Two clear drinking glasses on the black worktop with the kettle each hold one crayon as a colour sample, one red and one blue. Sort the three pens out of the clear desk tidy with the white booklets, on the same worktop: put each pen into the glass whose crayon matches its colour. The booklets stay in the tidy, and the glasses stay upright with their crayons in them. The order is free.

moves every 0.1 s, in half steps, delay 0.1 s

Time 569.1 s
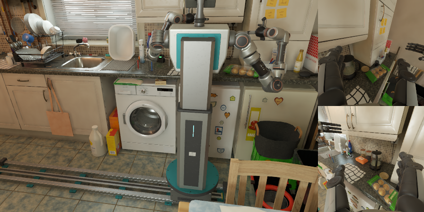C528 R667586696465507594593488535126t500425645i523574647m500574647r477574647e683659611 L583569744592507539539498408126t500576645i523426647m500426647r477426647e485635728

hold
Ri500503499r500503499
Ri500511495r500511495
Ri500517491r500517491
Ri500521487r500521487
Ri500517489r500517489
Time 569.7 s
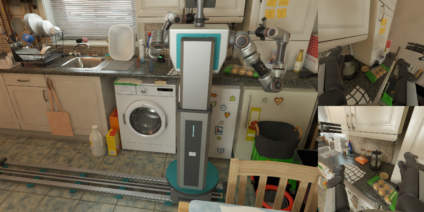C528 R667586696465507594593488535126t500425645i523586641m500574647r477586641e683659611 L583569744592507539539498408126t500576645i523426647m500426647r477426647e485635728

Ri500511492r500511492
Ri500507494r500507494
hold
Rt500501500
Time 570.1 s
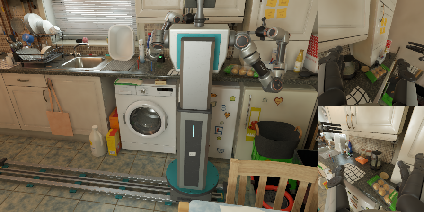C528 R667586696465507594593488535126t500424645i523600631m500574647r477600631e683659611 L583569744592507539539498408126t500576645i523426647m500426647r477426647e485635728

R505504504499502502500t500506500m500494500
R514512508498508508500t500512500m500489500
R526522518496514513500t500511500m500489500
R536530526496520520500t500510499m500490499
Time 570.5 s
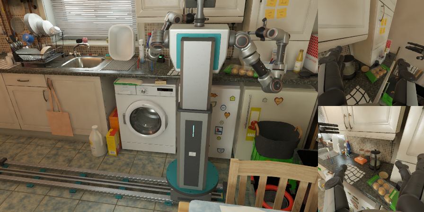C528 R669588697469507595595492532115t500432646i523602629m500565647r477602629e682660611 L583569744592507539539498408126t500576645i523426647m500426647r477426647e485635728

R548540534494526525500t500508499m500489499
R559548541493532531500t500506500m500489500
R565554547492538533500t500506500m500488500
R566558550491540535500t500506500m500487500
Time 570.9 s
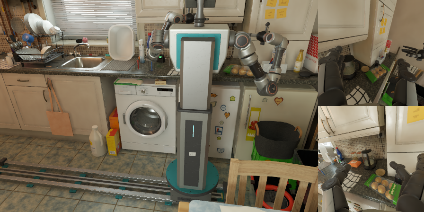C528 R681597706487507599598513512094t500441645i523602629m500552647r477602629e675665610 L583569744592507539539498408126t500576645i523426647m500426647r477426647e485635728

R568560550491540537500t500508500m500488500
R568558550490542539500t500509500m500488500e475520540
R566556551491542537500t500509500m500488500e477518554
R566556551489540536500t500509500m500488500e479514561
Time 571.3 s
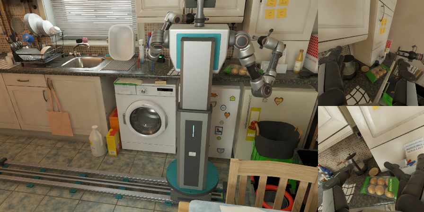C528 R696610717514514598590540482071t500449645i523602629m500538647r477602629e668670615 L583569744592507539539498408126t500576645i523426647m500426647r477426647e485635728

R559552547489540536500t500509500m500488500e483508570
R550544540486542538500t500509500m500488500e489504578
R543536536484542537500t500509500m500495500e493498586
R541534536485542535500t500511500m500495500e496492589
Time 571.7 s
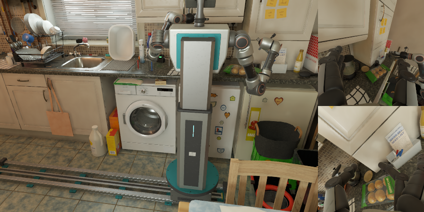C528 R708621726536529589567559454048t500459645i523602629m500524647r477602629e664672629 L583569744592507539539498408126t500576645i523426647m500426647r477426647e485635728

R541534536485542535500t500512500m500497500e498486587
R539532535485542535500t500512500e526474564
R537532536484540537500t500512500e598444509
R539534535484540537500t500507498i500499501m500489497r500499501e640418480
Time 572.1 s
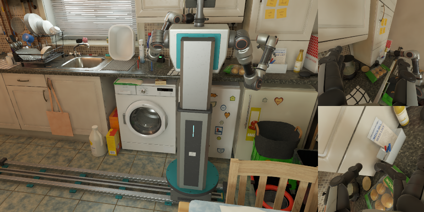C528 R717629734550549572532566432032t500471645i523602629m500521647r477602629e665669646 L583569745592507539539498408126t500576645i523426647m500426647r477426647e485635728

R545534530485542535500t500503499i500501500m500499500r500501500e622410498
R544534532485540535500t500504499i500500501m500497499r500500501e584418528
R539534535485540535500t500502500i500501500m500505501r500501500e557428547
R539534535485540535500e537436557
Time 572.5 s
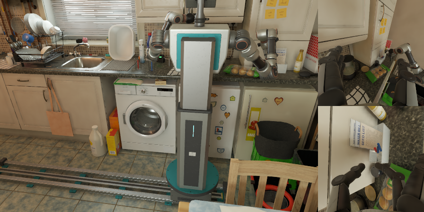C528 R726637741553569549492561421022t500477644i523603629m500516646r477603629e690652646 L584569744592507539539498408126t500576645i523426647m500426647r477426647e485635728

R540532533485538535500e522442563
R538530533488536534500e514444563
R534526527489532530500e510448555
R528522523490526524500e506454548
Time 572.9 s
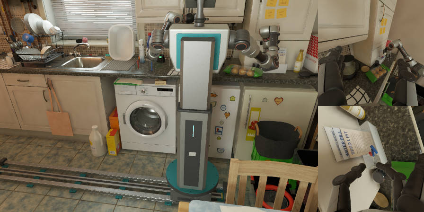C528 R735645748544586526455546423024t500478644i523603629m500520646r477603629e695638660 L583569744592507539539498408126t500576645i523426647m500426647r477426647e485635728

R519518518495520517500e504466535
R513512512496514511500e504474522
R506506506498506506500
R502502501499502502500
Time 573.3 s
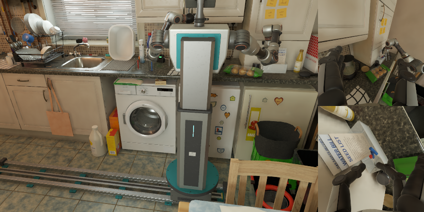C528 R738648751536592517440536429024t500478644i523603629m500520646r477603629e696630668 L583569745592507539539498408126t500576645i523426647m500426647r477426647e485635728

R500500500
hold
hold
R504506501
R510518501e512492489
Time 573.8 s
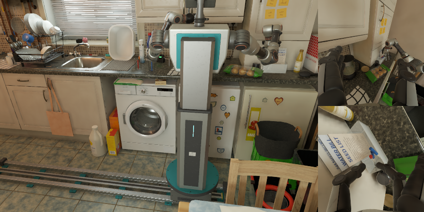C528 R739649752535592516440536429024t500478644i523603629m500520646r477603629e696630669 L583569744592507539539498408126t500576645i523426647m500426647r477426647e485635728

R514530502e517488484
R516538503e514490488
R516536503e509492490
R511528504e506494494
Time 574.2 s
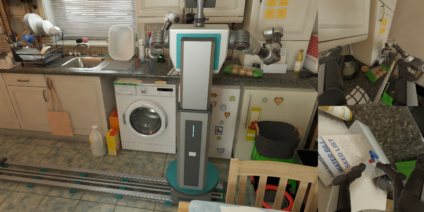C528 R742655752535592516440536429024t500478644i523603629m500520646r477603629e699628666 L583569744592507539539498408126t500576645i523426647m500426647r477426647e485635728

R506516502e505496497
R502506501
hold
hold
R500502500t500502500m500497500
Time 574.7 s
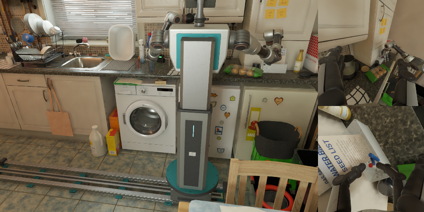C528 R743658753535592516440536429024t500478644i523603629m500520646r477603629e700627665 L583569744592507539539498408126t500576645i523426647m500426647r477426647e485635728

R502502501t500504500m500496500e504494499
R502502501m500496500e509488499
R502502501t500504500m500496500e507490496
Rt500504500m500496500e507490498
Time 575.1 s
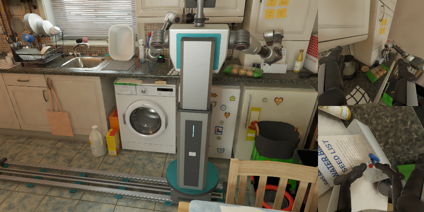C528 R743659753535592516440536429018t500481644i523603629m500516646r477603629e700626665 L583569744592507539539498408126t500576645i523426647m500426647r477426647e485635728

R500502500m500496500
R500502500t500504500m500496500e507490498
R499504502m500496500e507490498
Rt500504500m500496500
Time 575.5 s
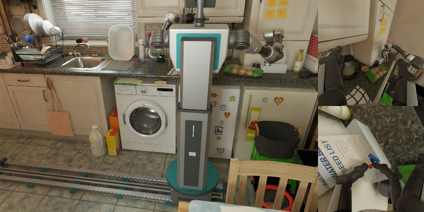C528 R743659753535592516440536429009t500485644i523603629m500512646r477603629e702624664 L583569744592507539539498408126t500576645i523426647m500426647r477426647e485635728

R502500501499500502500m500496500
R502500499t500501500m500497499
Rt500505498i500496503m500490496r500496503
Rt500510496i500494505m500484492r500494505
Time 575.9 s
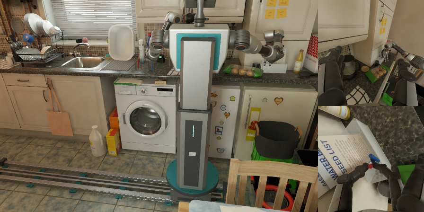C528 R743660753535592516439535429006t500486645i523603629m500510647r477603629e702623664 L583569744592507539539498408126t500576645i523426647m500426647r477426647e485635728

Rt500511495i500494505m500482491r500494505
R500492500t500512495i500494505m500482491r500494505
R499478498i500494505r500494505e511482493
R500458494i500493505r500493505e520464489
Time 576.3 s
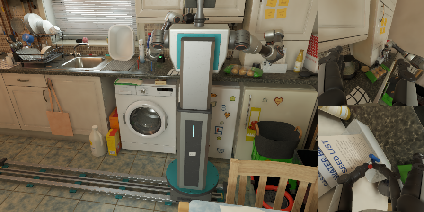C528 R743658753535592516439535429004t500487644i523596635m500509646r477596635e702623664 L583569744592507539539498408126t500576645i523426647m500426647r477426647e485635728

R501438490i500493504r500493504e522456488
R502424488i500493504r500493504e520456489
R502418486i500493504r500493504e519452493
R491428489499492498500i500493504r500493504e516460495
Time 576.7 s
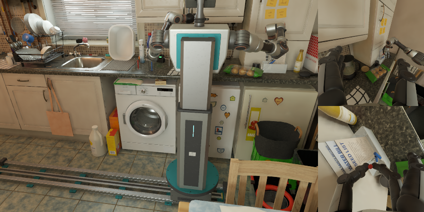C528 R744644750535592516440536429004t500487644i523587640m500509646r477587640e707614662 L583569744592507539539498408126t500576645i523426647m500426647r477426647e485635728

R468446494497478495500i500493504r500493504
R444464498494466492500
R425478498493456489500
R416484500493450488500
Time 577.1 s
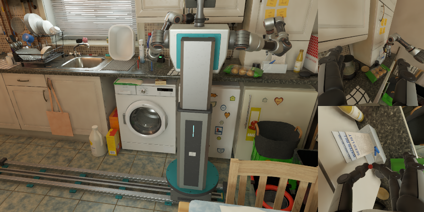C528 R735634749536591521456536418004t500487644i523580644m500509646r477580644e710609659 L583569744592507539539498408126t500576645i523426647m500426647r477426647e485635728

R414484501493448488500
R412486500491448487500
R414486501491448487500
R413486503493446488500
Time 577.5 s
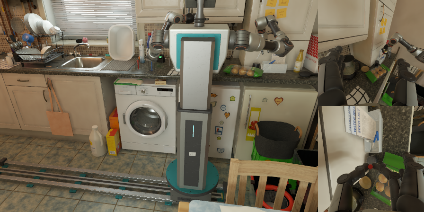C528 R716630749536588530495534406004t500487644i523580645m500509646r477579645e711609656 L583569744592507539539498408126t500576645i523426647m500426647r477426647e485635728

R413484503493446488500
R414484501491448487500
R414484501491448489500
R413486503493448489500
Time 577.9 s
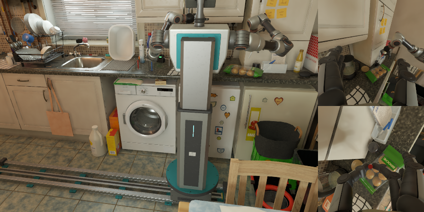C528 R697627749532586539535527410004t500487644i523579645m500509646r477579645e711609657 L583569744592507539539498408126t500576645i523426647m500426647r477426647e485635728

R415484503493448488500
R416484502493448488500
R414484501493448488500
R416486502493448488500
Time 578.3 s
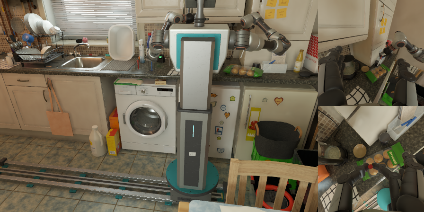C528 R678623750524586545569518430004t500487644i523579645m500509646r477579645e709608661 L583569744592507539539498408126t500576645i523426647m500426647r477426647e485635728

R420484503493450488500
R430486502493456489500e481502536
R441490501494464492500
R456492501495472494500
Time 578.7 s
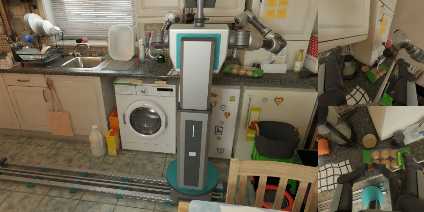C528 R661620750515586548590507458004t500487644i523579645m500509646r477579645e706607669 L583569744592507539539498408126t500576645i523426647m500426647r477426647e485635728

R470494501497482495500e496488513
R483496501499490498500e500486506
hold
R498500499499498502500
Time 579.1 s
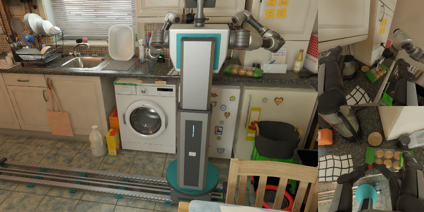C528 R656619750513587548595503469004t500487644i523579645m500509646r477579645e704606672 L583569744592507539539498408126t500576645i523426647m500426647r477426647e485635728

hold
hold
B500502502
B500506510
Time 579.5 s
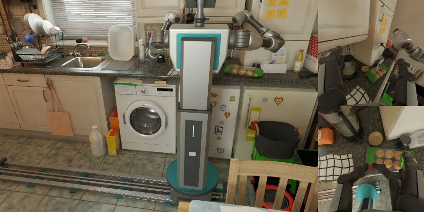C528 R655619750511587548595504470004t500487644i523579645m500509646r477579645e704606672 L583569744592507539539498408126t500576645i523426647m500426647r477426647e485635728

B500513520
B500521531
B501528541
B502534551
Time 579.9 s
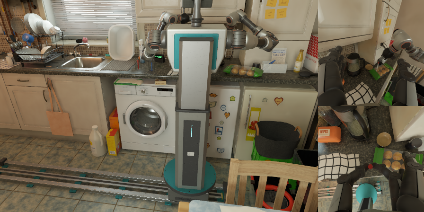C528 R640619758508587549597505477004t500487644i523579645m500509646r477579645e696606681 L569569747589507545545499411126t500576645i523426647m500426647r477426647e474635725

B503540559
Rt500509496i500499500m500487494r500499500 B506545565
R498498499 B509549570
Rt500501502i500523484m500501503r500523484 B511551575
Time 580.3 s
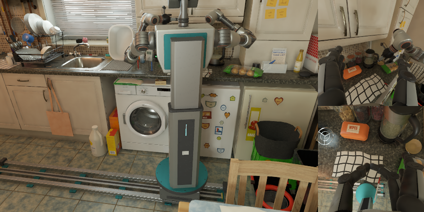C528 R595619775499587550600504495000t500491643i523579645m500503644r477579645e666606708 L527569751579507561561498421126t500576645i523426647m500426647r477426647e441635713

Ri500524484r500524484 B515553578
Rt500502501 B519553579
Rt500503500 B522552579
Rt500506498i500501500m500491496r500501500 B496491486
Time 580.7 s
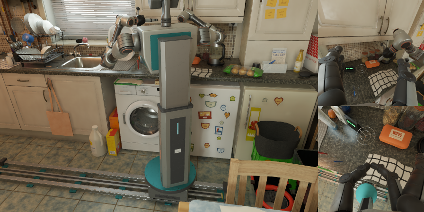C528 R534619790487587548598504518000t500490645i523601630m500506647r477601630e620606740 L473569751563507578578498437126t500576645i523426647m500426647r477426647e399635693

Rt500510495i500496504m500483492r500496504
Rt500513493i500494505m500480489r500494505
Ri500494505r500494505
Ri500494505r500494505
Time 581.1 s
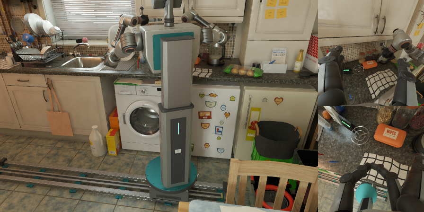C528 R556619787489587549599506512000t500492645i523597634m500504646r477597634e625605737 L494568751567508573574500432126t500576645i523426647m500426647r477426647e403635695

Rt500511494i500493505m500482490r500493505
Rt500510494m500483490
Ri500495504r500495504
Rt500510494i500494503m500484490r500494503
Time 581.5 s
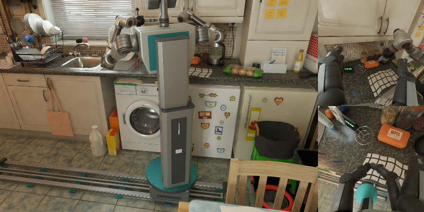C528 R543619788491587548599502513000t500491644i523590639m500503646r477590639e625606737 L479570752567506574575497433126t500576645i523426647m500426647r477426647e403635695

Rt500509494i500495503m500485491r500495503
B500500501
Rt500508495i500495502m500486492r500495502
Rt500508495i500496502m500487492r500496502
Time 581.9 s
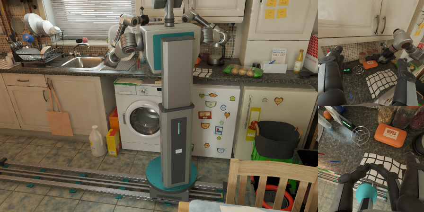C528 R549619787490587549599504513000t500491643i523585642m500503645r477585642e626606737 L485569751567507574575498433126t500576645i523426647m500426647r477426647e404635695

Ri500496502r500496502
Rt500508495i500496502m500488492r500496502
Rt500505497i500495502m500492495r500495502 B500500499
Rt500498500i500495502m500502501r500495502 B500500497
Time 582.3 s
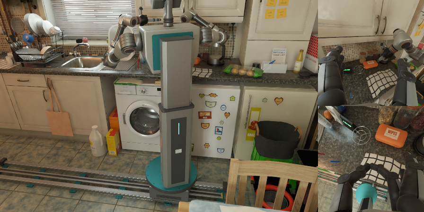C528 R549619787490587549599505513000t500490642i523580645m500503644r477580645e625606737 L486569751567507574574499433126t500576645i523426647m500426647r477426647e403635695

Rt500497500i500501499m500503501r500501499 B500501493
Ri500507497r500507497 B500502488
Rt500501499i500511495m500498499r500511495 B501502482
Rt500507497i500508496m500490495r500508496 B501502476
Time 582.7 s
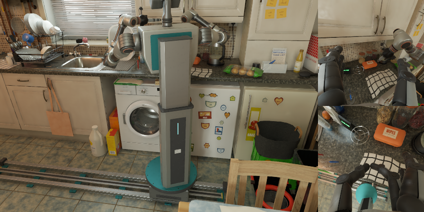C528 R551619786491587549599504511000t500488642i523581644m500506645r477581644e627606735 L487569752569507572573498431126t500576645i523426647m500426647r477426647e404635697

Rt500511496i500500499m500484492r500500499 B501503471
Ri500498501m500486493r500498501 B502503467
Rt500504500i500493504m500495499r500493504 B502504462
Rt500499501i500493503m500501501r500493503 B501505458
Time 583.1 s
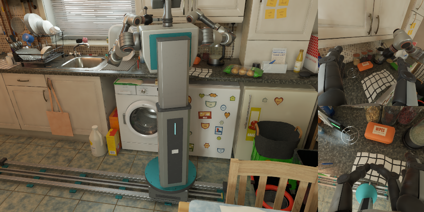C528 R565619783496587549600504501000t500491642i523584642m500503644r477584642e634606726 L498569755575507566566498425126t500576645i523426647m500426647r477426647e409635707

Ri500499500m500501501r500499500 B502506453
Rt500499500i500506497r500506497 B502507448
Ri500509495r500509495 B502508444
Rt500505498i500507496m500493496r500507496 L498500499 B502509441
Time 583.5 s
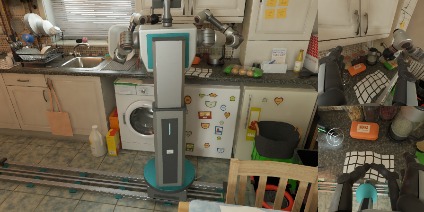C528 R584619774503587550599504487000t500489643i523584642m500505646r477584642e644606708 L514569756584507554554498416126t500576645i523426647m500426647r477426647e419635721

Rt500509496i500501499m500486492r500501499 B501510437
Rt500510496i500496502m500485492r500496502 B501511433
Rt500503499i500493504m500495498r500493504 B501512430
Rt500499501i500493503m500501501r500493503 B500514427
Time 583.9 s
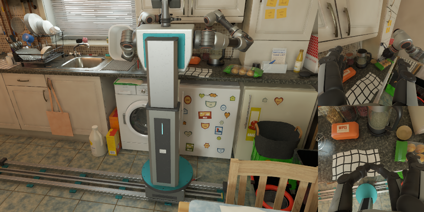C528 R607619758513587548594504468000t500491642i523585641m500503644r477585641e652606682 L534569754593507537537498407126t500576645i523426647m500426647r477426647e434635738

Ri500499500m500501501r500499500 B499515424
Rt500499500i500505498r500505498 B498515422
Ri500508496r500508496 B497515420
Rt500504497i500507497m500493496r500507497 B497516418
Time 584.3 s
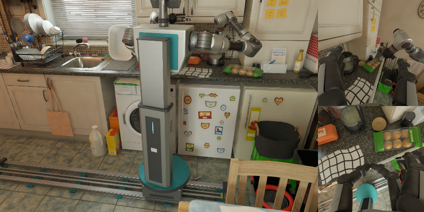C528 R627619732523587544584504447000t500489643i523585642m500505646r477585642e655606649 L556569745599507514514498401126t500576645i523426647m500426647r477426647e454635753

Rt500509495i500501500m500486492r500501500 B495517416
Rt500510496i500496502m500485492r500496502 B493517415
Rt500503499i500493504m500495498r500493504 B493517415
Rt500498501i500496502m500501501r500496502 B492517414
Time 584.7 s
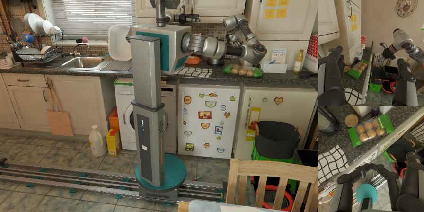C528 R641619698534587537568504427000t500491642i523586642m500503644r477586642e647606611 L576569729599507489489498401126t500576645i523426647m500426647r477426647e479635762

Rm500501501 B490516414
Ri500503498r500503498 B489515414
Rt500502499i500506496m500497498r500506496 B488514414
Rt500507497i500504497m500490494r500504497 B487513415
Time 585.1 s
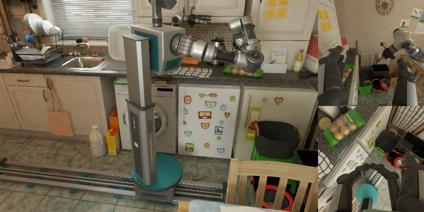C528 R645619659542587527547504412000t500489643i523584642m500505646r477584642e628606574 L590569706593507463463498407126t500576645i523426647m500426647r477426647e505635763

Rt500510495i500499501m500486491r500499501 B487513416
Rt500506497i500493504m500490495r500493504 B487512418
Rt500499500m500501501 B487510420
Rt500498501i500496502m500502502r500496502 B487508422
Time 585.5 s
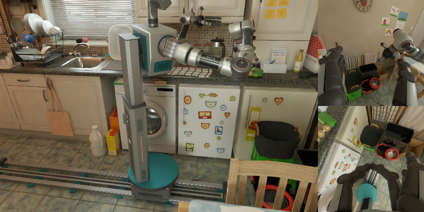C528 R639619619547587515523504403000t500490642i523584643m500503644r477584643e600606541 L597569678581507441441498419126t500576645i523426647m500426647r477426647e530635755

Ri500503498r500503498 B487506423
Ri500506497r500506497 B488506426
Rt500505498i500507496m500492496r500507496 B489506429
Rt500511496i500502499m500485492r500502499 B489504433
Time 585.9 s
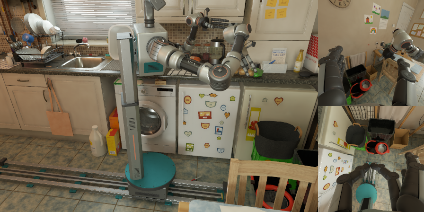C528 R625619583550587504500505400000t500488643i523585641m500505646r477585641e569606516 L597569650565507424424498435126t500576645i523426647m500426647r477426647e550635741

Rt500511496i500497502m500484492r500497502 B489502436
Rt500504499i500493504m500494497r500493504 B490502440
Rt500499501m500500501 B492502443
Ri500499500r500499500 B493501447
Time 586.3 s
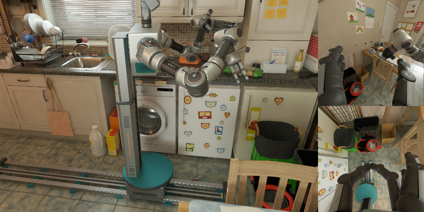C528 R607619556549587494481504402000t500491643i523583643m500504645r477583643e539606500 L593569627549507413413498450126t500576645i523426647m500426647r477426647e564635725

Rt500496501i500521486m500505502r500521486 B493500452
Rm500504501 B494500457
Rm500503501 B495501461
Rt500499501m500500501 B496500466
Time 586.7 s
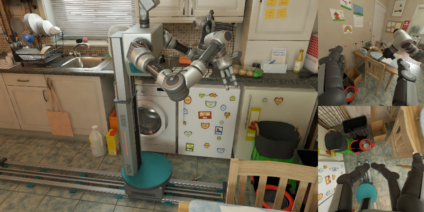C528 R591619537548587487467504406003t500487644i523599632m500508647r477599632e515606491 L588569610537507407407498463126t500576645i523426647m500426647r477426647e573635710

Rm500499500 B496499471
Rm500498500 B497500476
Rt500501499i500499501m500493497r500499501 B498500481
Rt500500501i500501500m500498499r500501500 B499500486
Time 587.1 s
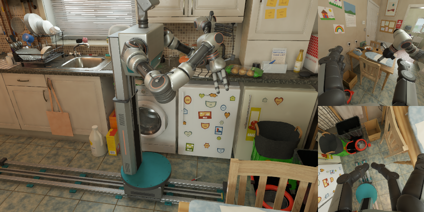C528 R581619527547587483460504409003t500487645i523602629m500507647r477602629e499606488 L583569600529507404404498471126t500576645i523426647m500426647r477426647e578635700

Rt500503500m500499500 B499500492
B499500497
Rt500504500
Rt500504500
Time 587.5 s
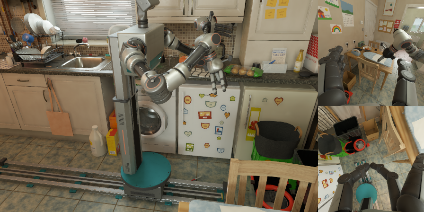C528 R578619525546587482458504409000t500489645i523602630m500505647r477602630e495606487 L582569597527507404404498473126t500576645i523426647m500426647r477426647e579635697

Rt500504500m500499500
Rt500501500m500497499
Rt500506497i500499500m500489495r500499500
Rt500506497i500494505m500488495r500494505
Rt500503499i500494505m500494498r500494505
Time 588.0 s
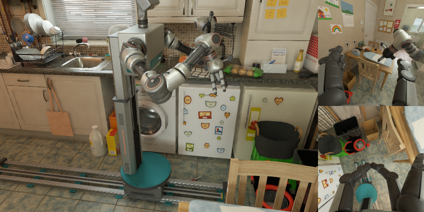C528 R578619525546587482458504409000t500491645i523601631m500505647r477601631e495606487 L582569597527507404404498473126t500576645i523426647m500426647r477426647e579635697

Rm500495498
hold
R499502502i500502498r500502498
R498510512504504501500t500499499i500504497m500500498r500504497
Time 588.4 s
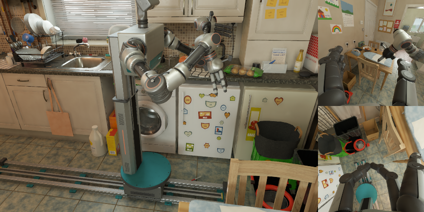C528 R578619525546587482458504409000t500490645i523594637m500505647r477594637e495606487 L582569598527507404404498473126t500576645i523426647m500426647r477426647e579635697

R499522525506510502500t500493499m500508499e511502505
R498536541510518501500t500490500m500513500e515500507
R497548558514524502500t500491500i500507494m500512500r500507494e525508514
R494562575520530504500i500504496m500508501r500504496e533514521
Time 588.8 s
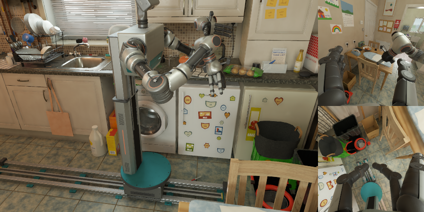C528 R578625532544588483449509415011t500484645i523597634m500513646r477597634e497606488 L582569597527507404404498473126t500576645i523426647m500426647r477426647e579635697

R492574588522536505500i500504496r500504496e541528529
R492582594524540503500i500504496m500501500r500504496e544532534
R491584598526540504500i500504496r500504496e544538541
R491584598526540504500i500506494r500504496
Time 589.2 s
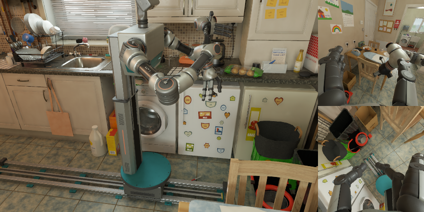C528 R576641551537592487427520434020t500480645i523598633m500518647r477598633e505611494 L582569597527507404404498473126t500576645i523426647m500426647r477426647e579635697

R491584598526540504500i500504496
R491584598525542506500
R491584598525542506500r500507494
R491584600526540504500
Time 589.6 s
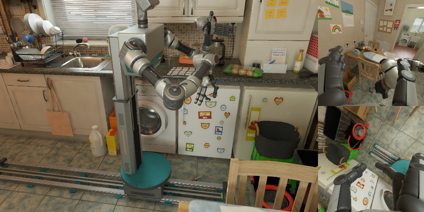C528 R574660573530595494410527465020t500480645i523598633m500518646r477598633e513625506 L582569597527507404404498473126t500576645i523426647m500426647r477426647e579635697

R491584600526540504500r500504496
R491584598524540503500i500504496
R492584596524540503500
R489586597527540502500
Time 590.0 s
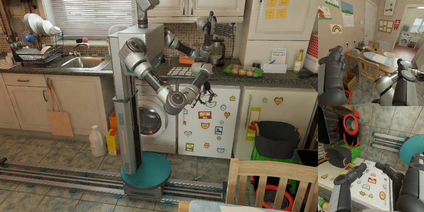C528 R571679595527596503404527499020t500480645i523598633m500518646r477602629e515641521 L582569597527507404404498473126t500576645i523426647m500426647r477426647e579635697

R489586597527540502500
R491584598526542504500i500504496
R491584598524542503500
R489584597525540501500
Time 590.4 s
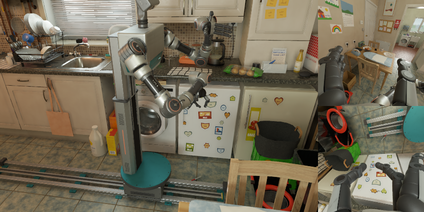C528 R569697616526596513408520534020t500480645i523597634m500518646r477602629e511656537 L582569597527507404404498473126t500576645i523426647m500426647r477426647e579635697

R489584597527540502500e464546571
R490582593525540501500i500504496e474532563
R492578588523536501500e488518553
R492566573520530502500e496512541
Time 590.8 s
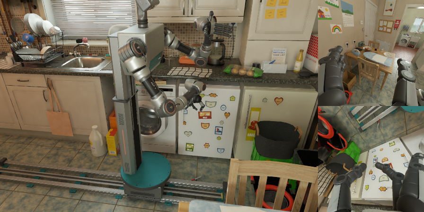C528 R567716638529593522422510562020t500480645i523597634m500518646r477602629e504666553 L582569597527507404404498473126t500576645i523426647m500426647r477426647e579635697

R495554559516524501500e503506532
R495540543513518500500i500504497e501502523
R498524527508512500500e504498514
R499512510504506499500e503498503
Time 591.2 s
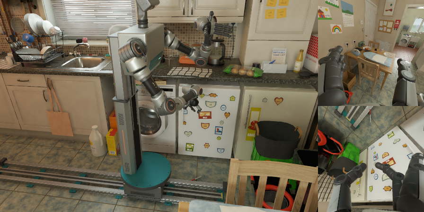C528 R565726650532591527434501575020t500480645i523598634m500518646r477602629e504668562 L582569598527507404404498473126t500576645i523426647m500426647r477426647e579635697

R501504502i500504496
hold
Ri500504497
Ri500502498
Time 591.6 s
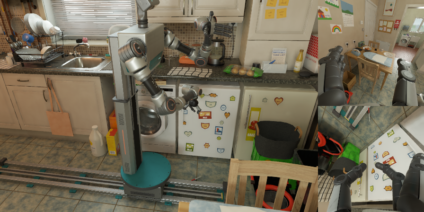C528 R565727651533591527436500576020t500480645i523599632m500518646r477602629e504667563 L582569597527507404404498473126t500576645i523426647m500426647r477426647e579635697

R500504500i500504497 L500504500
R500510500e501510498 L500510500e500510500
R500516500i500501499e501518498 L500516500e502516499
R501522498e501524498 L500522500e502522499
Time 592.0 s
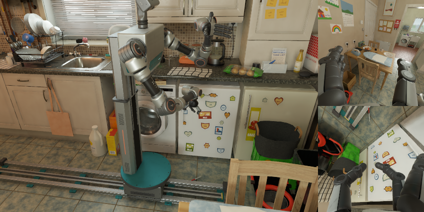C528 R565729651533591527435500576020t500480645i523602629m500518646r477602629e504668563 L582571598527507404404498473126t500576645i523426647m500426647r477426647e579636697

R500528500i500501499e500528500 L500528500e500528500
R500534500e500536500 L500534500e500534500
R500540500e500540500 L500540500e500540500
R500546500e500542500 L500546500e498544501
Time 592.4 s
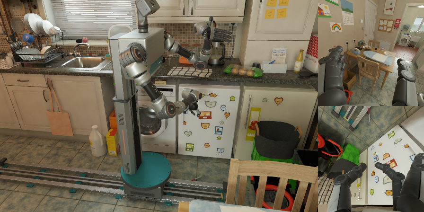C528 R565735651533591527435500576020t500480645i523601631m500518646r477602629e504674563 L582577598527507404404498473126t500576645i523426647m500426647r477426647e579642697

R500552500e498542501 L500550500e494550505
R500548500e498542501 L500548500e497546503
R500542500e498542499 L500544500e499544502
R500540500e500542500 L500540500e500540500
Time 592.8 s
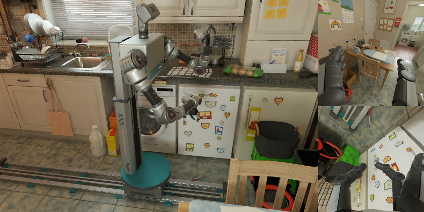C528 R565746651533591527435500576020t500480645i523601631m500518646r477602629e504684563 L582588598527507404404498473126t500576645i523426647m500426647r477426647e578653697

R500540500e500540500 L500540500e501540498
R500540500e500540500 L500540500e500540500
R500540500e500540500 L500542500e500540500
R500540500e500540500 L500540500e500540500
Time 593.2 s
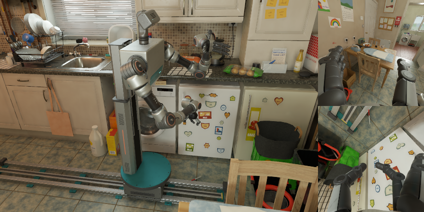C528 R565755651533591527435500576020t500480645i523601631m500518646r477602629e504693563 L582597597527507404404498473126t500576645i523426647m500426647r477426647e578662697

R500540500e500540500 L500540500e500540500
R500540500e500540500 L500538500e500540500
R500538500e500540500 L500538500e500538500
R500538500e500540500 L500538500e502538501
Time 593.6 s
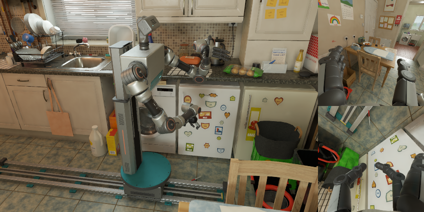C528 R565764651533591527435500576020t500480645i523601631m500518646r477602629e504701563 L582605598527507404404498473126t500576645i523426647m500426647r477426647e578670697

R500542500e500540500 L500542500e499542502
R500538500e500540500 L500540500e501540498
R500540500e500540500 L500540500e500540500
R500542500e500540500 L500540500e500540500
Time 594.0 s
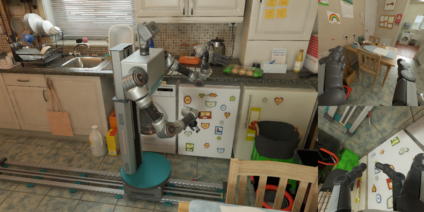C528 R565772651533591527435500576020t500480645i523601631m500518646r477602629e504710563 L582614598527507404404498473126t500576645i523426647m500426647r477426647e578679697

R500540500e500540500 L500540500e500540500
R500538500e500540500 L500540500e500540500
R500540500e500540500 L500540500e500540500
R500540500e500540500 L500540500e500540500
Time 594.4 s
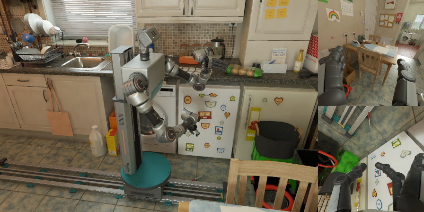C528 R565781651533591527435500576020t500480645i523601631m500518646r477602629e504719563 L582623598527507404404498473126t500576645i523426647m500426647r477426647e578688697

R500538500e500540500 L500538500e500538500
R500538500e500540500 L500538500e500538500
R500538500e502540499 L500538500e501538498
R500542500e502540501 L500542500e500542500
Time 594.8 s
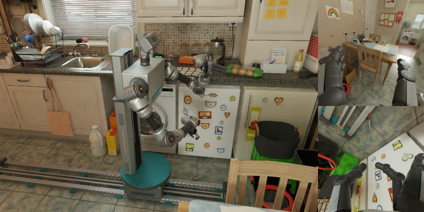C528 R565790651533591527435500576020t500480645i523601631m500518646r477602629e504728563 L582632598527507404404498473126t500576645i523426647m500426647r477426647e578696697

R500540500e500540500 L500540500e500540500
R500540500e500540500 L500540500e500540500
R500542500e500540500 L500542500e500542500
R500540500e500542500 L500540500e502540501
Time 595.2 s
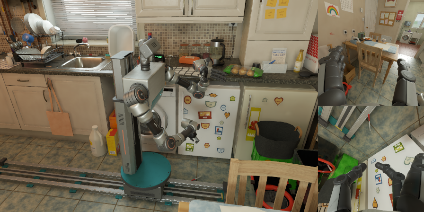C528 R565799651533591527435500576020t500480645i523601631m500518646r477602629e504736563 L582641598527507404404498473126t500576645i523426647m500426647r477426647e578705697

R500542500e500542500 L500540500e502540501
R500542500e500542500 L500540500e500540500
R500542500e500542500 L500542500e500542500
R500540500e500542500 L500542500e500542500
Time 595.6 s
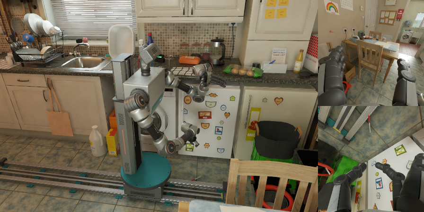C528 R565808651533591527435500576020t500480645i523601631m500518646r477602629e504745563 L582649598527507404404498473126t500576645i523426647m500426647r477426647e578714697

R500542500e500542500 L500544500e500542500
R500542500e500542500 L500542500e500542500
R500542500e500542500 L500542500e500542500
R500540500e500542500 L500540500e500542500
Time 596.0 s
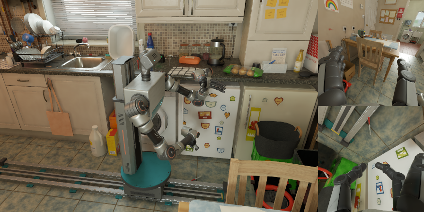C528 R565817651533591527435500576020t500480645i523601631m500518646r477602629e504755563 L582659598527507404404498473126t500576645i523426647m500426647r477426647e578724697

R500538500e500540500 L500538500e501538498
R500534500e501538498 L500532500e503534497
R500526500e503536497 L500526500e506528495
R500520500e502526499 L500520500e503522497
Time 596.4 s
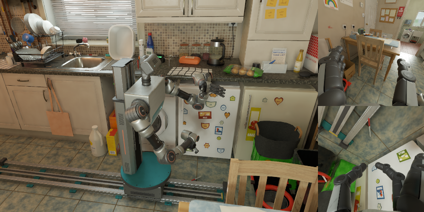C528 R565825651533591527435500576020t500480645i523601631m500518646r477602629e504763563 L582667598527507404404498473126t500576645i523426647m500426647r477426647e578732697

R500514500e500516500 L500514500e501514498
hold
hold
hold
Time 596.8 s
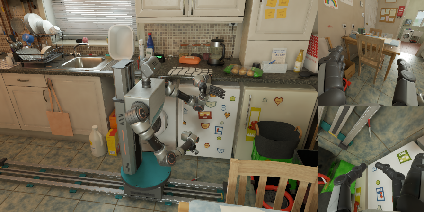C528 R565827651533591527435500576020t500480645i523601631m500518646r477602629e505767562 L582669598527507404404498473126t500576645i523426647m500426647r477426647e579735696

hold
R500502500 L500504500
R500508500e500508500 L500508500e500508500
R500518500e500518500 L500518500e500518500
R500528500e500528500 L502528501e500528500
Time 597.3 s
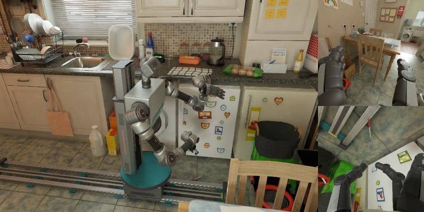C528 R565828651533591527435500576020t500480645i523601631m500518646r477602629e504768562 L582670598527507404404498473126t500576645i523426647m500426647r477426647e579736697

R500536500e500536500 L500536500e500536500
R500546500e499542502 L500546500e498544501
R500554500e498544501 L500554500e494552505
R500548500e499544502 L500548500e497546503
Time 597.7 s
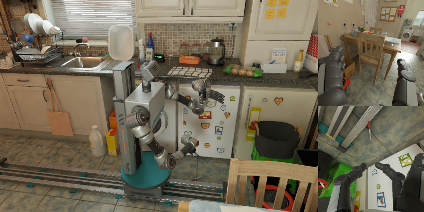C528 R565837651533591527435500576020t500480645i523601631m500518646r477602629e504775563 L582679598527507404404498473126t500576645i523426647m500426647r477426647e578744697

R500544500e500542500 L500544500e499542502
R500544500e500542500 L500544500e499542502
R500544500e500542500 L500544500e500544500
R500540500e500542500 L500540500e501540498
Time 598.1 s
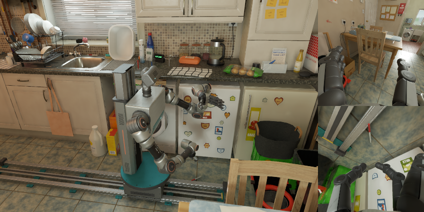C528 R565847651533591527435500576020t500480645i523601631m500518646r477602629e504785563 L582689598527507404404498473126t500576645i523426647m500426647r477426647e578754698

R500540500e500542500 L500540500e501540498
R500542500e500542500 L500542500e500542500
R500540500e500542500 L500540500e500540500
R500540500e500540500 L500540500e500540500
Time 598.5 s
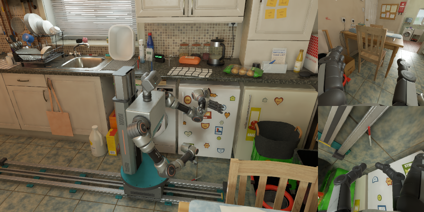C528 R565856651533591527435500576020t500480645i523601631m500518646r477602629e504794563 L582698598527507404404498473126t500576645i523426647m500426647r477426647e578763697

R500542500e500540500 L500542500e500542500
R500542500e500542500 L500542500e500542500
R500540500e500542500 L500540500e500540500
R500538500e500540500 L500540500e500538500
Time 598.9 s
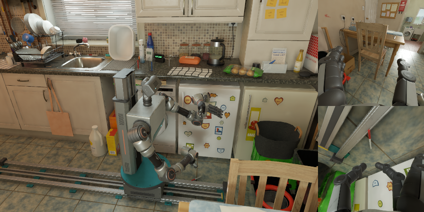C528 R565865651533591527435500576020t500480645i523601631m500518646r477602629e504803563 L582707598527507404404498473126t500576645i523426647m500426647r477426647e578772697

R500540500e500540500 L500540500e500540500
R500542500e500540500 L500542500e500542500
R500540500e500540500 L500540500e500540500
R500538500e500540500 L500538500e500538500
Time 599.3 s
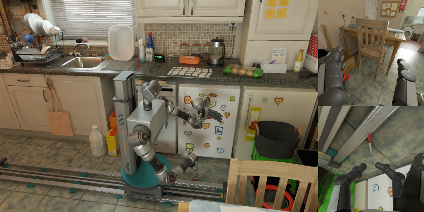C528 R565874651533591527435500576020t500480645i523601631m500518646r477602629e504812563 L582716598527507404404498473126t500576645i523426647m500426647r477426647e578781697

R500534500e501540498 L500534500e503534497
R500526500e503538497 L500526500e506528494
R500514500e502524499 L500514500e506516495
R500506500
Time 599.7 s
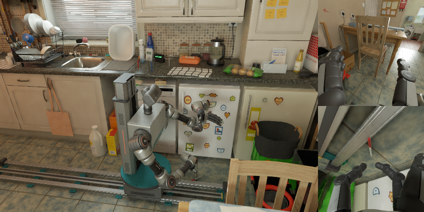C528 R565880651533591527435500576020t500480645i523601631m500518646r477602629e504820562 L582722598527507404404498473126t500576645i523426647m500426647r477426647e579788697

hold
hold
hold
hold
R498510499496498499500m500501500e506496500
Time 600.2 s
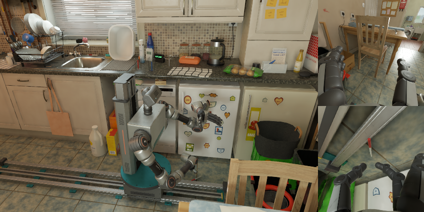C528 R565881651533591527435500576020t500480645i523601631m500518646r477602629e504821562 L582722598527507404404498473126t500576645i523426647m500426647r477426647e579789697

R494522500491496495500e512494502
R489536501484494491500e517490507
R487546500479494487500e527484514
R483554501473492486500e556464523
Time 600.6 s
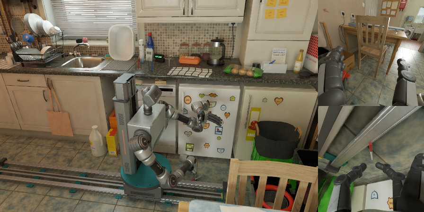C528 R564887651536591520433510574021t500480645i523601631m500519646r477602629e507820563 L582722598527507404404498473126t500576645i523426647m500426647r477426647e579789697

R482560499471490485500e573450535
R491554495479492487500e556458542
R501542496486496492500e528474538
R506532500e510490530
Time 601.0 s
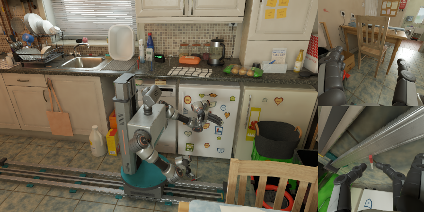C528 R562898650546589507432530566021t500480645i523601631m500519646r477602629e518812570 L582722598527507404404498473126t500576645i523426647m500426647r477426647e579789697

R510526501
R512522502
R510518501
R504512499
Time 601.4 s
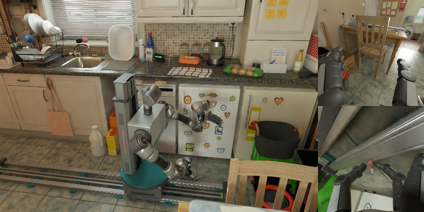C528 R564904650546588506432532566021t500480645i523601631m500519646r477602629e519811576 L582723598527507404404498473126t500576645i523426647m500426647r477426647e579789697

R500504500
hold
hold
R502502501t500502500m500498500e507494504
Rt500504500m500495500e510490507
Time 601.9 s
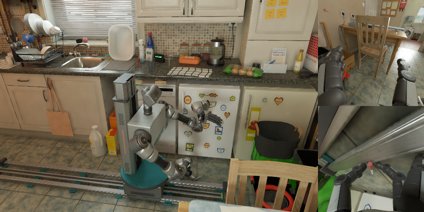C528 R564905650546589506431531566021t500480645i523601631m500519646r477602629e519811576 L582723598527507404404498473126t500576645i523426647m500426647r477426647e579789697

R502502501
R502502499t500504500m500495500e511492505
Rt500504500m500495500
Rt500504500m500495500
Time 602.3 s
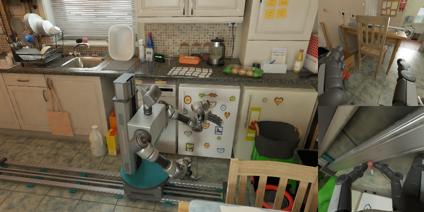C528 R565905650547588506432532566013t500483645i523601631m500513647r477602629e521809578 L582723598527507404404498473126t500576645i523426647m500426647r477426647e579789697

Rt500505500m500495500
Rt500505500m500495500
Rt500506500m500495500
Rt500502499m500498499
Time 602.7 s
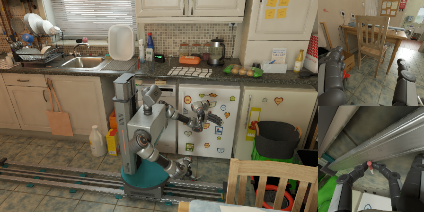C528 R565905650547588505432532566007t500484646i523601631m500509647r477602629e521809578 L582723598527507404404498473126t500576645i523426647m500426647r477426647e579789697

Rt500507497i500500499m500492496r500498502
Rt500512494i500497502m500485492r500496504
Rt500515493i500494505m500482490r500494505
R498498501i500494505m500484492r500494505
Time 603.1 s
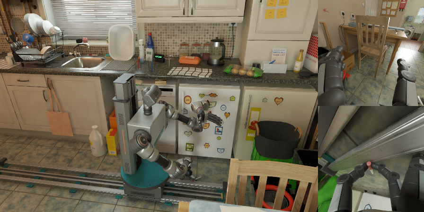C528 R565905650547588505432532566004t500485645i523597634m500506646r477600631e521809578 L582723598527507404404498473126t500576645i523426647m500426647r477426647e579789697

R498488501t500514494i500496503m500484492r500494505
R501482498t500511496i500496503m500486494r500494505
R501480498t500507498m500492497r500493505
R502480501t500506498m500493497
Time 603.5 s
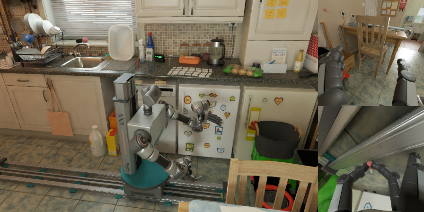C528 R564902650546588506431532566003t500486645i523591639m500507646r477594637e522808576 L582723598527507404404498473126t500576645i523426647m500426647r477426647e579789697

R501482502r500497502
Rr500497502
R500498500r500497502
hold
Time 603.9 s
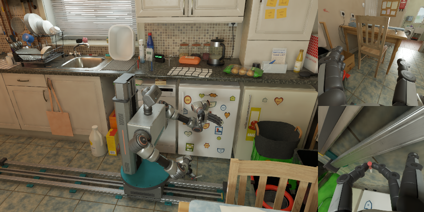C528 R565899650546588506431531566004t500486645i523590640m500508646r477588640e523807575 L582723598527507404404498473126t500576645i523426647m500426647r477426647e579789697

hold
R500484500
R500468500
R501448496
R501430490
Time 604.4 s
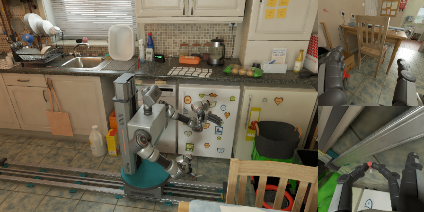C528 R565896650546588506431531566004t500486645i523590640m500508646r477587641e524806573 L582723598527507404404498473126t500576645i523426647m500426647r477426647e579789697

R501418477498498501500m500491496e532462457
R502416461494494500500t500508497m500489495e537452448
R504422447484480499500t500509497m500487494
R505428437473468500500t500510496i500499500m500485493r500499500
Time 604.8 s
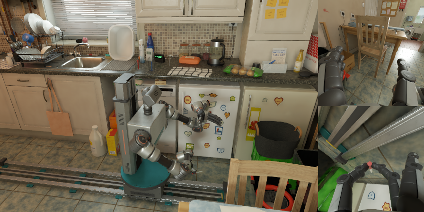C528 R565879645546589505430533563004t500486645i523590640m500508646r477587641e531798564 L582723598527507404404498473126t500576645i523426647m500426647r477426647e579789697

R507426423468464501500t500511495m500483491
R507420410468462501500t500512495m500482491r500498501
R506414406470462501500i500496502r500496502e530404430
R506414406470464501500i500494503m500482491e523398432
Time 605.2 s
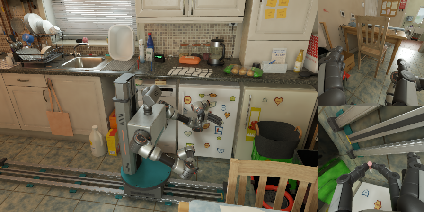C528 R566862629546589499417544535003t500487645i523588640m500507646r477585642e538783550 L582723598527507404404498473126t500576645i523426647m500426647r477426647e579789697

R506414404470464501500i500493504
R506414404468464501500i500494503r500497501
R506414404468466501500
R506414404470466501500e486390435
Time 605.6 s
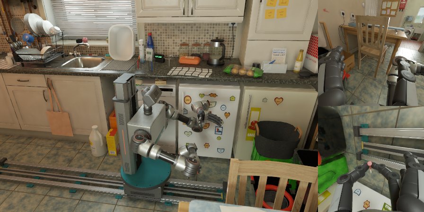C528 R567843608548588493412548501003t500487645i523581644m500507646r477581644e541761535 L582723598527507404404498473126t500576645i523426647m500426647r477426647e579789697

R506414404470464501500i500497501r500498501
R506414404468464501500
R506414406470464501500
R506414406470464501500e440398436
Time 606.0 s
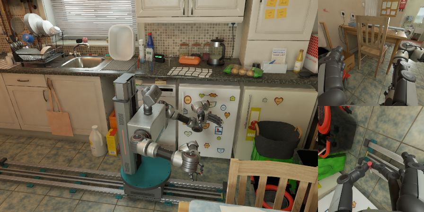C528 R569824587551585487417545468003t500487645i523578645m500507646r477578645e536738520 L582723598527507404404498473126t500576645i523426647m500426647r477426647e579789697

R506414404470464501500e428400436
R506414404471464499500e416408441
R506414404471464499500
R506414406470464501500
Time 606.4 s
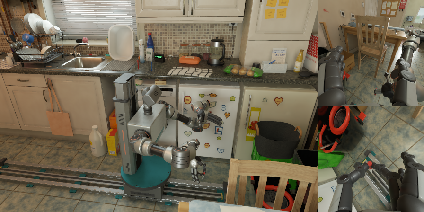C528 R570806566555582484430535438003t500487645i523577645m500507646r477578645e520717506 L582723598527507404404498473126t500576645i523426647m500426647r477426647e579789697

R504414405470466501500
R504414405471466499500e385458452
R505418409471466499500
R505424416473466500500e394506457
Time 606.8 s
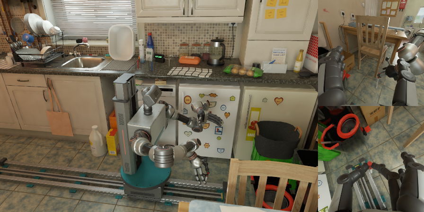C528 R571787546560578482450518415003t500487645i523577645m500507646r477578645e496705493 L582723598527507404404498473126t500576645i523426647m500426647r477426647e579789697

R506436426477472501500e410524460
R504448439483478501500e432518475
R502462459487484500500
R502474471490490499500
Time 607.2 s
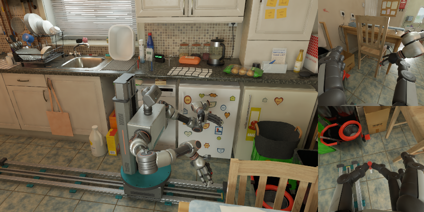C528 R572772530564575482470503405003t500487645i523577645m500507646r477578645e476707485 L582723598527507404404498473126t500576645i523426647m500426647r477426647e579789697

R500488485t500510496m500485493
R501496496498498499500t500506498m500490496r500499500
R500500500t500505498i500501500m500492497r500500499
Ri500502499r500501499
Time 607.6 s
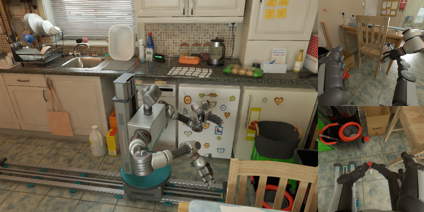C528 R573769526565574482474499403003t500486645i523577645m500507646r477578645e473708484 L582723598527507404404498473126t500576645i523426647m500426647r477426647e579789697

R500500500r500503499
R500496500i500502499m500491496 L500498500
R500490500e500490500 L500492500e501492498
R500484500e500482500 L500484500e500484500
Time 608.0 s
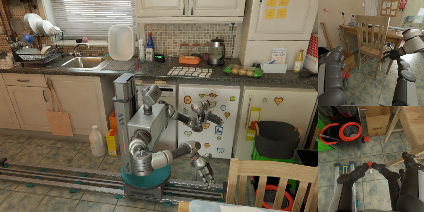C528 R573768526565574482474499403004t500486645i523579644m500508647r477580644e472708484 L582722598527507404404498473126t500576645i523426647m500426647r477426647e579789697

R500478500e502474501 L500476500e500476500
R500474500e502470501 L500472500e500472500
R500466500e500464500 L500466500e500466500
R500460500e500462500 L500460500e500460500
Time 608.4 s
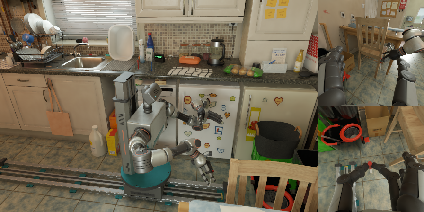C528 R573764526565574482474499403004t500486645i523580644m500508647r477580644e472703484 L582718598527507404404498473126t500576645i523426647m500426647r477426647e579784697

R500454500e500458500 L500454500e502454499
R500448500e498456499 L500450500e505450497
R500452500e498458499 L500452500e503452497
R500456500e500458500 L500456500e501456498
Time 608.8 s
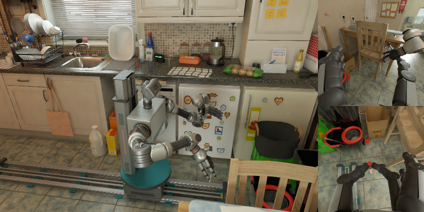C528 R573753526565574482474499403004t500486645i523580644m500508647r477580644e472694484 L582708598527507404404498473126t500576645i523426647m500426647r477426647e579774696

R500460500e500458500 L500460500e500460500
R500460500e500460500 L500460500e500460500
R500460500e500460500 L500460500e500460500
R500460500e500460500 L500458500e500458500
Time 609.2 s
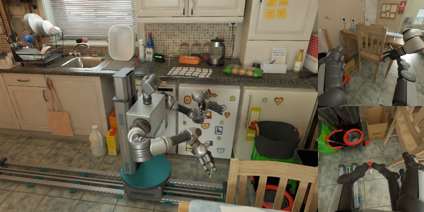C528 R573744526565574482474499403004t500486645i523580644m500508647r477580644e472685484 L582698598527507404404498473126t500576645i523426647m500426647r477426647e580765696

R500460500e500460500 L500460500e500460500
R500460500e500460500 L500460500e500460500
R500460500e500460500 L500460500e500460500
R500462500e500460500 L500462500e500462500
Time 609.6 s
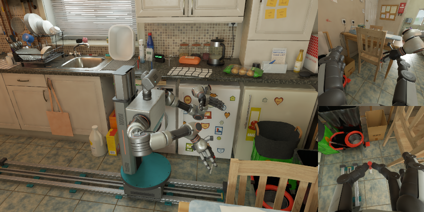C528 R573735526565574482474499403004t500486645i523580644m500508647r477580644e472676484 L582689598527507404404498473126t500576645i523426647m500426647r477426647e580756696

R500462500e500462500 L500462500e500462500
R500462500e500462500 L500462500e500462500
R500460500e500460500 L500460500e500462500
R500460500e500460500 L500462500e500462500
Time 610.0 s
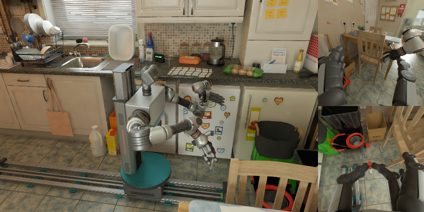C528 R573727526565574482474499403004t500486645i523580644m500508647r477580644e472668484 L582681598527507404404498473126t500576645i523426647m500426647r477426647e580747696

R500460500e500462500 L500462500e500460500
R500462500e500462500 L500460500e500460500
R500462500e500460500 L500460500e500460500
R500462500e500460500 L500462500e500462500
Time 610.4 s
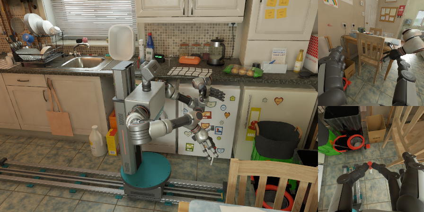C528 R573718526565574482474499403004t500486645i523580644m500508647r477580644e472659484 L582672598527507404404498473126t500576645i523426647m500426647r477426647e580739696

R500464500e502462501 L500466500e498464501
R500460500e500460500 L500460500e500460500
R500458500e500460500 L500458500e500458500
R500460500e500460500 L500460500e498460499
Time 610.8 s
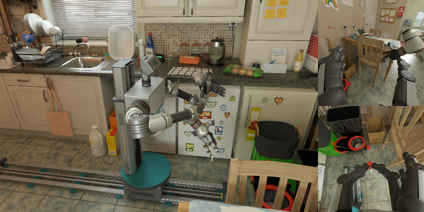C528 R573710526565574482474499403004t500486645i523580644m500508647r477580644e472650484 L582664597527507404404498473126t500576645i523426647m500426647r477426647e580730696

R500460500e500460500 L500460500e500460500
R500460500e500460500 L500460500e500460500
R500458500e500460500 L500458500e500458500
R500458500e500458500 L500458500e500458500
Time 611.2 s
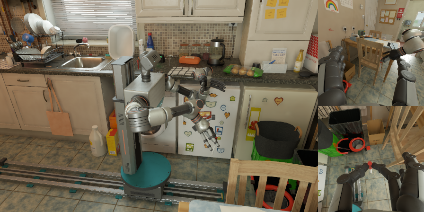C528 R573701526565574482474499403004t500486645i523580644m500508647r477580644e472642484 L582655597527507404404498473126t500576645i523426647m500426647r477426647e580721696

R500462500e500458500 L500460500e498460499
R500460500e500458500 L500460500e500460500
R500458500e500460500 L500458500e500458500
R500456500e500458500 L500458500e500458500
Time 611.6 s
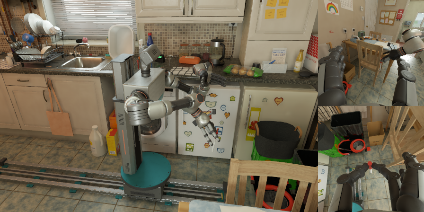C528 R573692526565574482474499403004t500486645i523580644m500508647r477580644e472633484 L582646597527507404404498473126t500576645i523426647m500426647r477426647e580712696

R500458500e500458500 L500458500e500458500
R500460500e500458500 L500460500e500460500
R500460500e500460500 L500460500e500460500
R500460500e500460500 L500460500e500460500
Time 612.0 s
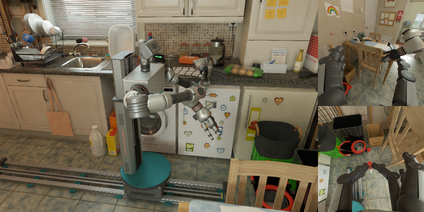C528 R573683526565574482474499403004t500486645i523580644m500508647r477580644e472623484 L582637597527507404404498473126t500576645i523426647m500426647r477426647e580703696

R500462500e500460500 L500460500e500460500
R500462500e502460501 L500462500e499462502
R500464500e502462501 L500466500e497466503
R500470500e502462499 L500472500e494470505
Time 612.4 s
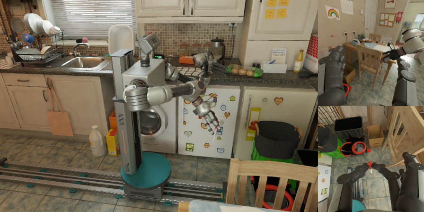C528 R573674526565574482474499403004t500486645i523580644m500508647r477580644e472615484 L582628597527507404404498473126t500576645i523426647m500426647r477426647e580695696

R500478500e502470499 L500478500e495476503
R500486500e502482501 L500484500e498484501
R500492500e500492500 L500490500
hold
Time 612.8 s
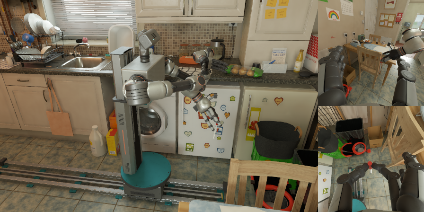C528 R573669526565574482474499403004t500486645i523580644m500508647r477580644e472608484 L582623598527507404404498473126t500576645i523426647m500426647r477426647e579689697

hold
hold
R500496500 L500498500
R500490500e500492500 L500492500e500492500
R500482500e500480500 L500482500e500482500
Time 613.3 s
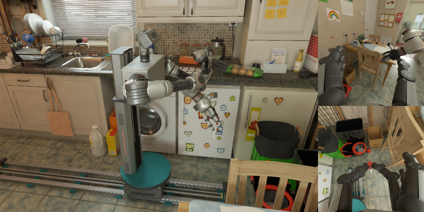C528 R573669526565574482474499403004t500486645i523580644m500508647r477580644e472608484 L582623598527507404404498473126t500576645i523426647m500426647r477426647e579689697

R500472500e500470500 L500470500e500472500
R500462500e500464500 L500462500e500462500
R500452500e498458499 L500454500e502454499
R500448500e498456501 L500448500e505450497
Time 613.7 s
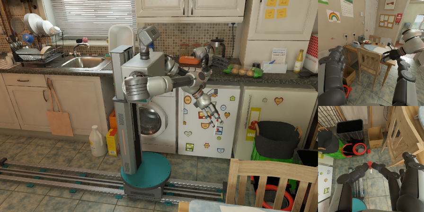C528 R573663526565574482474499403004t500486645i523580644m500508647r477580644e472602484 L582617597527507404404498473126t500576645i523426647m500426647r477426647e579683696

R500452500e498458499 L500450500e505452497
R500456500e500458500 L500456500e501456498
R500458500e500458500 L500458500e500460500
R500458500e500458500 L500458500e500458500
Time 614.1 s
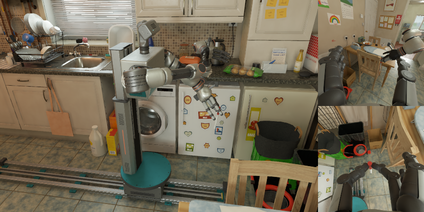C528 R573652526565574482474499403004t500486645i523580644m500508647r477580644e472593484 L582606597527507404404498473126t500576645i523426647m500426647r477426647e580672696

R500462500e500458500 L500460500e499460502
R500460500e500458500 L500460500e500460500
R500460500e500460500 L500462500e500462500
R500458500e500462500 L500460500e500460500
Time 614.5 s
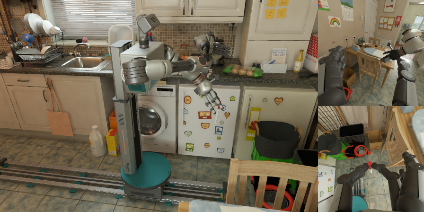C528 R573643526565574482474499403004t500486645i523580644m500508647r477580644e472584484 L582597597527507404404498473126t500576645i523426647m500426647r477426647e580664696

R500460500e500460500 L500460500e500460500
R500460500e500460500 L500458500e500460500
R500460500e500460500 L500458500e500460500
R500460500e500458500 L500460500e500460500
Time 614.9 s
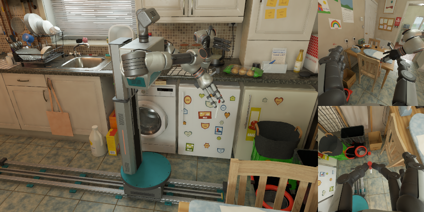C528 R573634526565574482474499403004t500486645i523580644m500508647r477580644e472575484 L582588597527507404404498473126t500576645i523426647m500426647r477426647e580655696

R500460500e500460500 L500462500e500462500
R500462500e500462500 L500462500e499462502
R500460500t500505498m500490495e500460500 L500460500e500460500
R500460500e500460500 L498460499e500460500
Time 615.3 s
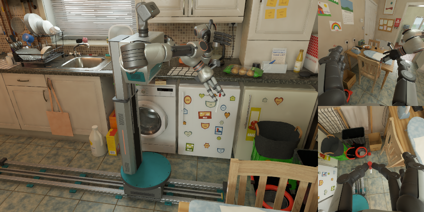C528 R573626526565574482474499403004t500486645i523580644m500508647r477580644e472566484 L582580597527507404404498473126t500576645i523426647m500426647r477426647e580646696

R500462500e500460500 L498462499e500462500
R500466500e502462501 L500464500e498464501
R500472500e502462499 L502472501e493470504
R500482500e502474499 L500482500e494482505
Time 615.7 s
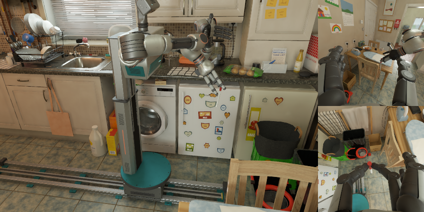C528 R573617526565574482474499403004t500486645i523580644m500507646r477580644e472558484 L582571597527507404404498473126t500576645i523426647m500426647r477426647e580638696

R500492500
L500498500
hold
hold
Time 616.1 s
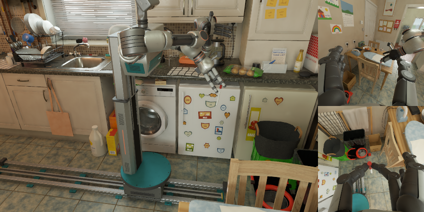C528 R573615526565574482474499403004t500486645i523580644m500507646r477580644e472554484 L582569597527507404404498473126t500576645i523426647m500426647r477426647e579635697

hold
hold
B500500502
B500500507
B500500512
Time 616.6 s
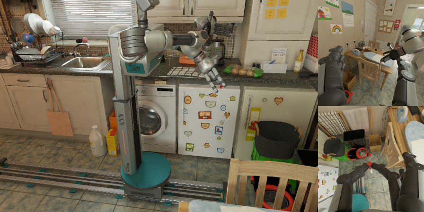C528 R573615526565574482475499403004t500486645i523580644m500507646r477580644e473554484 L582569598527507404404498473126t500576645i523426647m500426647r477426647e579635697

B500500517
L501500502 B500500522
B500500526
B499500531
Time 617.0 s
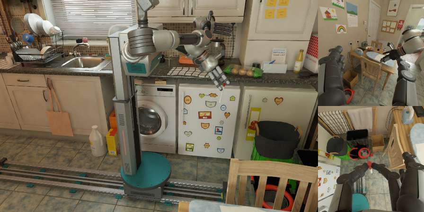C528 R579615533566574486480499402004t500486645i523580644m500507646r477580644e480554485 L584569605532507406405498467126t500576645i523426647m500426647r477426647e576635703

B499500535
B499500540
B500500544
B500499549
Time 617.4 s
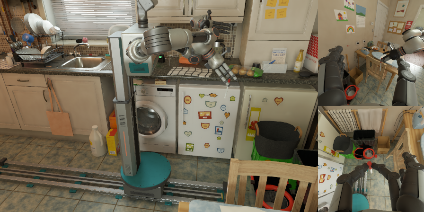C528 R590615547567574493491499400004t500486645i523580644m500507646r477580644e496554488 L587569619543507410410498457126t500576645i523426647m500426647r477426647e568635714

B499500552
B499501556
B499500560
B499500564
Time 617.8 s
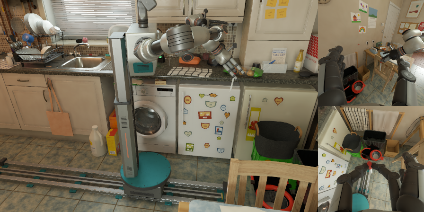C528 R603615569567574504508499400004t500486645i523580644m500507646r477580644e519554495 L588569640557507418418498443126t500576645i523426647m500426647r477426647e554635730

B499500567
B499500569
B498501572
B498501575
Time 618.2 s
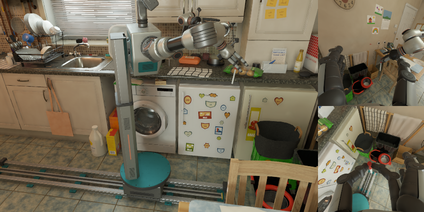C528 R614615599565574518528499404004t500486645i523580644m500507646r477580644e546554510 L585569666572507431431498427126t500576645i523426647m500426647r477426647e534635747

B498500578
B499500580
B499501581
B499502582
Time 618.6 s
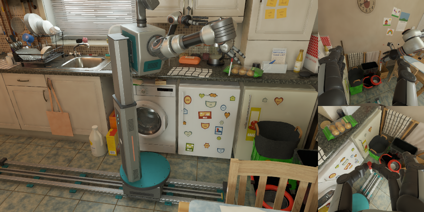C528 R618615637559574533550499413004t500486645i523580644m500507646r477580644e573554533 L574569695587507451451498413126t500576645i523426647m500426647r477426647e505635761

B498502584
B498501586
Rt500507497m500490495 B499501586
Rt500508497i500499500m500488494r500499500 B499501586
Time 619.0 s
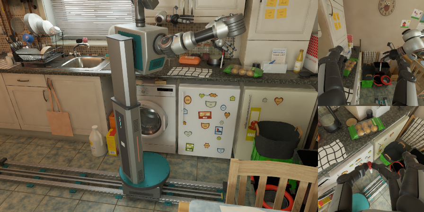C528 R612615678548574547570499429004t500486645i523580644m500507646r477580644e595554566 L555569722596507474474498403126t500576645i523426647m500426647r477426647e472635769

Rt500507497i500498501m500490495r500498501 B498502586
Rt500506498m500491496 B499502587
Rt500507497m500489495 B499502586
Rt500509497m500487494 B499502586
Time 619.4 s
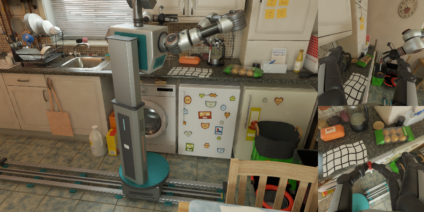C528 R596615716534574558586499450004t500486645i523578645m500507646r477578645e608554604 L529569744600507500500498400126t500576645i523426647m500426647r477426647e437635768

Rt500510496m500485493 B499502585
Rt500506498i500499500m500491496r500499500 B499502583
Rt500505498i500501500m500492496r500500499 B500502581
Rr500501499 B500502580
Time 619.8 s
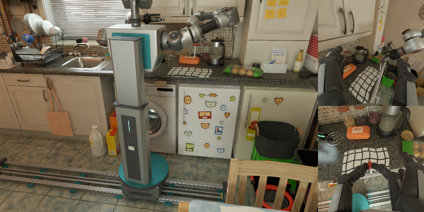C528 R570615749519574565596499473004t500486645i523577645m500507646r477577645e611554644 L499569759596507526526498403126t500576645i523426647m500426647r477426647e403635758

Ri500502499r500502499 B500501578
Rm500491496r500502499 B500501576
B500501573
B500502571
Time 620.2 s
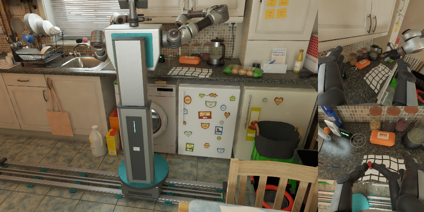C528 R541615773503574567600499497004t500486645i523579644m500508646r477579644e605554680 L469569766588507547548498412126t500576645i523426647m500426647r477426647e376635742

B500501568
B500501564
B500501561
B501501557
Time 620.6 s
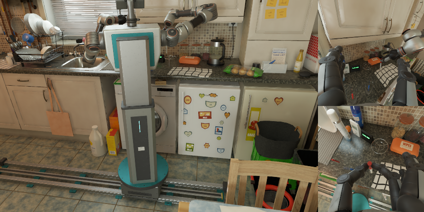C528 R512615787489574566599499517004t500486645i523580644m500508646r477579644e593554710 L442569766576507564564498424126t500576645i523426647m500426647r477426647e356635724

B501501554
B500501550
B500500545
B500500541
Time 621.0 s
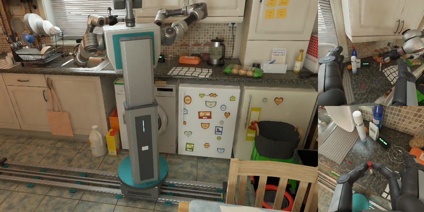C528 R487615794479574564595499532004t500486645i523580644m500508646r477580644e579554732 L422569762565507576576498435126t500576645i523426647m500426647r477426647e343635706

B500501537
B500501532
B500500528
B500500523
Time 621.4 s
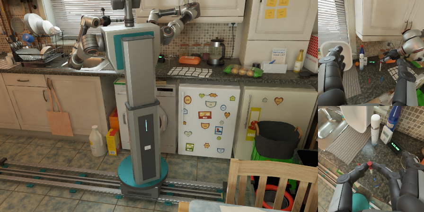C528 R470615796472574561591499542004t500486645i523580644m500508646r477580644e567554745 L409569758557507582582498443126t500576645i523426647m500426647r477426647e336635693

B500500518
B500500513
B500500509
hold
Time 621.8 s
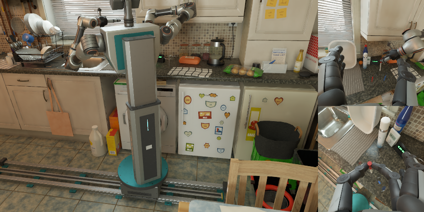C528 R462615797469574560588499547004t500486645i523580644m500508646r477580644e561554751 L403569755552507585585498448126t500576645i523426647m500426647r477426647e333635686

hold
hold
hold
hold
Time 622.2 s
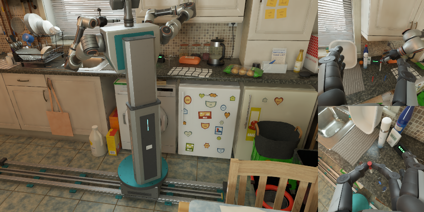C528 R462615797469574560588499547004t500486645i523580644m500508646r477580644e560554752 L403569755552507585585498448126t500576645i523426647m500426647r477426647e332635685

hold
R489504507
R476510518
R460518529502502501500
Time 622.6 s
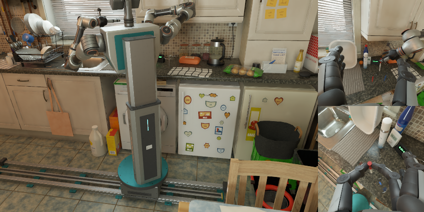C528 R460616798469574560588499547004t500486645i523580644m500508646r477580644e559554753 L403569755552507585585498448126t500576645i523426647m500426647r477426647e332635685

R448526539
R447538536t500506498
R455552530501502502500t500508497i500499500m500489495r500499501e444506533
R477562514t500509497m500487494e459514525
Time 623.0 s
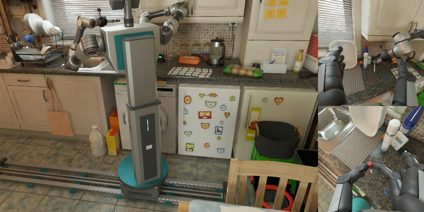C528 R449623806469573560589499546004t500486645i523580644m500508646r477580644e547553760 L402569755552507585585498448126t500576645i523426647m500426647r477426647e332635685

R496568499502500501500t500510496i500499501m500485493
R504570493t500511496m500483492r500499501
R504570493t500507497i500499501m500489495r500499501
R502568494t500505498i500499500m500492497r500499500
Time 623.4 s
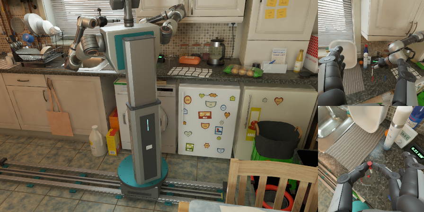C528 R448637806469573561589499546003t500487645i523579645m500507646r477579645e541558765 L403569755552507585585498448126t500576645i523426647m500426647r477426647e332635685

R501562496i500500499r500500499e485528514
R501550498498500501500i500502499r500501499e491520510
R502538501496500501500m500491496r500502499e494516506
R504530501496500501500
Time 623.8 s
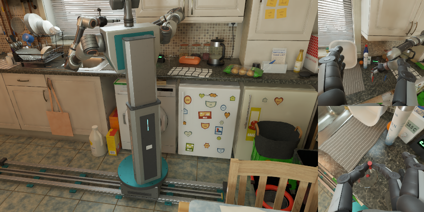C528 R448650805469573560589500546004t500486645i523579644m500508646r477578644e538564768 L402569755552507585585498448126t500576645i523426647m500426647r477426647e332635685

R503522503496500501500
R501514502
hold
hold
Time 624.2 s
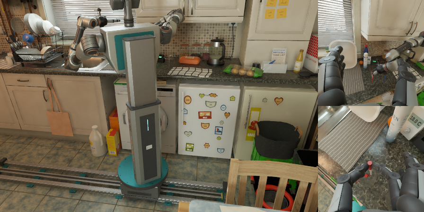C528 R449654806469575558589501546004t500486645i523580644m500508646r477579644e538567768 L403569755552507585585498448126t500576645i523426647m500426647r477426647e332635685

hold
R500500500t500503499m500495498
Rt500500499m500499500
Rt500499500m500501500
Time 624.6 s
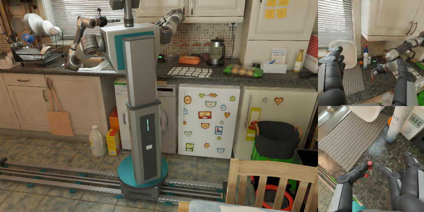C528 R449654806469575559589501546004t500486645i523580644m500508646r477579644e538567768 L403569755552507585585498448126t500576645i523426647m500426647r477426647e332635685

Rt500498500m500502500
R500498500t500498500m500502500
R500494500t500497500m500503500
R500482500t500492500i500509495m500510500r500510495e509502497
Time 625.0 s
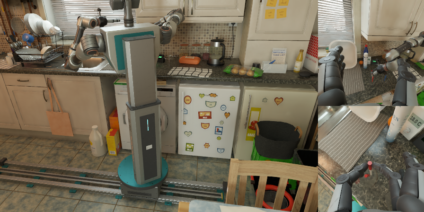C528 R449654806469575559589501546009t500484645i523580644m500510647r477579644e538567768 L403569755552507585585498448126t500576645i523426647m500426647r477426647e332635685

R500468500t500494500i500515491r500513493e521506494
R500448500t500497500i500516490r500514492
R504434501499500502500t500499500i500514490r500513491
R515438511491502510500i500509493r500511492
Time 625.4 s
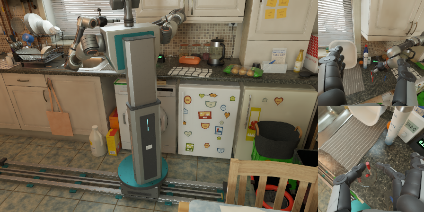C528 R449645806469575559589501546023t500478645i523595636m500519647r477593637e541566767 L403569755552507585585498448126t500576645i523426647m500426647r477426647e332635685

R527452521482504519500
R534470527478504525500i500503497r500504496
R534484525478504525500
R527492521483504520500r500501499
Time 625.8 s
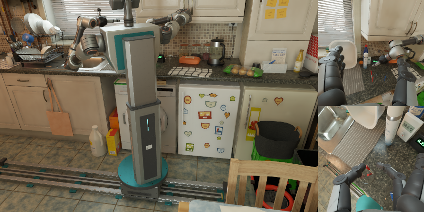C528 R454636810460577550589519542024t500478645i523601630m500520647r477601631e553566761 L403569755552507585585498448126t500576645i523426647m500426647r477426647e332635685

R517496513490502514500
R506498506r500503498
Rr500504497
Rr500502498
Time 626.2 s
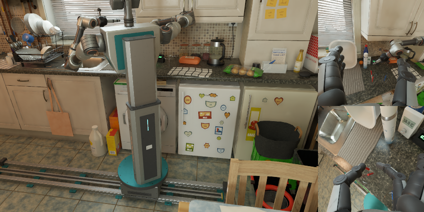C528 R457635812454577545587529539024t500478645i523602629m500520647r477601631e559570758 L403569755552507585585498448126t500576645i523426647m500426647r477426647e332635685

hold
Rr500501499
B498497496
B494491489
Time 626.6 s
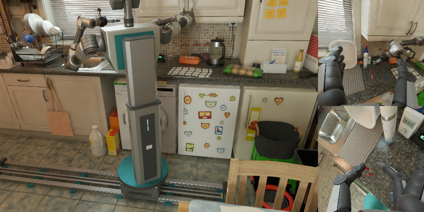C528 R458635812454577545587529539024t500478645i523602629m500520647r477601631e559570758 L403569755552507585585498448126t500576645i523426647m500426647r477426647e332635685

B489485481
B485479474
B482472466
B479466459
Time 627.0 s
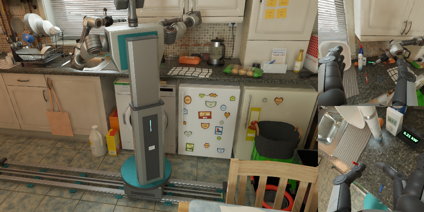C528 R477635810458577548590529533024t500478645i523602629m500520647r477601630e573570751 L418569757558507581582498442126t500576645i523426647m500426647r477426647e342635690

B476460454
B474455449
B474449444
B475443439
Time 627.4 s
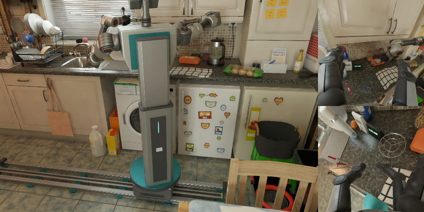C528 R522635803465577554594529520024t500478645i523602629m500520647r477601630e606570731 L457569758569507572572498431126t500576645i523426647m500426647r477426647e370635702

B475439436
B477435434
B480433433
B483431432
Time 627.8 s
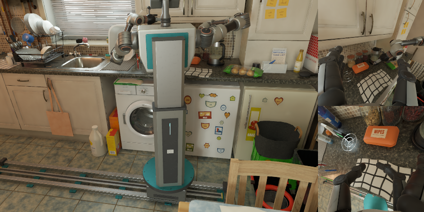C528 R584635787476577560596529501024t500478645i523602629m500520647r477601630e651570700 L511569756582507557558498418126t500576645i523426647m500426647r477426647e413635717

B487431433
B491433434
B495435437
B498439440
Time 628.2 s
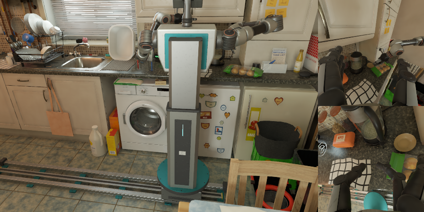C528 R645635763488576563594529482024t500478645i523602629m500520647r477602630e692570664 L567569748591507540540498408126t500576645i523426647m500426647r477426647e463635729

B500443444
B503449448
B505455454
B505462461
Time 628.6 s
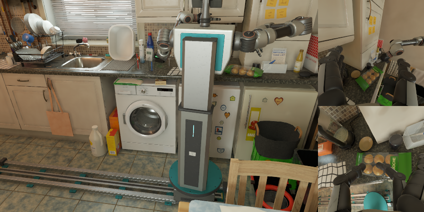C528 R690635740499576564590530467024t500478645i523602629m500520647r477602630e722570633 L611569737597507524524498403126t500576645i523426647m500426647r477426647e507635736

B505469468
B505477474
B504484482
B502491490
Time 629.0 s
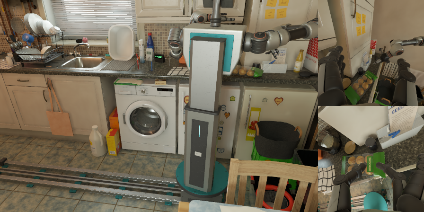C528 R714635725505577564586530459024t500478645i523602629m500520647r477602630e737570614 L635569730599507515515498401126t500576645i523426647m500426647r477426647e533635739

hold
hold
R506504506501500502500
R522512511500500506500
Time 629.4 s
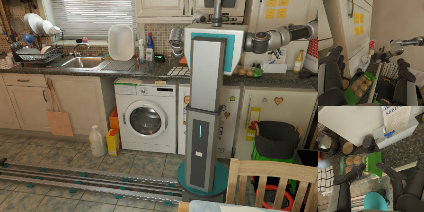C528 R715635724505577564586529458024t500478645i523602629m500520647r477602630e739570611 L636569730599507514514498401126t500576645i523426647m500426647r477426647e538635739

R541520515500502513500
R554526521504502516500
R567534529504502520500
R575540535503502524500
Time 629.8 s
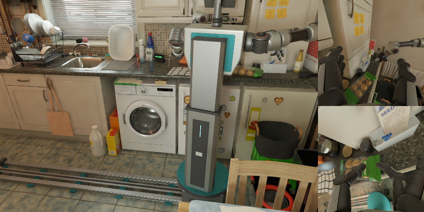C528 R725640728499576565582538457024t500478645i523602629m500520647r477602630e739575611 L637569730599507514514498401126t500576645i523426647m500426647r477426647e538635739

R581542537503502524500
R581542535506504523500
R570536530506504521500
R556528523505502516500
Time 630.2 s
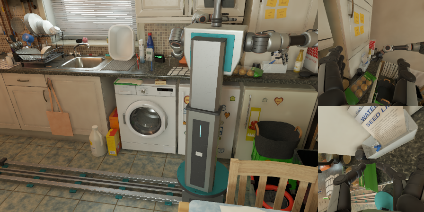C528 R742648736486574566573553456024t500478645i523602629m500520647r477602630e740587616 L636569730599507514514498401126t500576645i523426647m500426647r477426647e538635739

R539520516503502511500
R522512511502502507500
R511506505
hold
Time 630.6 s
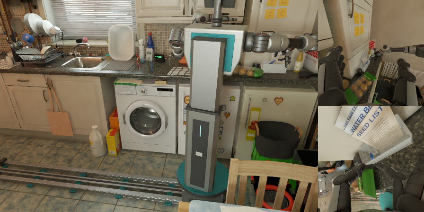C528 R749652739481571567568559456024t500478645i523602629m500520647r477602630e738595621 L636569730599507514514498401126t500576645i523426647m500426647r477426647e538635739

R500500500
hold
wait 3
R502500501
hold
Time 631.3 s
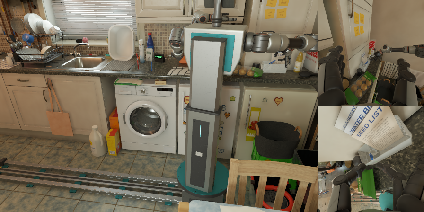C528 R749652739481571568568559456024t500478645i523602629m500520647r477602630e738595621 L636569730599507514514498401126t500576645i523426647m500426647r477426647e538635739

hold
hold
R498510508
R497520518
R496528526
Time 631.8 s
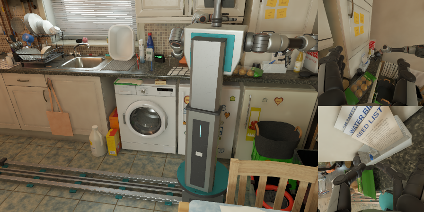C528 R749653740481571568568559457024t500478645i523602629m500520647r477602630e738595622 L636569730599507514514498401126t500576645i523426647m500426647r477426647e538635739

R493532529
R495528524
R495520517
hold
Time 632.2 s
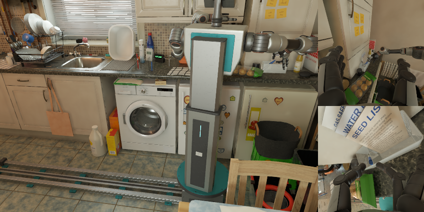C528 R748659746481571567568559457024t500478645i523602629m500520647r477602630e736600628 L637569730599507514514498401126t500576645i523426647m500426647r477426647e538635739

R499502502
hold
hold
R499502502t500503500m500497500r500501499
Rt500505500m500495500
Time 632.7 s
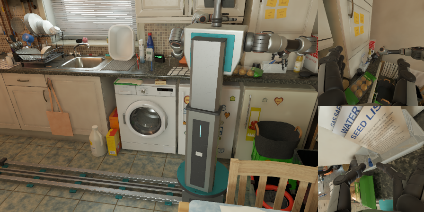C528 R748660747481571568568559456024t500478645i523602629m500520647r477602630e736600629 L637569730599507514514498401126t500576645i523426647m500426647r477426647e538635739

R499502502t500505500m500495500
Rt500505500m500495500
R499502502t500505500m500495500
R499502502t500505500m500495500
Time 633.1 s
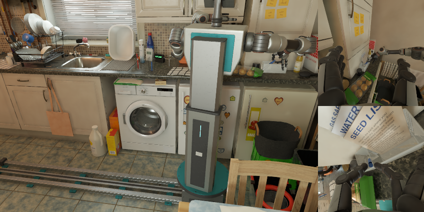C528 R748661747481571568568559457013t500484645i523602629m500514647r477601631e736601630 L636569730599507514514498401126t500576645i523426647m500426647r477426647e538635739

R499502502t500505500m500494500
R499502502t500505500m500494500
Rt500502499m500496498
Rt500507497i500498502m500489495r500499500
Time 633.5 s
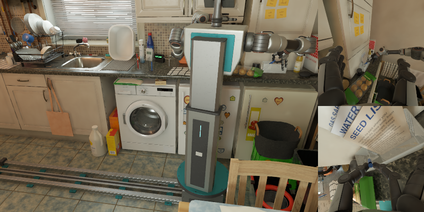C528 R748661748481571568568559457006t500487646i523602629m500510648r477601631e735601630 L636569730599507514514498401126t500576645i523426647m500426647r477426647e538635739

Rt500511494i500496504m500482490r500496503
Rt500513494i500494505m500481490r500494505
R500498500t500513494i500494505m500481490r500495504
R502484499i500494505m500481491r500496503
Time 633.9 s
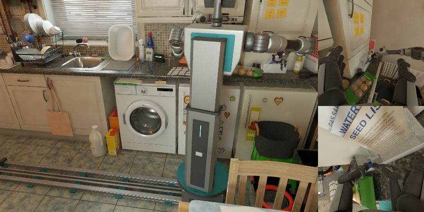C528 R748661748481571568568559456004t500488645i523598633m500509646r477594637e735601630 L637569730599507514514498401126t500576645i523426647m500426647r477426647e538635739

R507466498i500493505r500496502
R509444497i500493505r500497502
R512426495i500493504r500498501e508454494
R512416493i500493504r500495503
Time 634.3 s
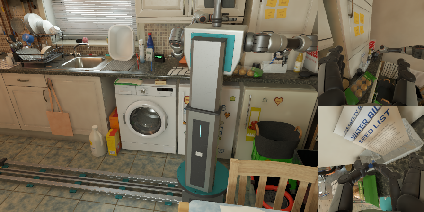C528 R749652747481571568568559456004t500488645i523590639m500509646r477589639e736597629 L637569730599507514514498401126t500576645i523426647m500426647r477426647e538635739

R506414494499498498500i500493504r500496503
R463428497493496488500i500493504r500496502
R416444500488492478500i500493503r500498501
R385454500487490469500r500501499
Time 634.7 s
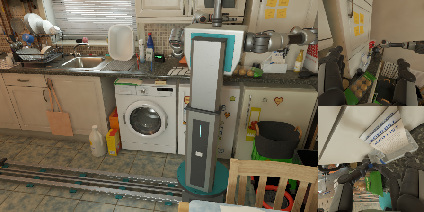C528 R745636746485574565572553456003t500488645i523582643m500509646r477585642e737586627 L637569730599507514514498401126t500576645i523426647m500426647r477426647e538635739

R370460500483488466500i500497501r500498501
R366462501483488466500e471402541
R366462501483488466500
R370462500483488466500
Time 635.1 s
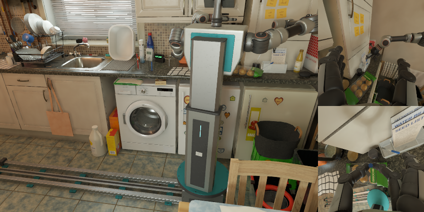C528 R718627745500582557586529459003t500488645i523578645m500509646r477583643e734567631 L636569730599507514514498401126t500576645i523426647m500426647r477426647e538635739

R377466498483488468500
R394470499485490473500
R413476498488492478500e442442553
R437484500490494484500e452456540
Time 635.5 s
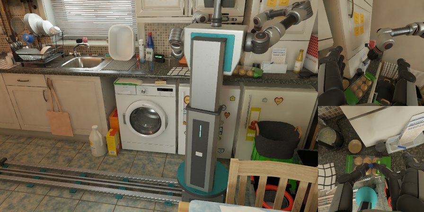C528 R693620745515586549593504464003t500488645i523578645m500509646r477583643e722549643 L636569730599507514514498401126t500576645i523426647m500426647r477426647e538635739

R460490500493496489500
R481496500
hold
hold
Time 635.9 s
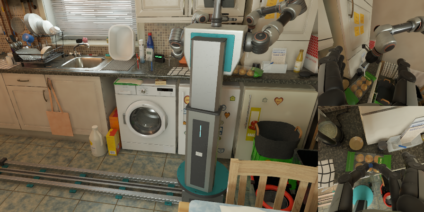C528 R686618745520586546594496466003t500488645i523578645m500509646r477583643e715543650 L636569730599507514514498401126t500576645i523426647m500426647r477426647e538635739

hold
hold
B499503505
B498510515
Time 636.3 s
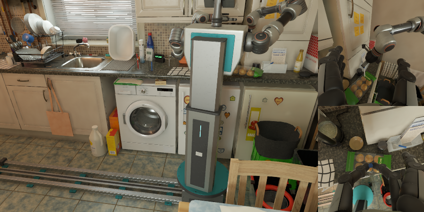C528 R686618745520587546594497466003t500488645i523578645m500509646r477583643e715543650 L636569730599507514514498401126t500576645i523426647m500426647r477426647e538635739

B496519526
B493526537
B492534547
B492541556
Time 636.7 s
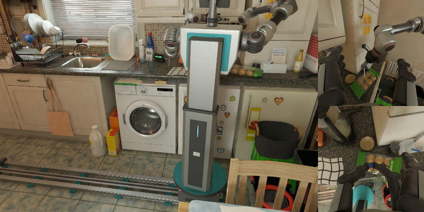C528 R666618756515587548597497475003t500488645i523578645m500509646r477583643e705543661 L618569736597507523523498403126t500576645i523426647m500426647r477426647e522635737

B493547563
B495552568
B497556573
B500560577
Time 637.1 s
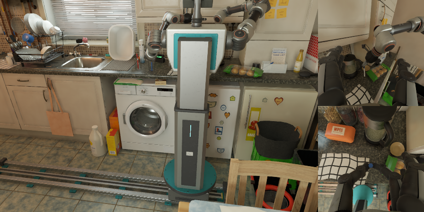C528 R616618775506587550600497494003t500488645i523578645m500509646r477583643e675543688 L572569747591507541542498409126t500576645i523426647m500426647r477426647e481635729

B503561579
B507561579
B511559577
B513556574
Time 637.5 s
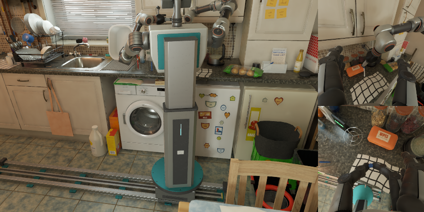C528 R550618791494587549598497518003t500488645i523578645m500509646r477583643e629543720 L515569753578507562562498422126t500576645i523426647m500426647r477426647e431635714

B515551570
B517545564
B517539557
B515532548
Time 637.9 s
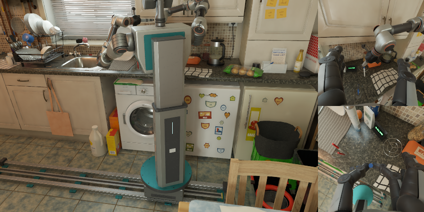C528 R493618797484587547593496538003t500488645i523578645m500509646r477583643e584543744 L466569753564507576577498436126t500576645i523426647m500426647r477426647e391635696

B513525539
B510518529
B507511518
hold
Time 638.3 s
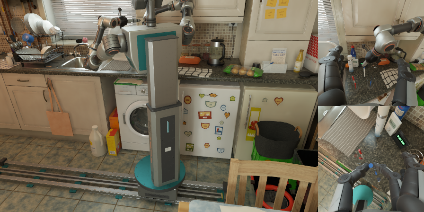C528 R464618797479587545588496547003t500488645i523578645m500509646r477583643e556543755 L442569750555507583583498445126t500576645i523426647m500426647r477426647e371635683

hold
hold
hold
hold
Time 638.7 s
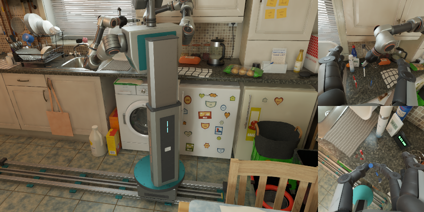C528 R464618797478587545588497548003t500488645i523578645m500509646r477583643e554543756 L443569750555507583583498445126t500576645i523426647m500426647r477426647e369635682

hold
hold
hold
hold
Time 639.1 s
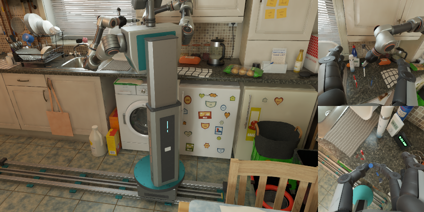C528 R463618797479587545588497548003t500488645i523578645m500509646r477583643e554543756 L441569750555507583584498445126t500576645i523426647m500426647r477426647e369635682

hold
R514502494
R528508490498498501500
R547518483
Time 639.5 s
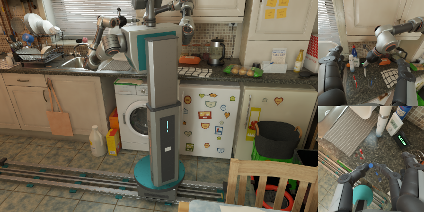C528 R465619796478587545588497548003t500488645i523578645m500509646r477583643e555543756 L442569750555507583584498445126t500576645i523426647m500426647r477426647e369635682

R558528480498496501500
R543548482e544536507
R518566489e516546517
R504576495
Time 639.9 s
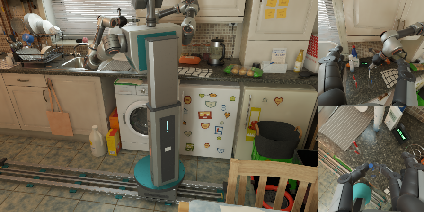C528 R475627793476587543587499550003t500488645i523578645m500509646r477583643e566547756 L442569750555507583583498445126t500576645i523426647m500426647r477426647e369635682

R499576496
R500574494
R502568492
R501554496498500499500
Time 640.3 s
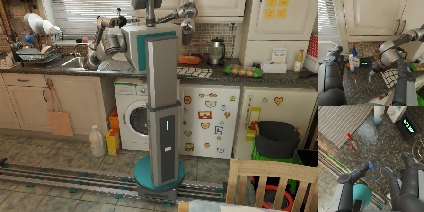C528 R475643792477587543587498550003t500488645i523578645m500509646r477583643e564555760 L442569750555507583584498445126t500576645i523426647m500426647r477426647e369635683

R498542499497500497500e492538514
R498534501497500497500e492536512
R497526503497500497500e491520508
R498514501
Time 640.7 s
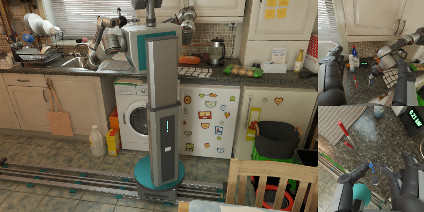C528 R475652791479589541587498550003t500488645i523578645m500509646r477583643e562562762 L442569750555507583584498445126t500576645i523426647m500426647r477426647e369635682

hold
hold
hold
hold
hold
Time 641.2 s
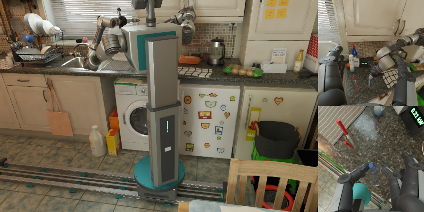C528 R475653792479589541587498550003t500488645i523578645m500509646r477583643e561563763 L442569750555507583584498445126t500576645i523426647m500426647r477426647e369635682

R498500499
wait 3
Rt500506498m500490496
Rt500499500m500499500
Rm500501500
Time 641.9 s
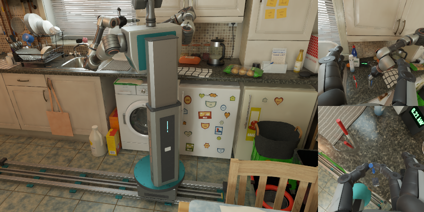C528 R475653791479589541587498550004t500488645i523578645m500510647r477583643e560563763 L442569750555507583584498445126t500576645i523426647m500426647r477426647e369635682

Rt500498500m500501500
R500498500m500502499
R500494500t500497499m500502499
R500484500t500492500i500510495m500508500r500508495
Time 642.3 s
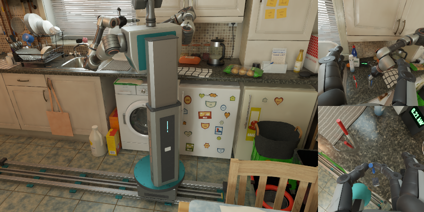C528 R475653791479589541587498550009t500486645i523578645m500512647r477583643e560563763 L442569750555507583584498445126t500576645i523426647m500426647r477426647e369635682

R500470500t500493500i500514492r500512492
R500450500i500514492r500513492
R501436502500502500500i500513492r500512491
R510442509498512506500i500510493r500509493
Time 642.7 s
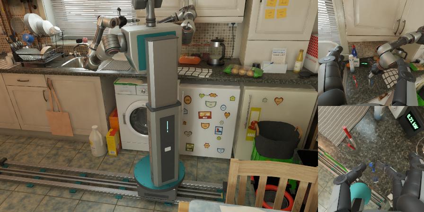C528 R474645792479589541587498550022t500479645i523592637m500519647r477594636e562560762 L442569750555507583583498445126t500576645i523426647m500426647r477426647e369635682

R518456518495524511500i500508494r500506495
R527474529493536515500i500504496r500504497
R533488537490544518500e525502493
R534496540490548520500i500503497
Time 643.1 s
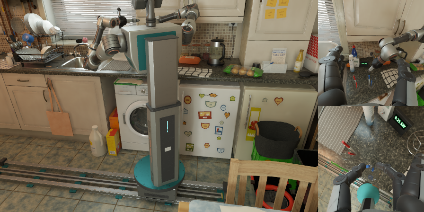C528 R479636796480589542595507531023t500479645i523600632m500520647r477602629e568558760 L442569750555507583583498445126t500576645i523426647m500426647r477426647e369635682

R534496538490548520500i500502498
R535496536492546519500r500501499
R534496533492542519500
R527496529493536515500
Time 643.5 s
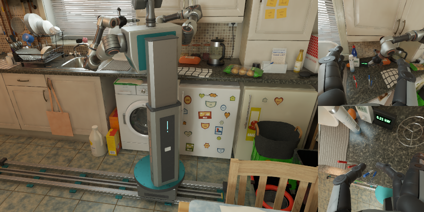C528 R486635804481589542597523495023t500479645i523598633m500520647r477602630e573560758 L442569750555507583584498445126t500576645i523426647m500426647r477426647e369635682

R520496523495530511500i500502498
R514498517497522510500
R509500511498514506500
R506500506i500503498
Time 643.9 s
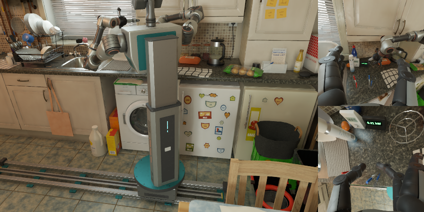C528 R491635809482589542592531475023t500479645i523597634m500520647r477601630e577562758 L442569750555507583584498445126t500576645i523426647m500426647r477426647e369635682

hold
R500500500500500500500i500504497
Ri500504496
hold
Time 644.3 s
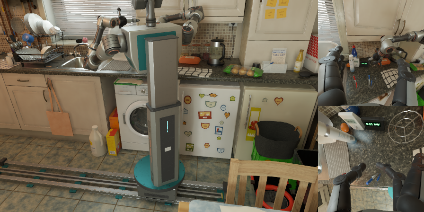C528 R491635810482589542591531473023t500479645i523600632m500520647r477601630e577562758 L442569750555507583584498445126t500576645i523426647m500426647r477426647e369635682

Ri500503497 B498497494
Ri500502498 B493491485
B489483473
B485475463
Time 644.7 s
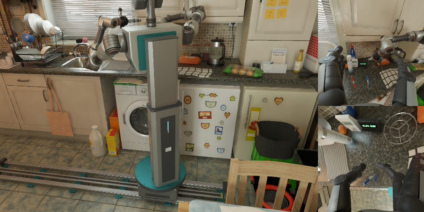C528 R498635809484589543591530470023t500479645i523599633m500520647r477601630e581562755 L447569751557507582582498443126t500576645i523426647m500426647r477426647e372635684

B481469453
Ri500503498 B478462444
B477456437
Ri500504496 B478450431
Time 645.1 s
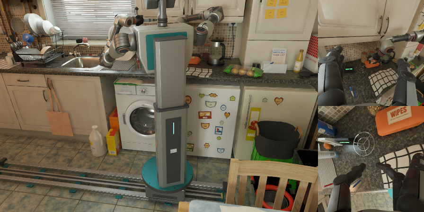C528 R542635803490589545585531457023t500479645i523599633m500520647r477601630e612562739 L483569753569507572572498431126t500576645i523426647m500426647r477426647e395635697

Ri500503497 B479445426
B480441423
B483438421
Ri500501499 B487438421
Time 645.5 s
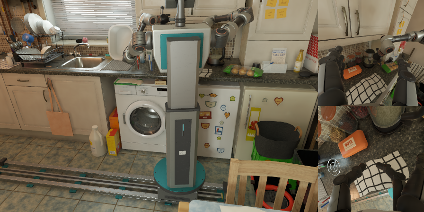C528 R607635787501589546573531439023t500479645i523602630m500520647r477601630e659562709 L538569752584507554555498416126t500576645i523426647m500426647r477426647e438635716

R499498498 B491439423
B495441426
B498445431
B501451437
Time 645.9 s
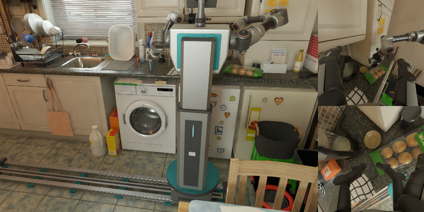C528 R669635760511589544557531424023t500479645i523602629m500520647r477601630e702562672 L594569742594507534534498406126t500576645i523426647m500426647r477426647e489635730

B504458445
B505465453
B504473463
B503481473
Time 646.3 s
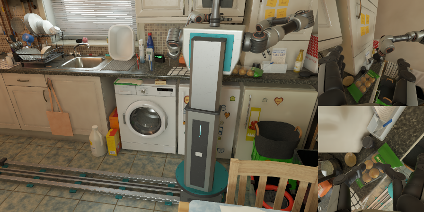C528 R708635738518589542544531416023t500479645i523603629m500520647r477601630e728562643 L631569732598507519519498402126t500576645i523426647m500426647r477426647e528635737

B502491484
hold
hold
hold
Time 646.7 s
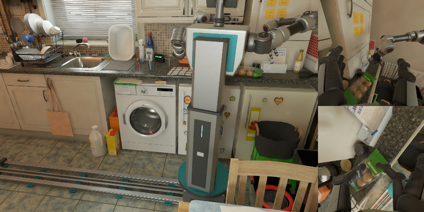C528 R716635732519589541541531414023t500479645i523603629m500520647r477601630e734562634 L639569729599507515515498401126t500576645i523426647m500426647r477426647e539635738

hold
hold
hold
hold
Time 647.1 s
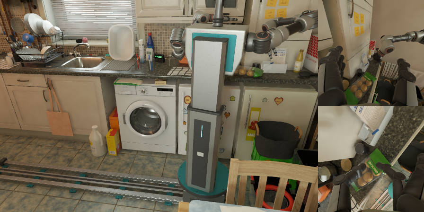C528 R715635732520589541541531414023t500479645i523603629m500520647r477601630e734562634 L638569729599507515515498401126t500576645i523426647m500426647r477426647e539635738

hold
hold
hold
R506504502501506502500
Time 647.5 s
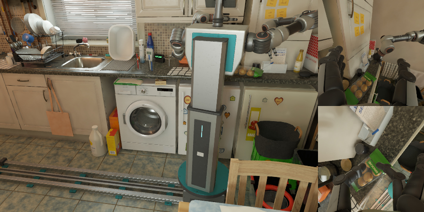C528 R715635733520589541541531414023t500479645i523603629m500520647r477601630e734562634 L638569730599507515515498401126t500576645i523426647m500426647r477426647e539635738

R511508504503512505500
R519514508504518507500
R524518511505524512500
R531524514506532514500
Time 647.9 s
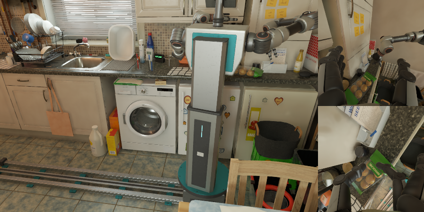C528 R718637734520589541530534411023t500479645i523603629m500520647r477601630e734563634 L638569730599507515515498401126t500576645i523426647m500426647r477426647e539635738

R537528516507538517500
R541530517507542519500
R543530517509546519500
R544532520509546519500
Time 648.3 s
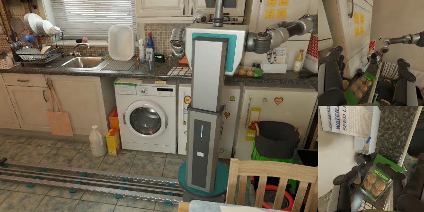C528 R726643737520590539498540409023t500479645i523603629m500520647r477601630e734568637 L638569730599507515515498401126t500576645i523426647m500426647r477426647e539635738

R544532520509546519500
R541530517509544517500e497520516
R537528516507540517500e495514515
R531524514506534514500
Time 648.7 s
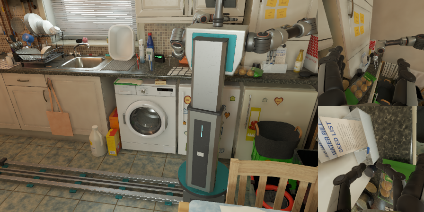C528 R735650741520590538462543418023t500479645i523603629m500520647r477601630e734573640 L638569730599507515515498401126t500576645i523426647m500426647r477426647e539635738

R526518510505526510500
R519514508504518507500
R511508505503512505500
R506504502501506502500
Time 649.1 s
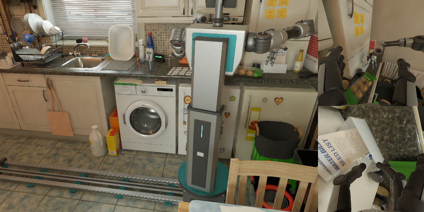C528 R740654744519591537444541428023t500479645i523603629m500520647r477601630e733577642 L638569730599507515515498401126t500576645i523426647m500426647r477426647e539635738

hold
hold
hold
R503512505
R505526510
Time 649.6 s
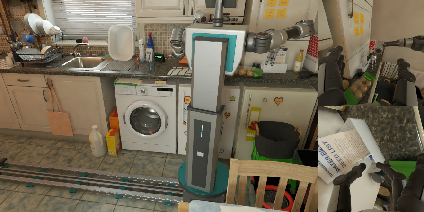C528 R741654744519591537443541429023t500479645i523603629m500520647r477601630e733577643 L638569730599507515515498401126t500576645i523426647m500426647r477426647e539635738

R508538515
R509540517502502499500
R508534515
R505524510
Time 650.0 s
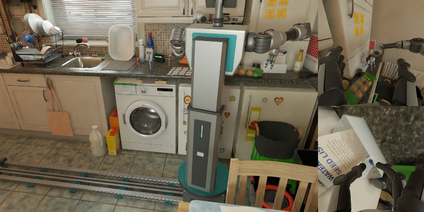C528 R742662747520591538443542429023t500479645i523603629m500520647r477601630e732582646 L638569730599507515515498401126t500576645i523426647m500426647r477426647e539635738

R503512503
hold
R500500500
hold
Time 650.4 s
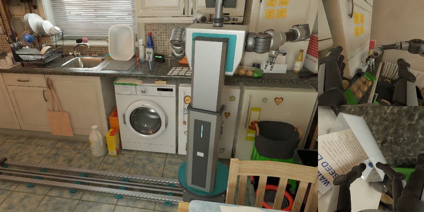C528 R743664748520590538443542430023t500479645i523603629m500520647r477601630e731584648 L638569730599507515515498401126t500576645i523426647m500426647r477426647e539635738

Rt500503500m500496500
Rt500505500m500494500
R500502500
Rt500505500m500494499
R501502502t500505500m500494499
R501502502t500505500m500494500
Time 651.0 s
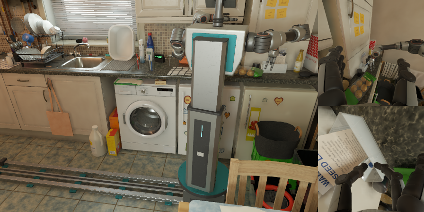C528 R743665748520590538443542430013t500483645i523603629m500514647r477601630e731584648 L638569730599507515515498401126t500576645i523426647m500426647r477426647e539635738

R499504502t500505500m500495500
Rt500501500m500499500
Rt500504498i500498502m500492496r500500499
R501504502t500508496i500495504m500485493r500497503
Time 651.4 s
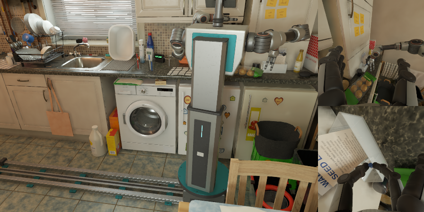C528 R743665748520590538443542430006t500487645i523603629m500511647r477601630e731584648 L638569729599507515515498401126t500576645i523426647m500426647r477426647e539635738

Rt500506497i500494505m500489495r500493505
Rt500505498i500494505m500491496r500493505
Rt500506497i500494505m500489495r500494505
R502498501t500507497i500493505m500487494r500493504
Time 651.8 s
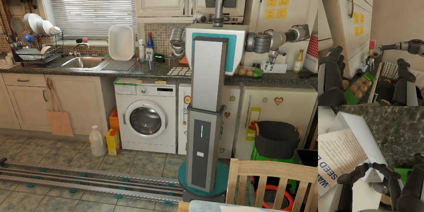C528 R743665748520590538443542430005t500487644i523597634m500510646r477594636e731585648 L638569729599507515515498401126t500576645i523426647m500426647r477426647e539635738

R503486497t500509496i500493505m500486493r500493504
R504468493i500493504m500485492r500493504
R506444487t500505498i500493504m500491496r500493504
R508426481t500504499i500493504m500493498r500493504
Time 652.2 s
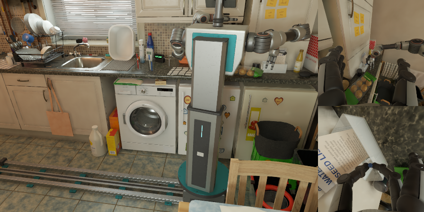C528 R744662748520590538443542430004t500487644i523589639m500509646r477587641e732583647 L638569730599507515515498401126t500576645i523426647m500426647r477426647e539635738

R508416480t500505498i500493504m500492497
R506416481498496499500t500506498i500494503m500490496
R489434488496484493500t500508497m500488494r500498501
R470452495495470484500t500509496i500497501m500486493e499466491
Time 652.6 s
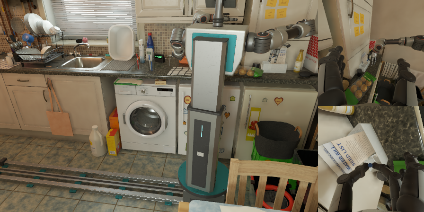C528 R745645744520590538444542429005t500487644i523581644m500509646r477580644e734575640 L638569729599507515515498401126t500576645i523426647m500426647r477426647e539635738

R452464500494458477500t500510496m500484493r500498500e495464496
R444468500493452475500t500509497m500487494
R442468499492450472500t500510496m500485493r500499500
R442468499492450472500t500511495m500483491
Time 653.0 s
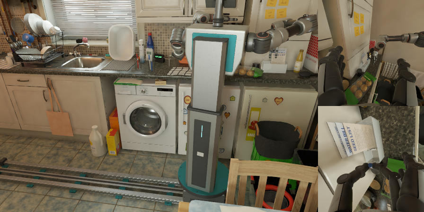C528 R736636743523588541474546415004t500487644i523578645m500509646r477578645e733568638 L638569730599507515515498401126t500576645i523426647m500426647r477426647e539635738

R441470501492450472500
R443470501492450472500t500512495m500482491
R442470499493450475500
R442468499493452475500
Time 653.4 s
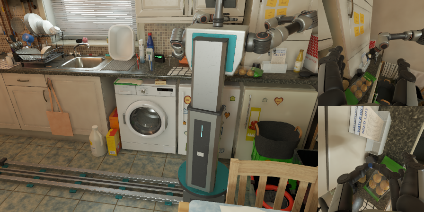C528 R724629743525586545517542411003t500488644i523578645m500509646r477578645e732562639 L638569730599507515515498401126t500576645i523426647m500426647r477426647e539635738

R444470500492452472500e488470507
R441470501492450472500e486466506
R441470501491450474500
R444470500493450475500
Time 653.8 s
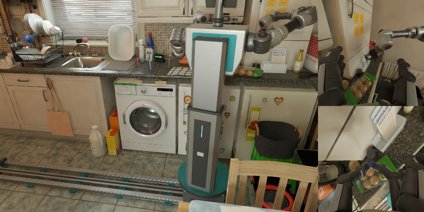C528 R711622743525583550556530423003t500488644i523578645m500509646r477578645e729556640 L638569730599507515515498401126t500576645i523426647m500426647r477426647e539635738

R446468500493452475500
R448472499493454475500
R454476499494460479500
R462480501495468484500
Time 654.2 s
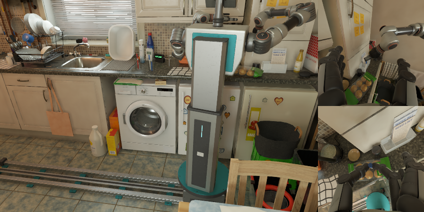C528 R699616743522581554585512448003t500488644i523578645m500509646r477578645e727551641 L638569730599507515515498401126t500576645i523426647m500426647r477426647e539635738

R473486500497478489500
R483490501498484493500
Rt500508497i500499500m500488495
R498498499t500505498m500493497
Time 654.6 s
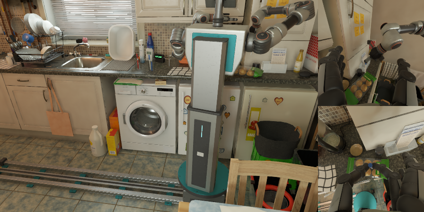C528 R692612743520580556594502465003t500488644i523578645m500509646r477578645e725549642 L638569730599507515515498401126t500576645i523426647m500426647r477426647e539635738

R500500500500500500500i500501500r500501500
Rm500492497
Rt500505498i500502499r500502499
B499504506
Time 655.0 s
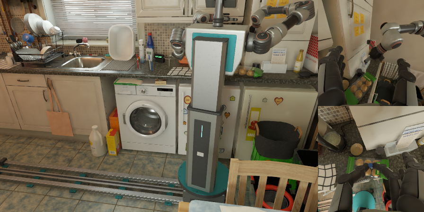C528 R692612743519581556594501466005t500488644i523579645m500510646r477579645e725549642 L638569730599507515515498401126t500576645i523426647m500426647r477426647e539635738

B497510515
B495518526
R489498501501500498500 B494526537
R489498503 B493534547
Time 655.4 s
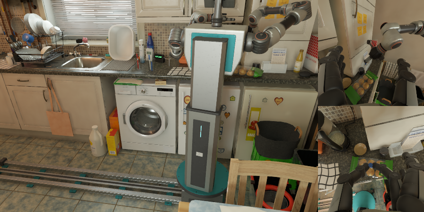C528 R684612747516581557595502470005t500488644i523579644m500510646r477580644e720549648 L631569732598507519519499402126t500576645i523426647m500426647r477426647e530635737

B493541555
B493547562
B495552568
B498556574
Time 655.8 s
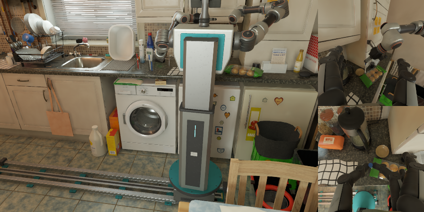C528 R643612766508580559599501485005t500488644i523579644m500510646r477580644e696549674 L593569743594507534535498406126t500576645i523426647m500426647r477426647e494635731

B500559577
B503561579
B507561579
B511559578
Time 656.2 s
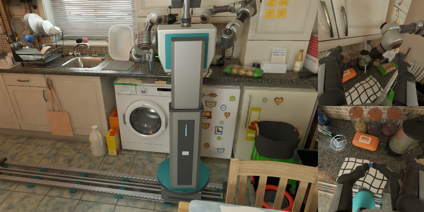C528 R582612786494581559600501508005t500488644i523579644m500510646r477580644e654549708 L538569751583507555555498417126t500576645i523426647m500426647r477426647e445635717

B514556575
B516551571
B517546565
B517540558
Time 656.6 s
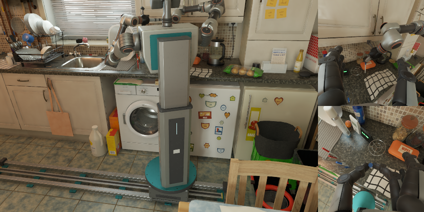C528 R518612797481581556595501531005t500488644i523579644m500510646r477580644e607549738 L483569753569507572573498431126t500576645i523426647m500426647r477426647e401635699

B516533549
B514525540
B511518531
B508512520
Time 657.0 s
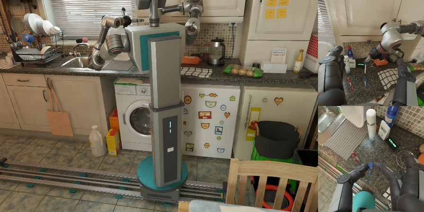C528 R475612798473581553589501545005t500488644i523579644m500510646r477580644e573549754 L448569750557507582582498443126t500576645i523426647m500426647r477426647e375635684

B504505509
hold
hold
R504498499
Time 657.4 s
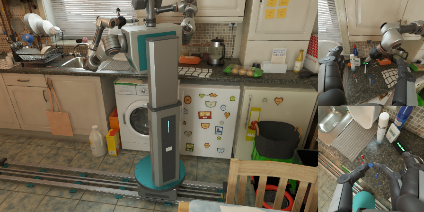C528 R466612799471580552587501549005t500488644i523579644m500510646r477580644e564549758 L440569749554507584584498446126t500576645i523426647m500426647r477426647e370635680

hold
hold
hold
hold
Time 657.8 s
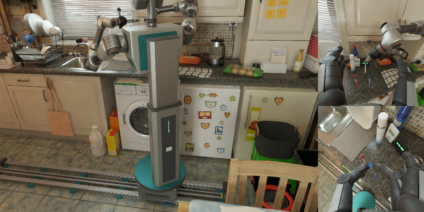C528 R467612799470580552587501549005t500488644i523579644m500510646r477580644e565549758 L441569749553507584584498447126t500576645i523426647m500426647r477426647e370635680

hold
hold
R513502498
R527504494498500499500
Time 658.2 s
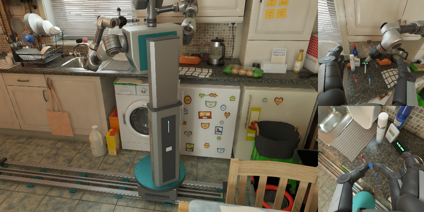C528 R467612799470580552587501549005t500488644i523579644m500510646r477580644e565549758 L441569749553507584584498446126t500576645i523426647m500426647r477426647e370635680

R547504489494498500500
R563506484492498500500
R568520483494498500500
R559538485494498500500
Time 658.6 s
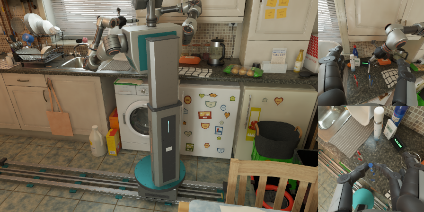C528 R476613796470582549587503549005t500488644i523579644m500510646r477580644e575551756 L441569749554507584584498446126t500576645i523426647m500426647r477426647e370635680

R535554490t500504499m500490496
R509564492e505518506
R498568493i500501500e491516510
R496570493t500505498m500491496e488520513
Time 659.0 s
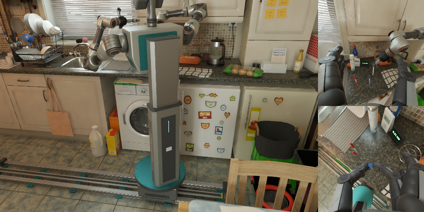C528 R485624794469583546587504550005t500487645i523579644m500509646r477580644e582557755 L441569749553507584584498447126t500576645i523426647m500426647r477426647e370635680

R500568494e490524514
R502568494e490524514
R499566496e490528514
R499560496e490524512
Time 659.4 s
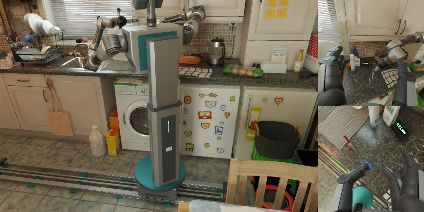C528 R484639792469583546587504550005t500487645i523581644m500509646r477580644e580562758 L441569749553507584584498447126t500576645i523426647m500426647r477426647e370635680

R501548498498500501500e491518508
R502536501497500503500
R504528501497500503500
R504522501497500503500
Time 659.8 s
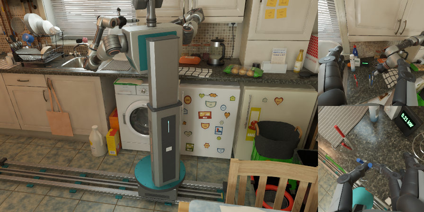C528 R484650792468584545586506550005t500487645i523581644m500509646r477580644e578567760 L441569749553507584584498447126t500576645i523426647m500426647r477426647e370635680

R502512501
hold
R500500500
hold
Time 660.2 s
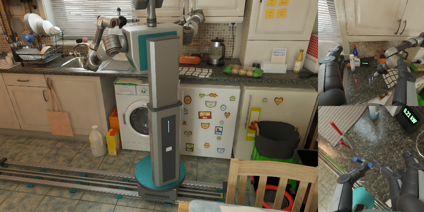C528 R485653792467584544586508550005t500487645i523581644m500509646r477580644e579569760 L441569749553507584584498447126t500576645i523426647m500426647r477426647e370635680

Rt500504498m500494497
Rt500501499m500498499
R500502500t500499500m500501500
Rt500499500m500501500
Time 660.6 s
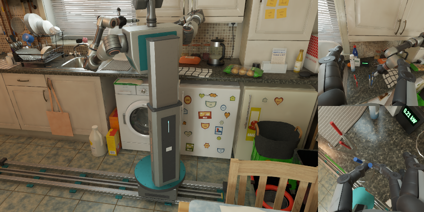C528 R485653792467584544586508550005t500487645i523581644m500509646r477580644e579569760 L441569749553507584584498446126t500576645i523426647m500426647r477426647e370635680

R500498500t500498500m500502500
Rt500497500m500502500
R500494500t500494500i500504498m500506500r500504498
R500484500t500489500i500512493m500512500r500512493
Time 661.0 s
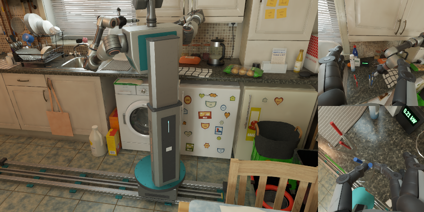C528 R485653792467584544586508550009t500485645i523581644m500512646r477580644e579569760 L441569749553507584584498447126t500576645i523426647m500426647r477426647e370635680

R500472500t500487500i500516490m500515500r500514492
R500452500i500515490r500513492
R501436496i500510492r500510493
R511428478i500507495r500508493e523466480
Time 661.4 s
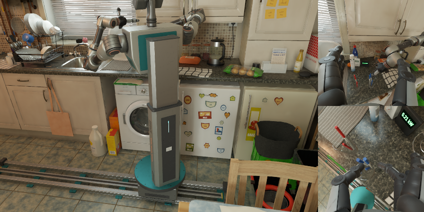C528 R485646792467584544586508550034t500473645i523595635m500525647r477593636e580566758 L441569749553507584584498446126t500576645i523426647m500426647r477426647e370635680

R519426458r500506495
R529434438i500503498
R537444428
R536454431
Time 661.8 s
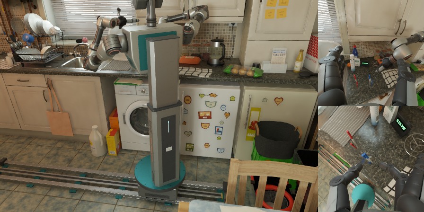C528 R489631784467584544586508550040t500470645i523602630m500528647r477602630e588560753 L441569749554507584584498446126t500576645i523426647m500426647r477426647e370635680

R530464444e533486473
R521474460
R512484474
R504494487
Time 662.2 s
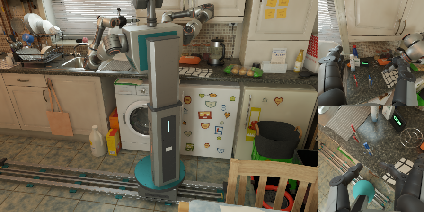C528 R495622772467583544586508550040t500470645i523603629m500528647r477602629e596557747 L441569749554507584584498446126t500576645i523426647m500426647r477426647e370635680

R501498496
hold
hold
hold
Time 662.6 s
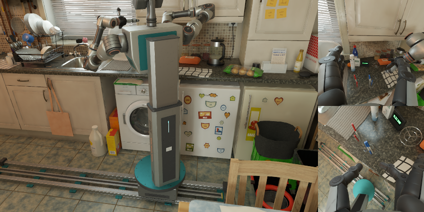C528 R496622770467584544586508550040t500470645i523603629m500528647r477602629e597557746 L441569749553507584584498447126t500576645i523426647m500426647r477426647e370635680

hold
hold
hold
hold
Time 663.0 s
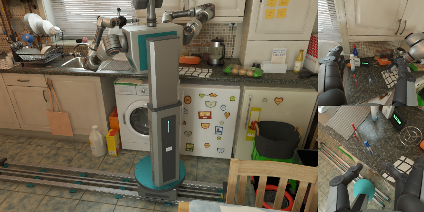C528 R496621770467584544586508550040t500470645i523603629m500528647r477602629e597557746 L441569749553507584584498447126t500576645i523426647m500426647r477426647e370635680

hold
hold
hold
hold
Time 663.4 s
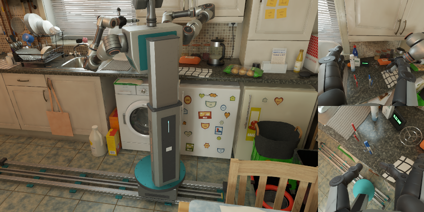C528 R496622770467584544586508550040t500470645i523603629m500528647r477602629e597557746 L441569749553507584584498447126t500576645i523426647m500426647r477426647e370635680

done
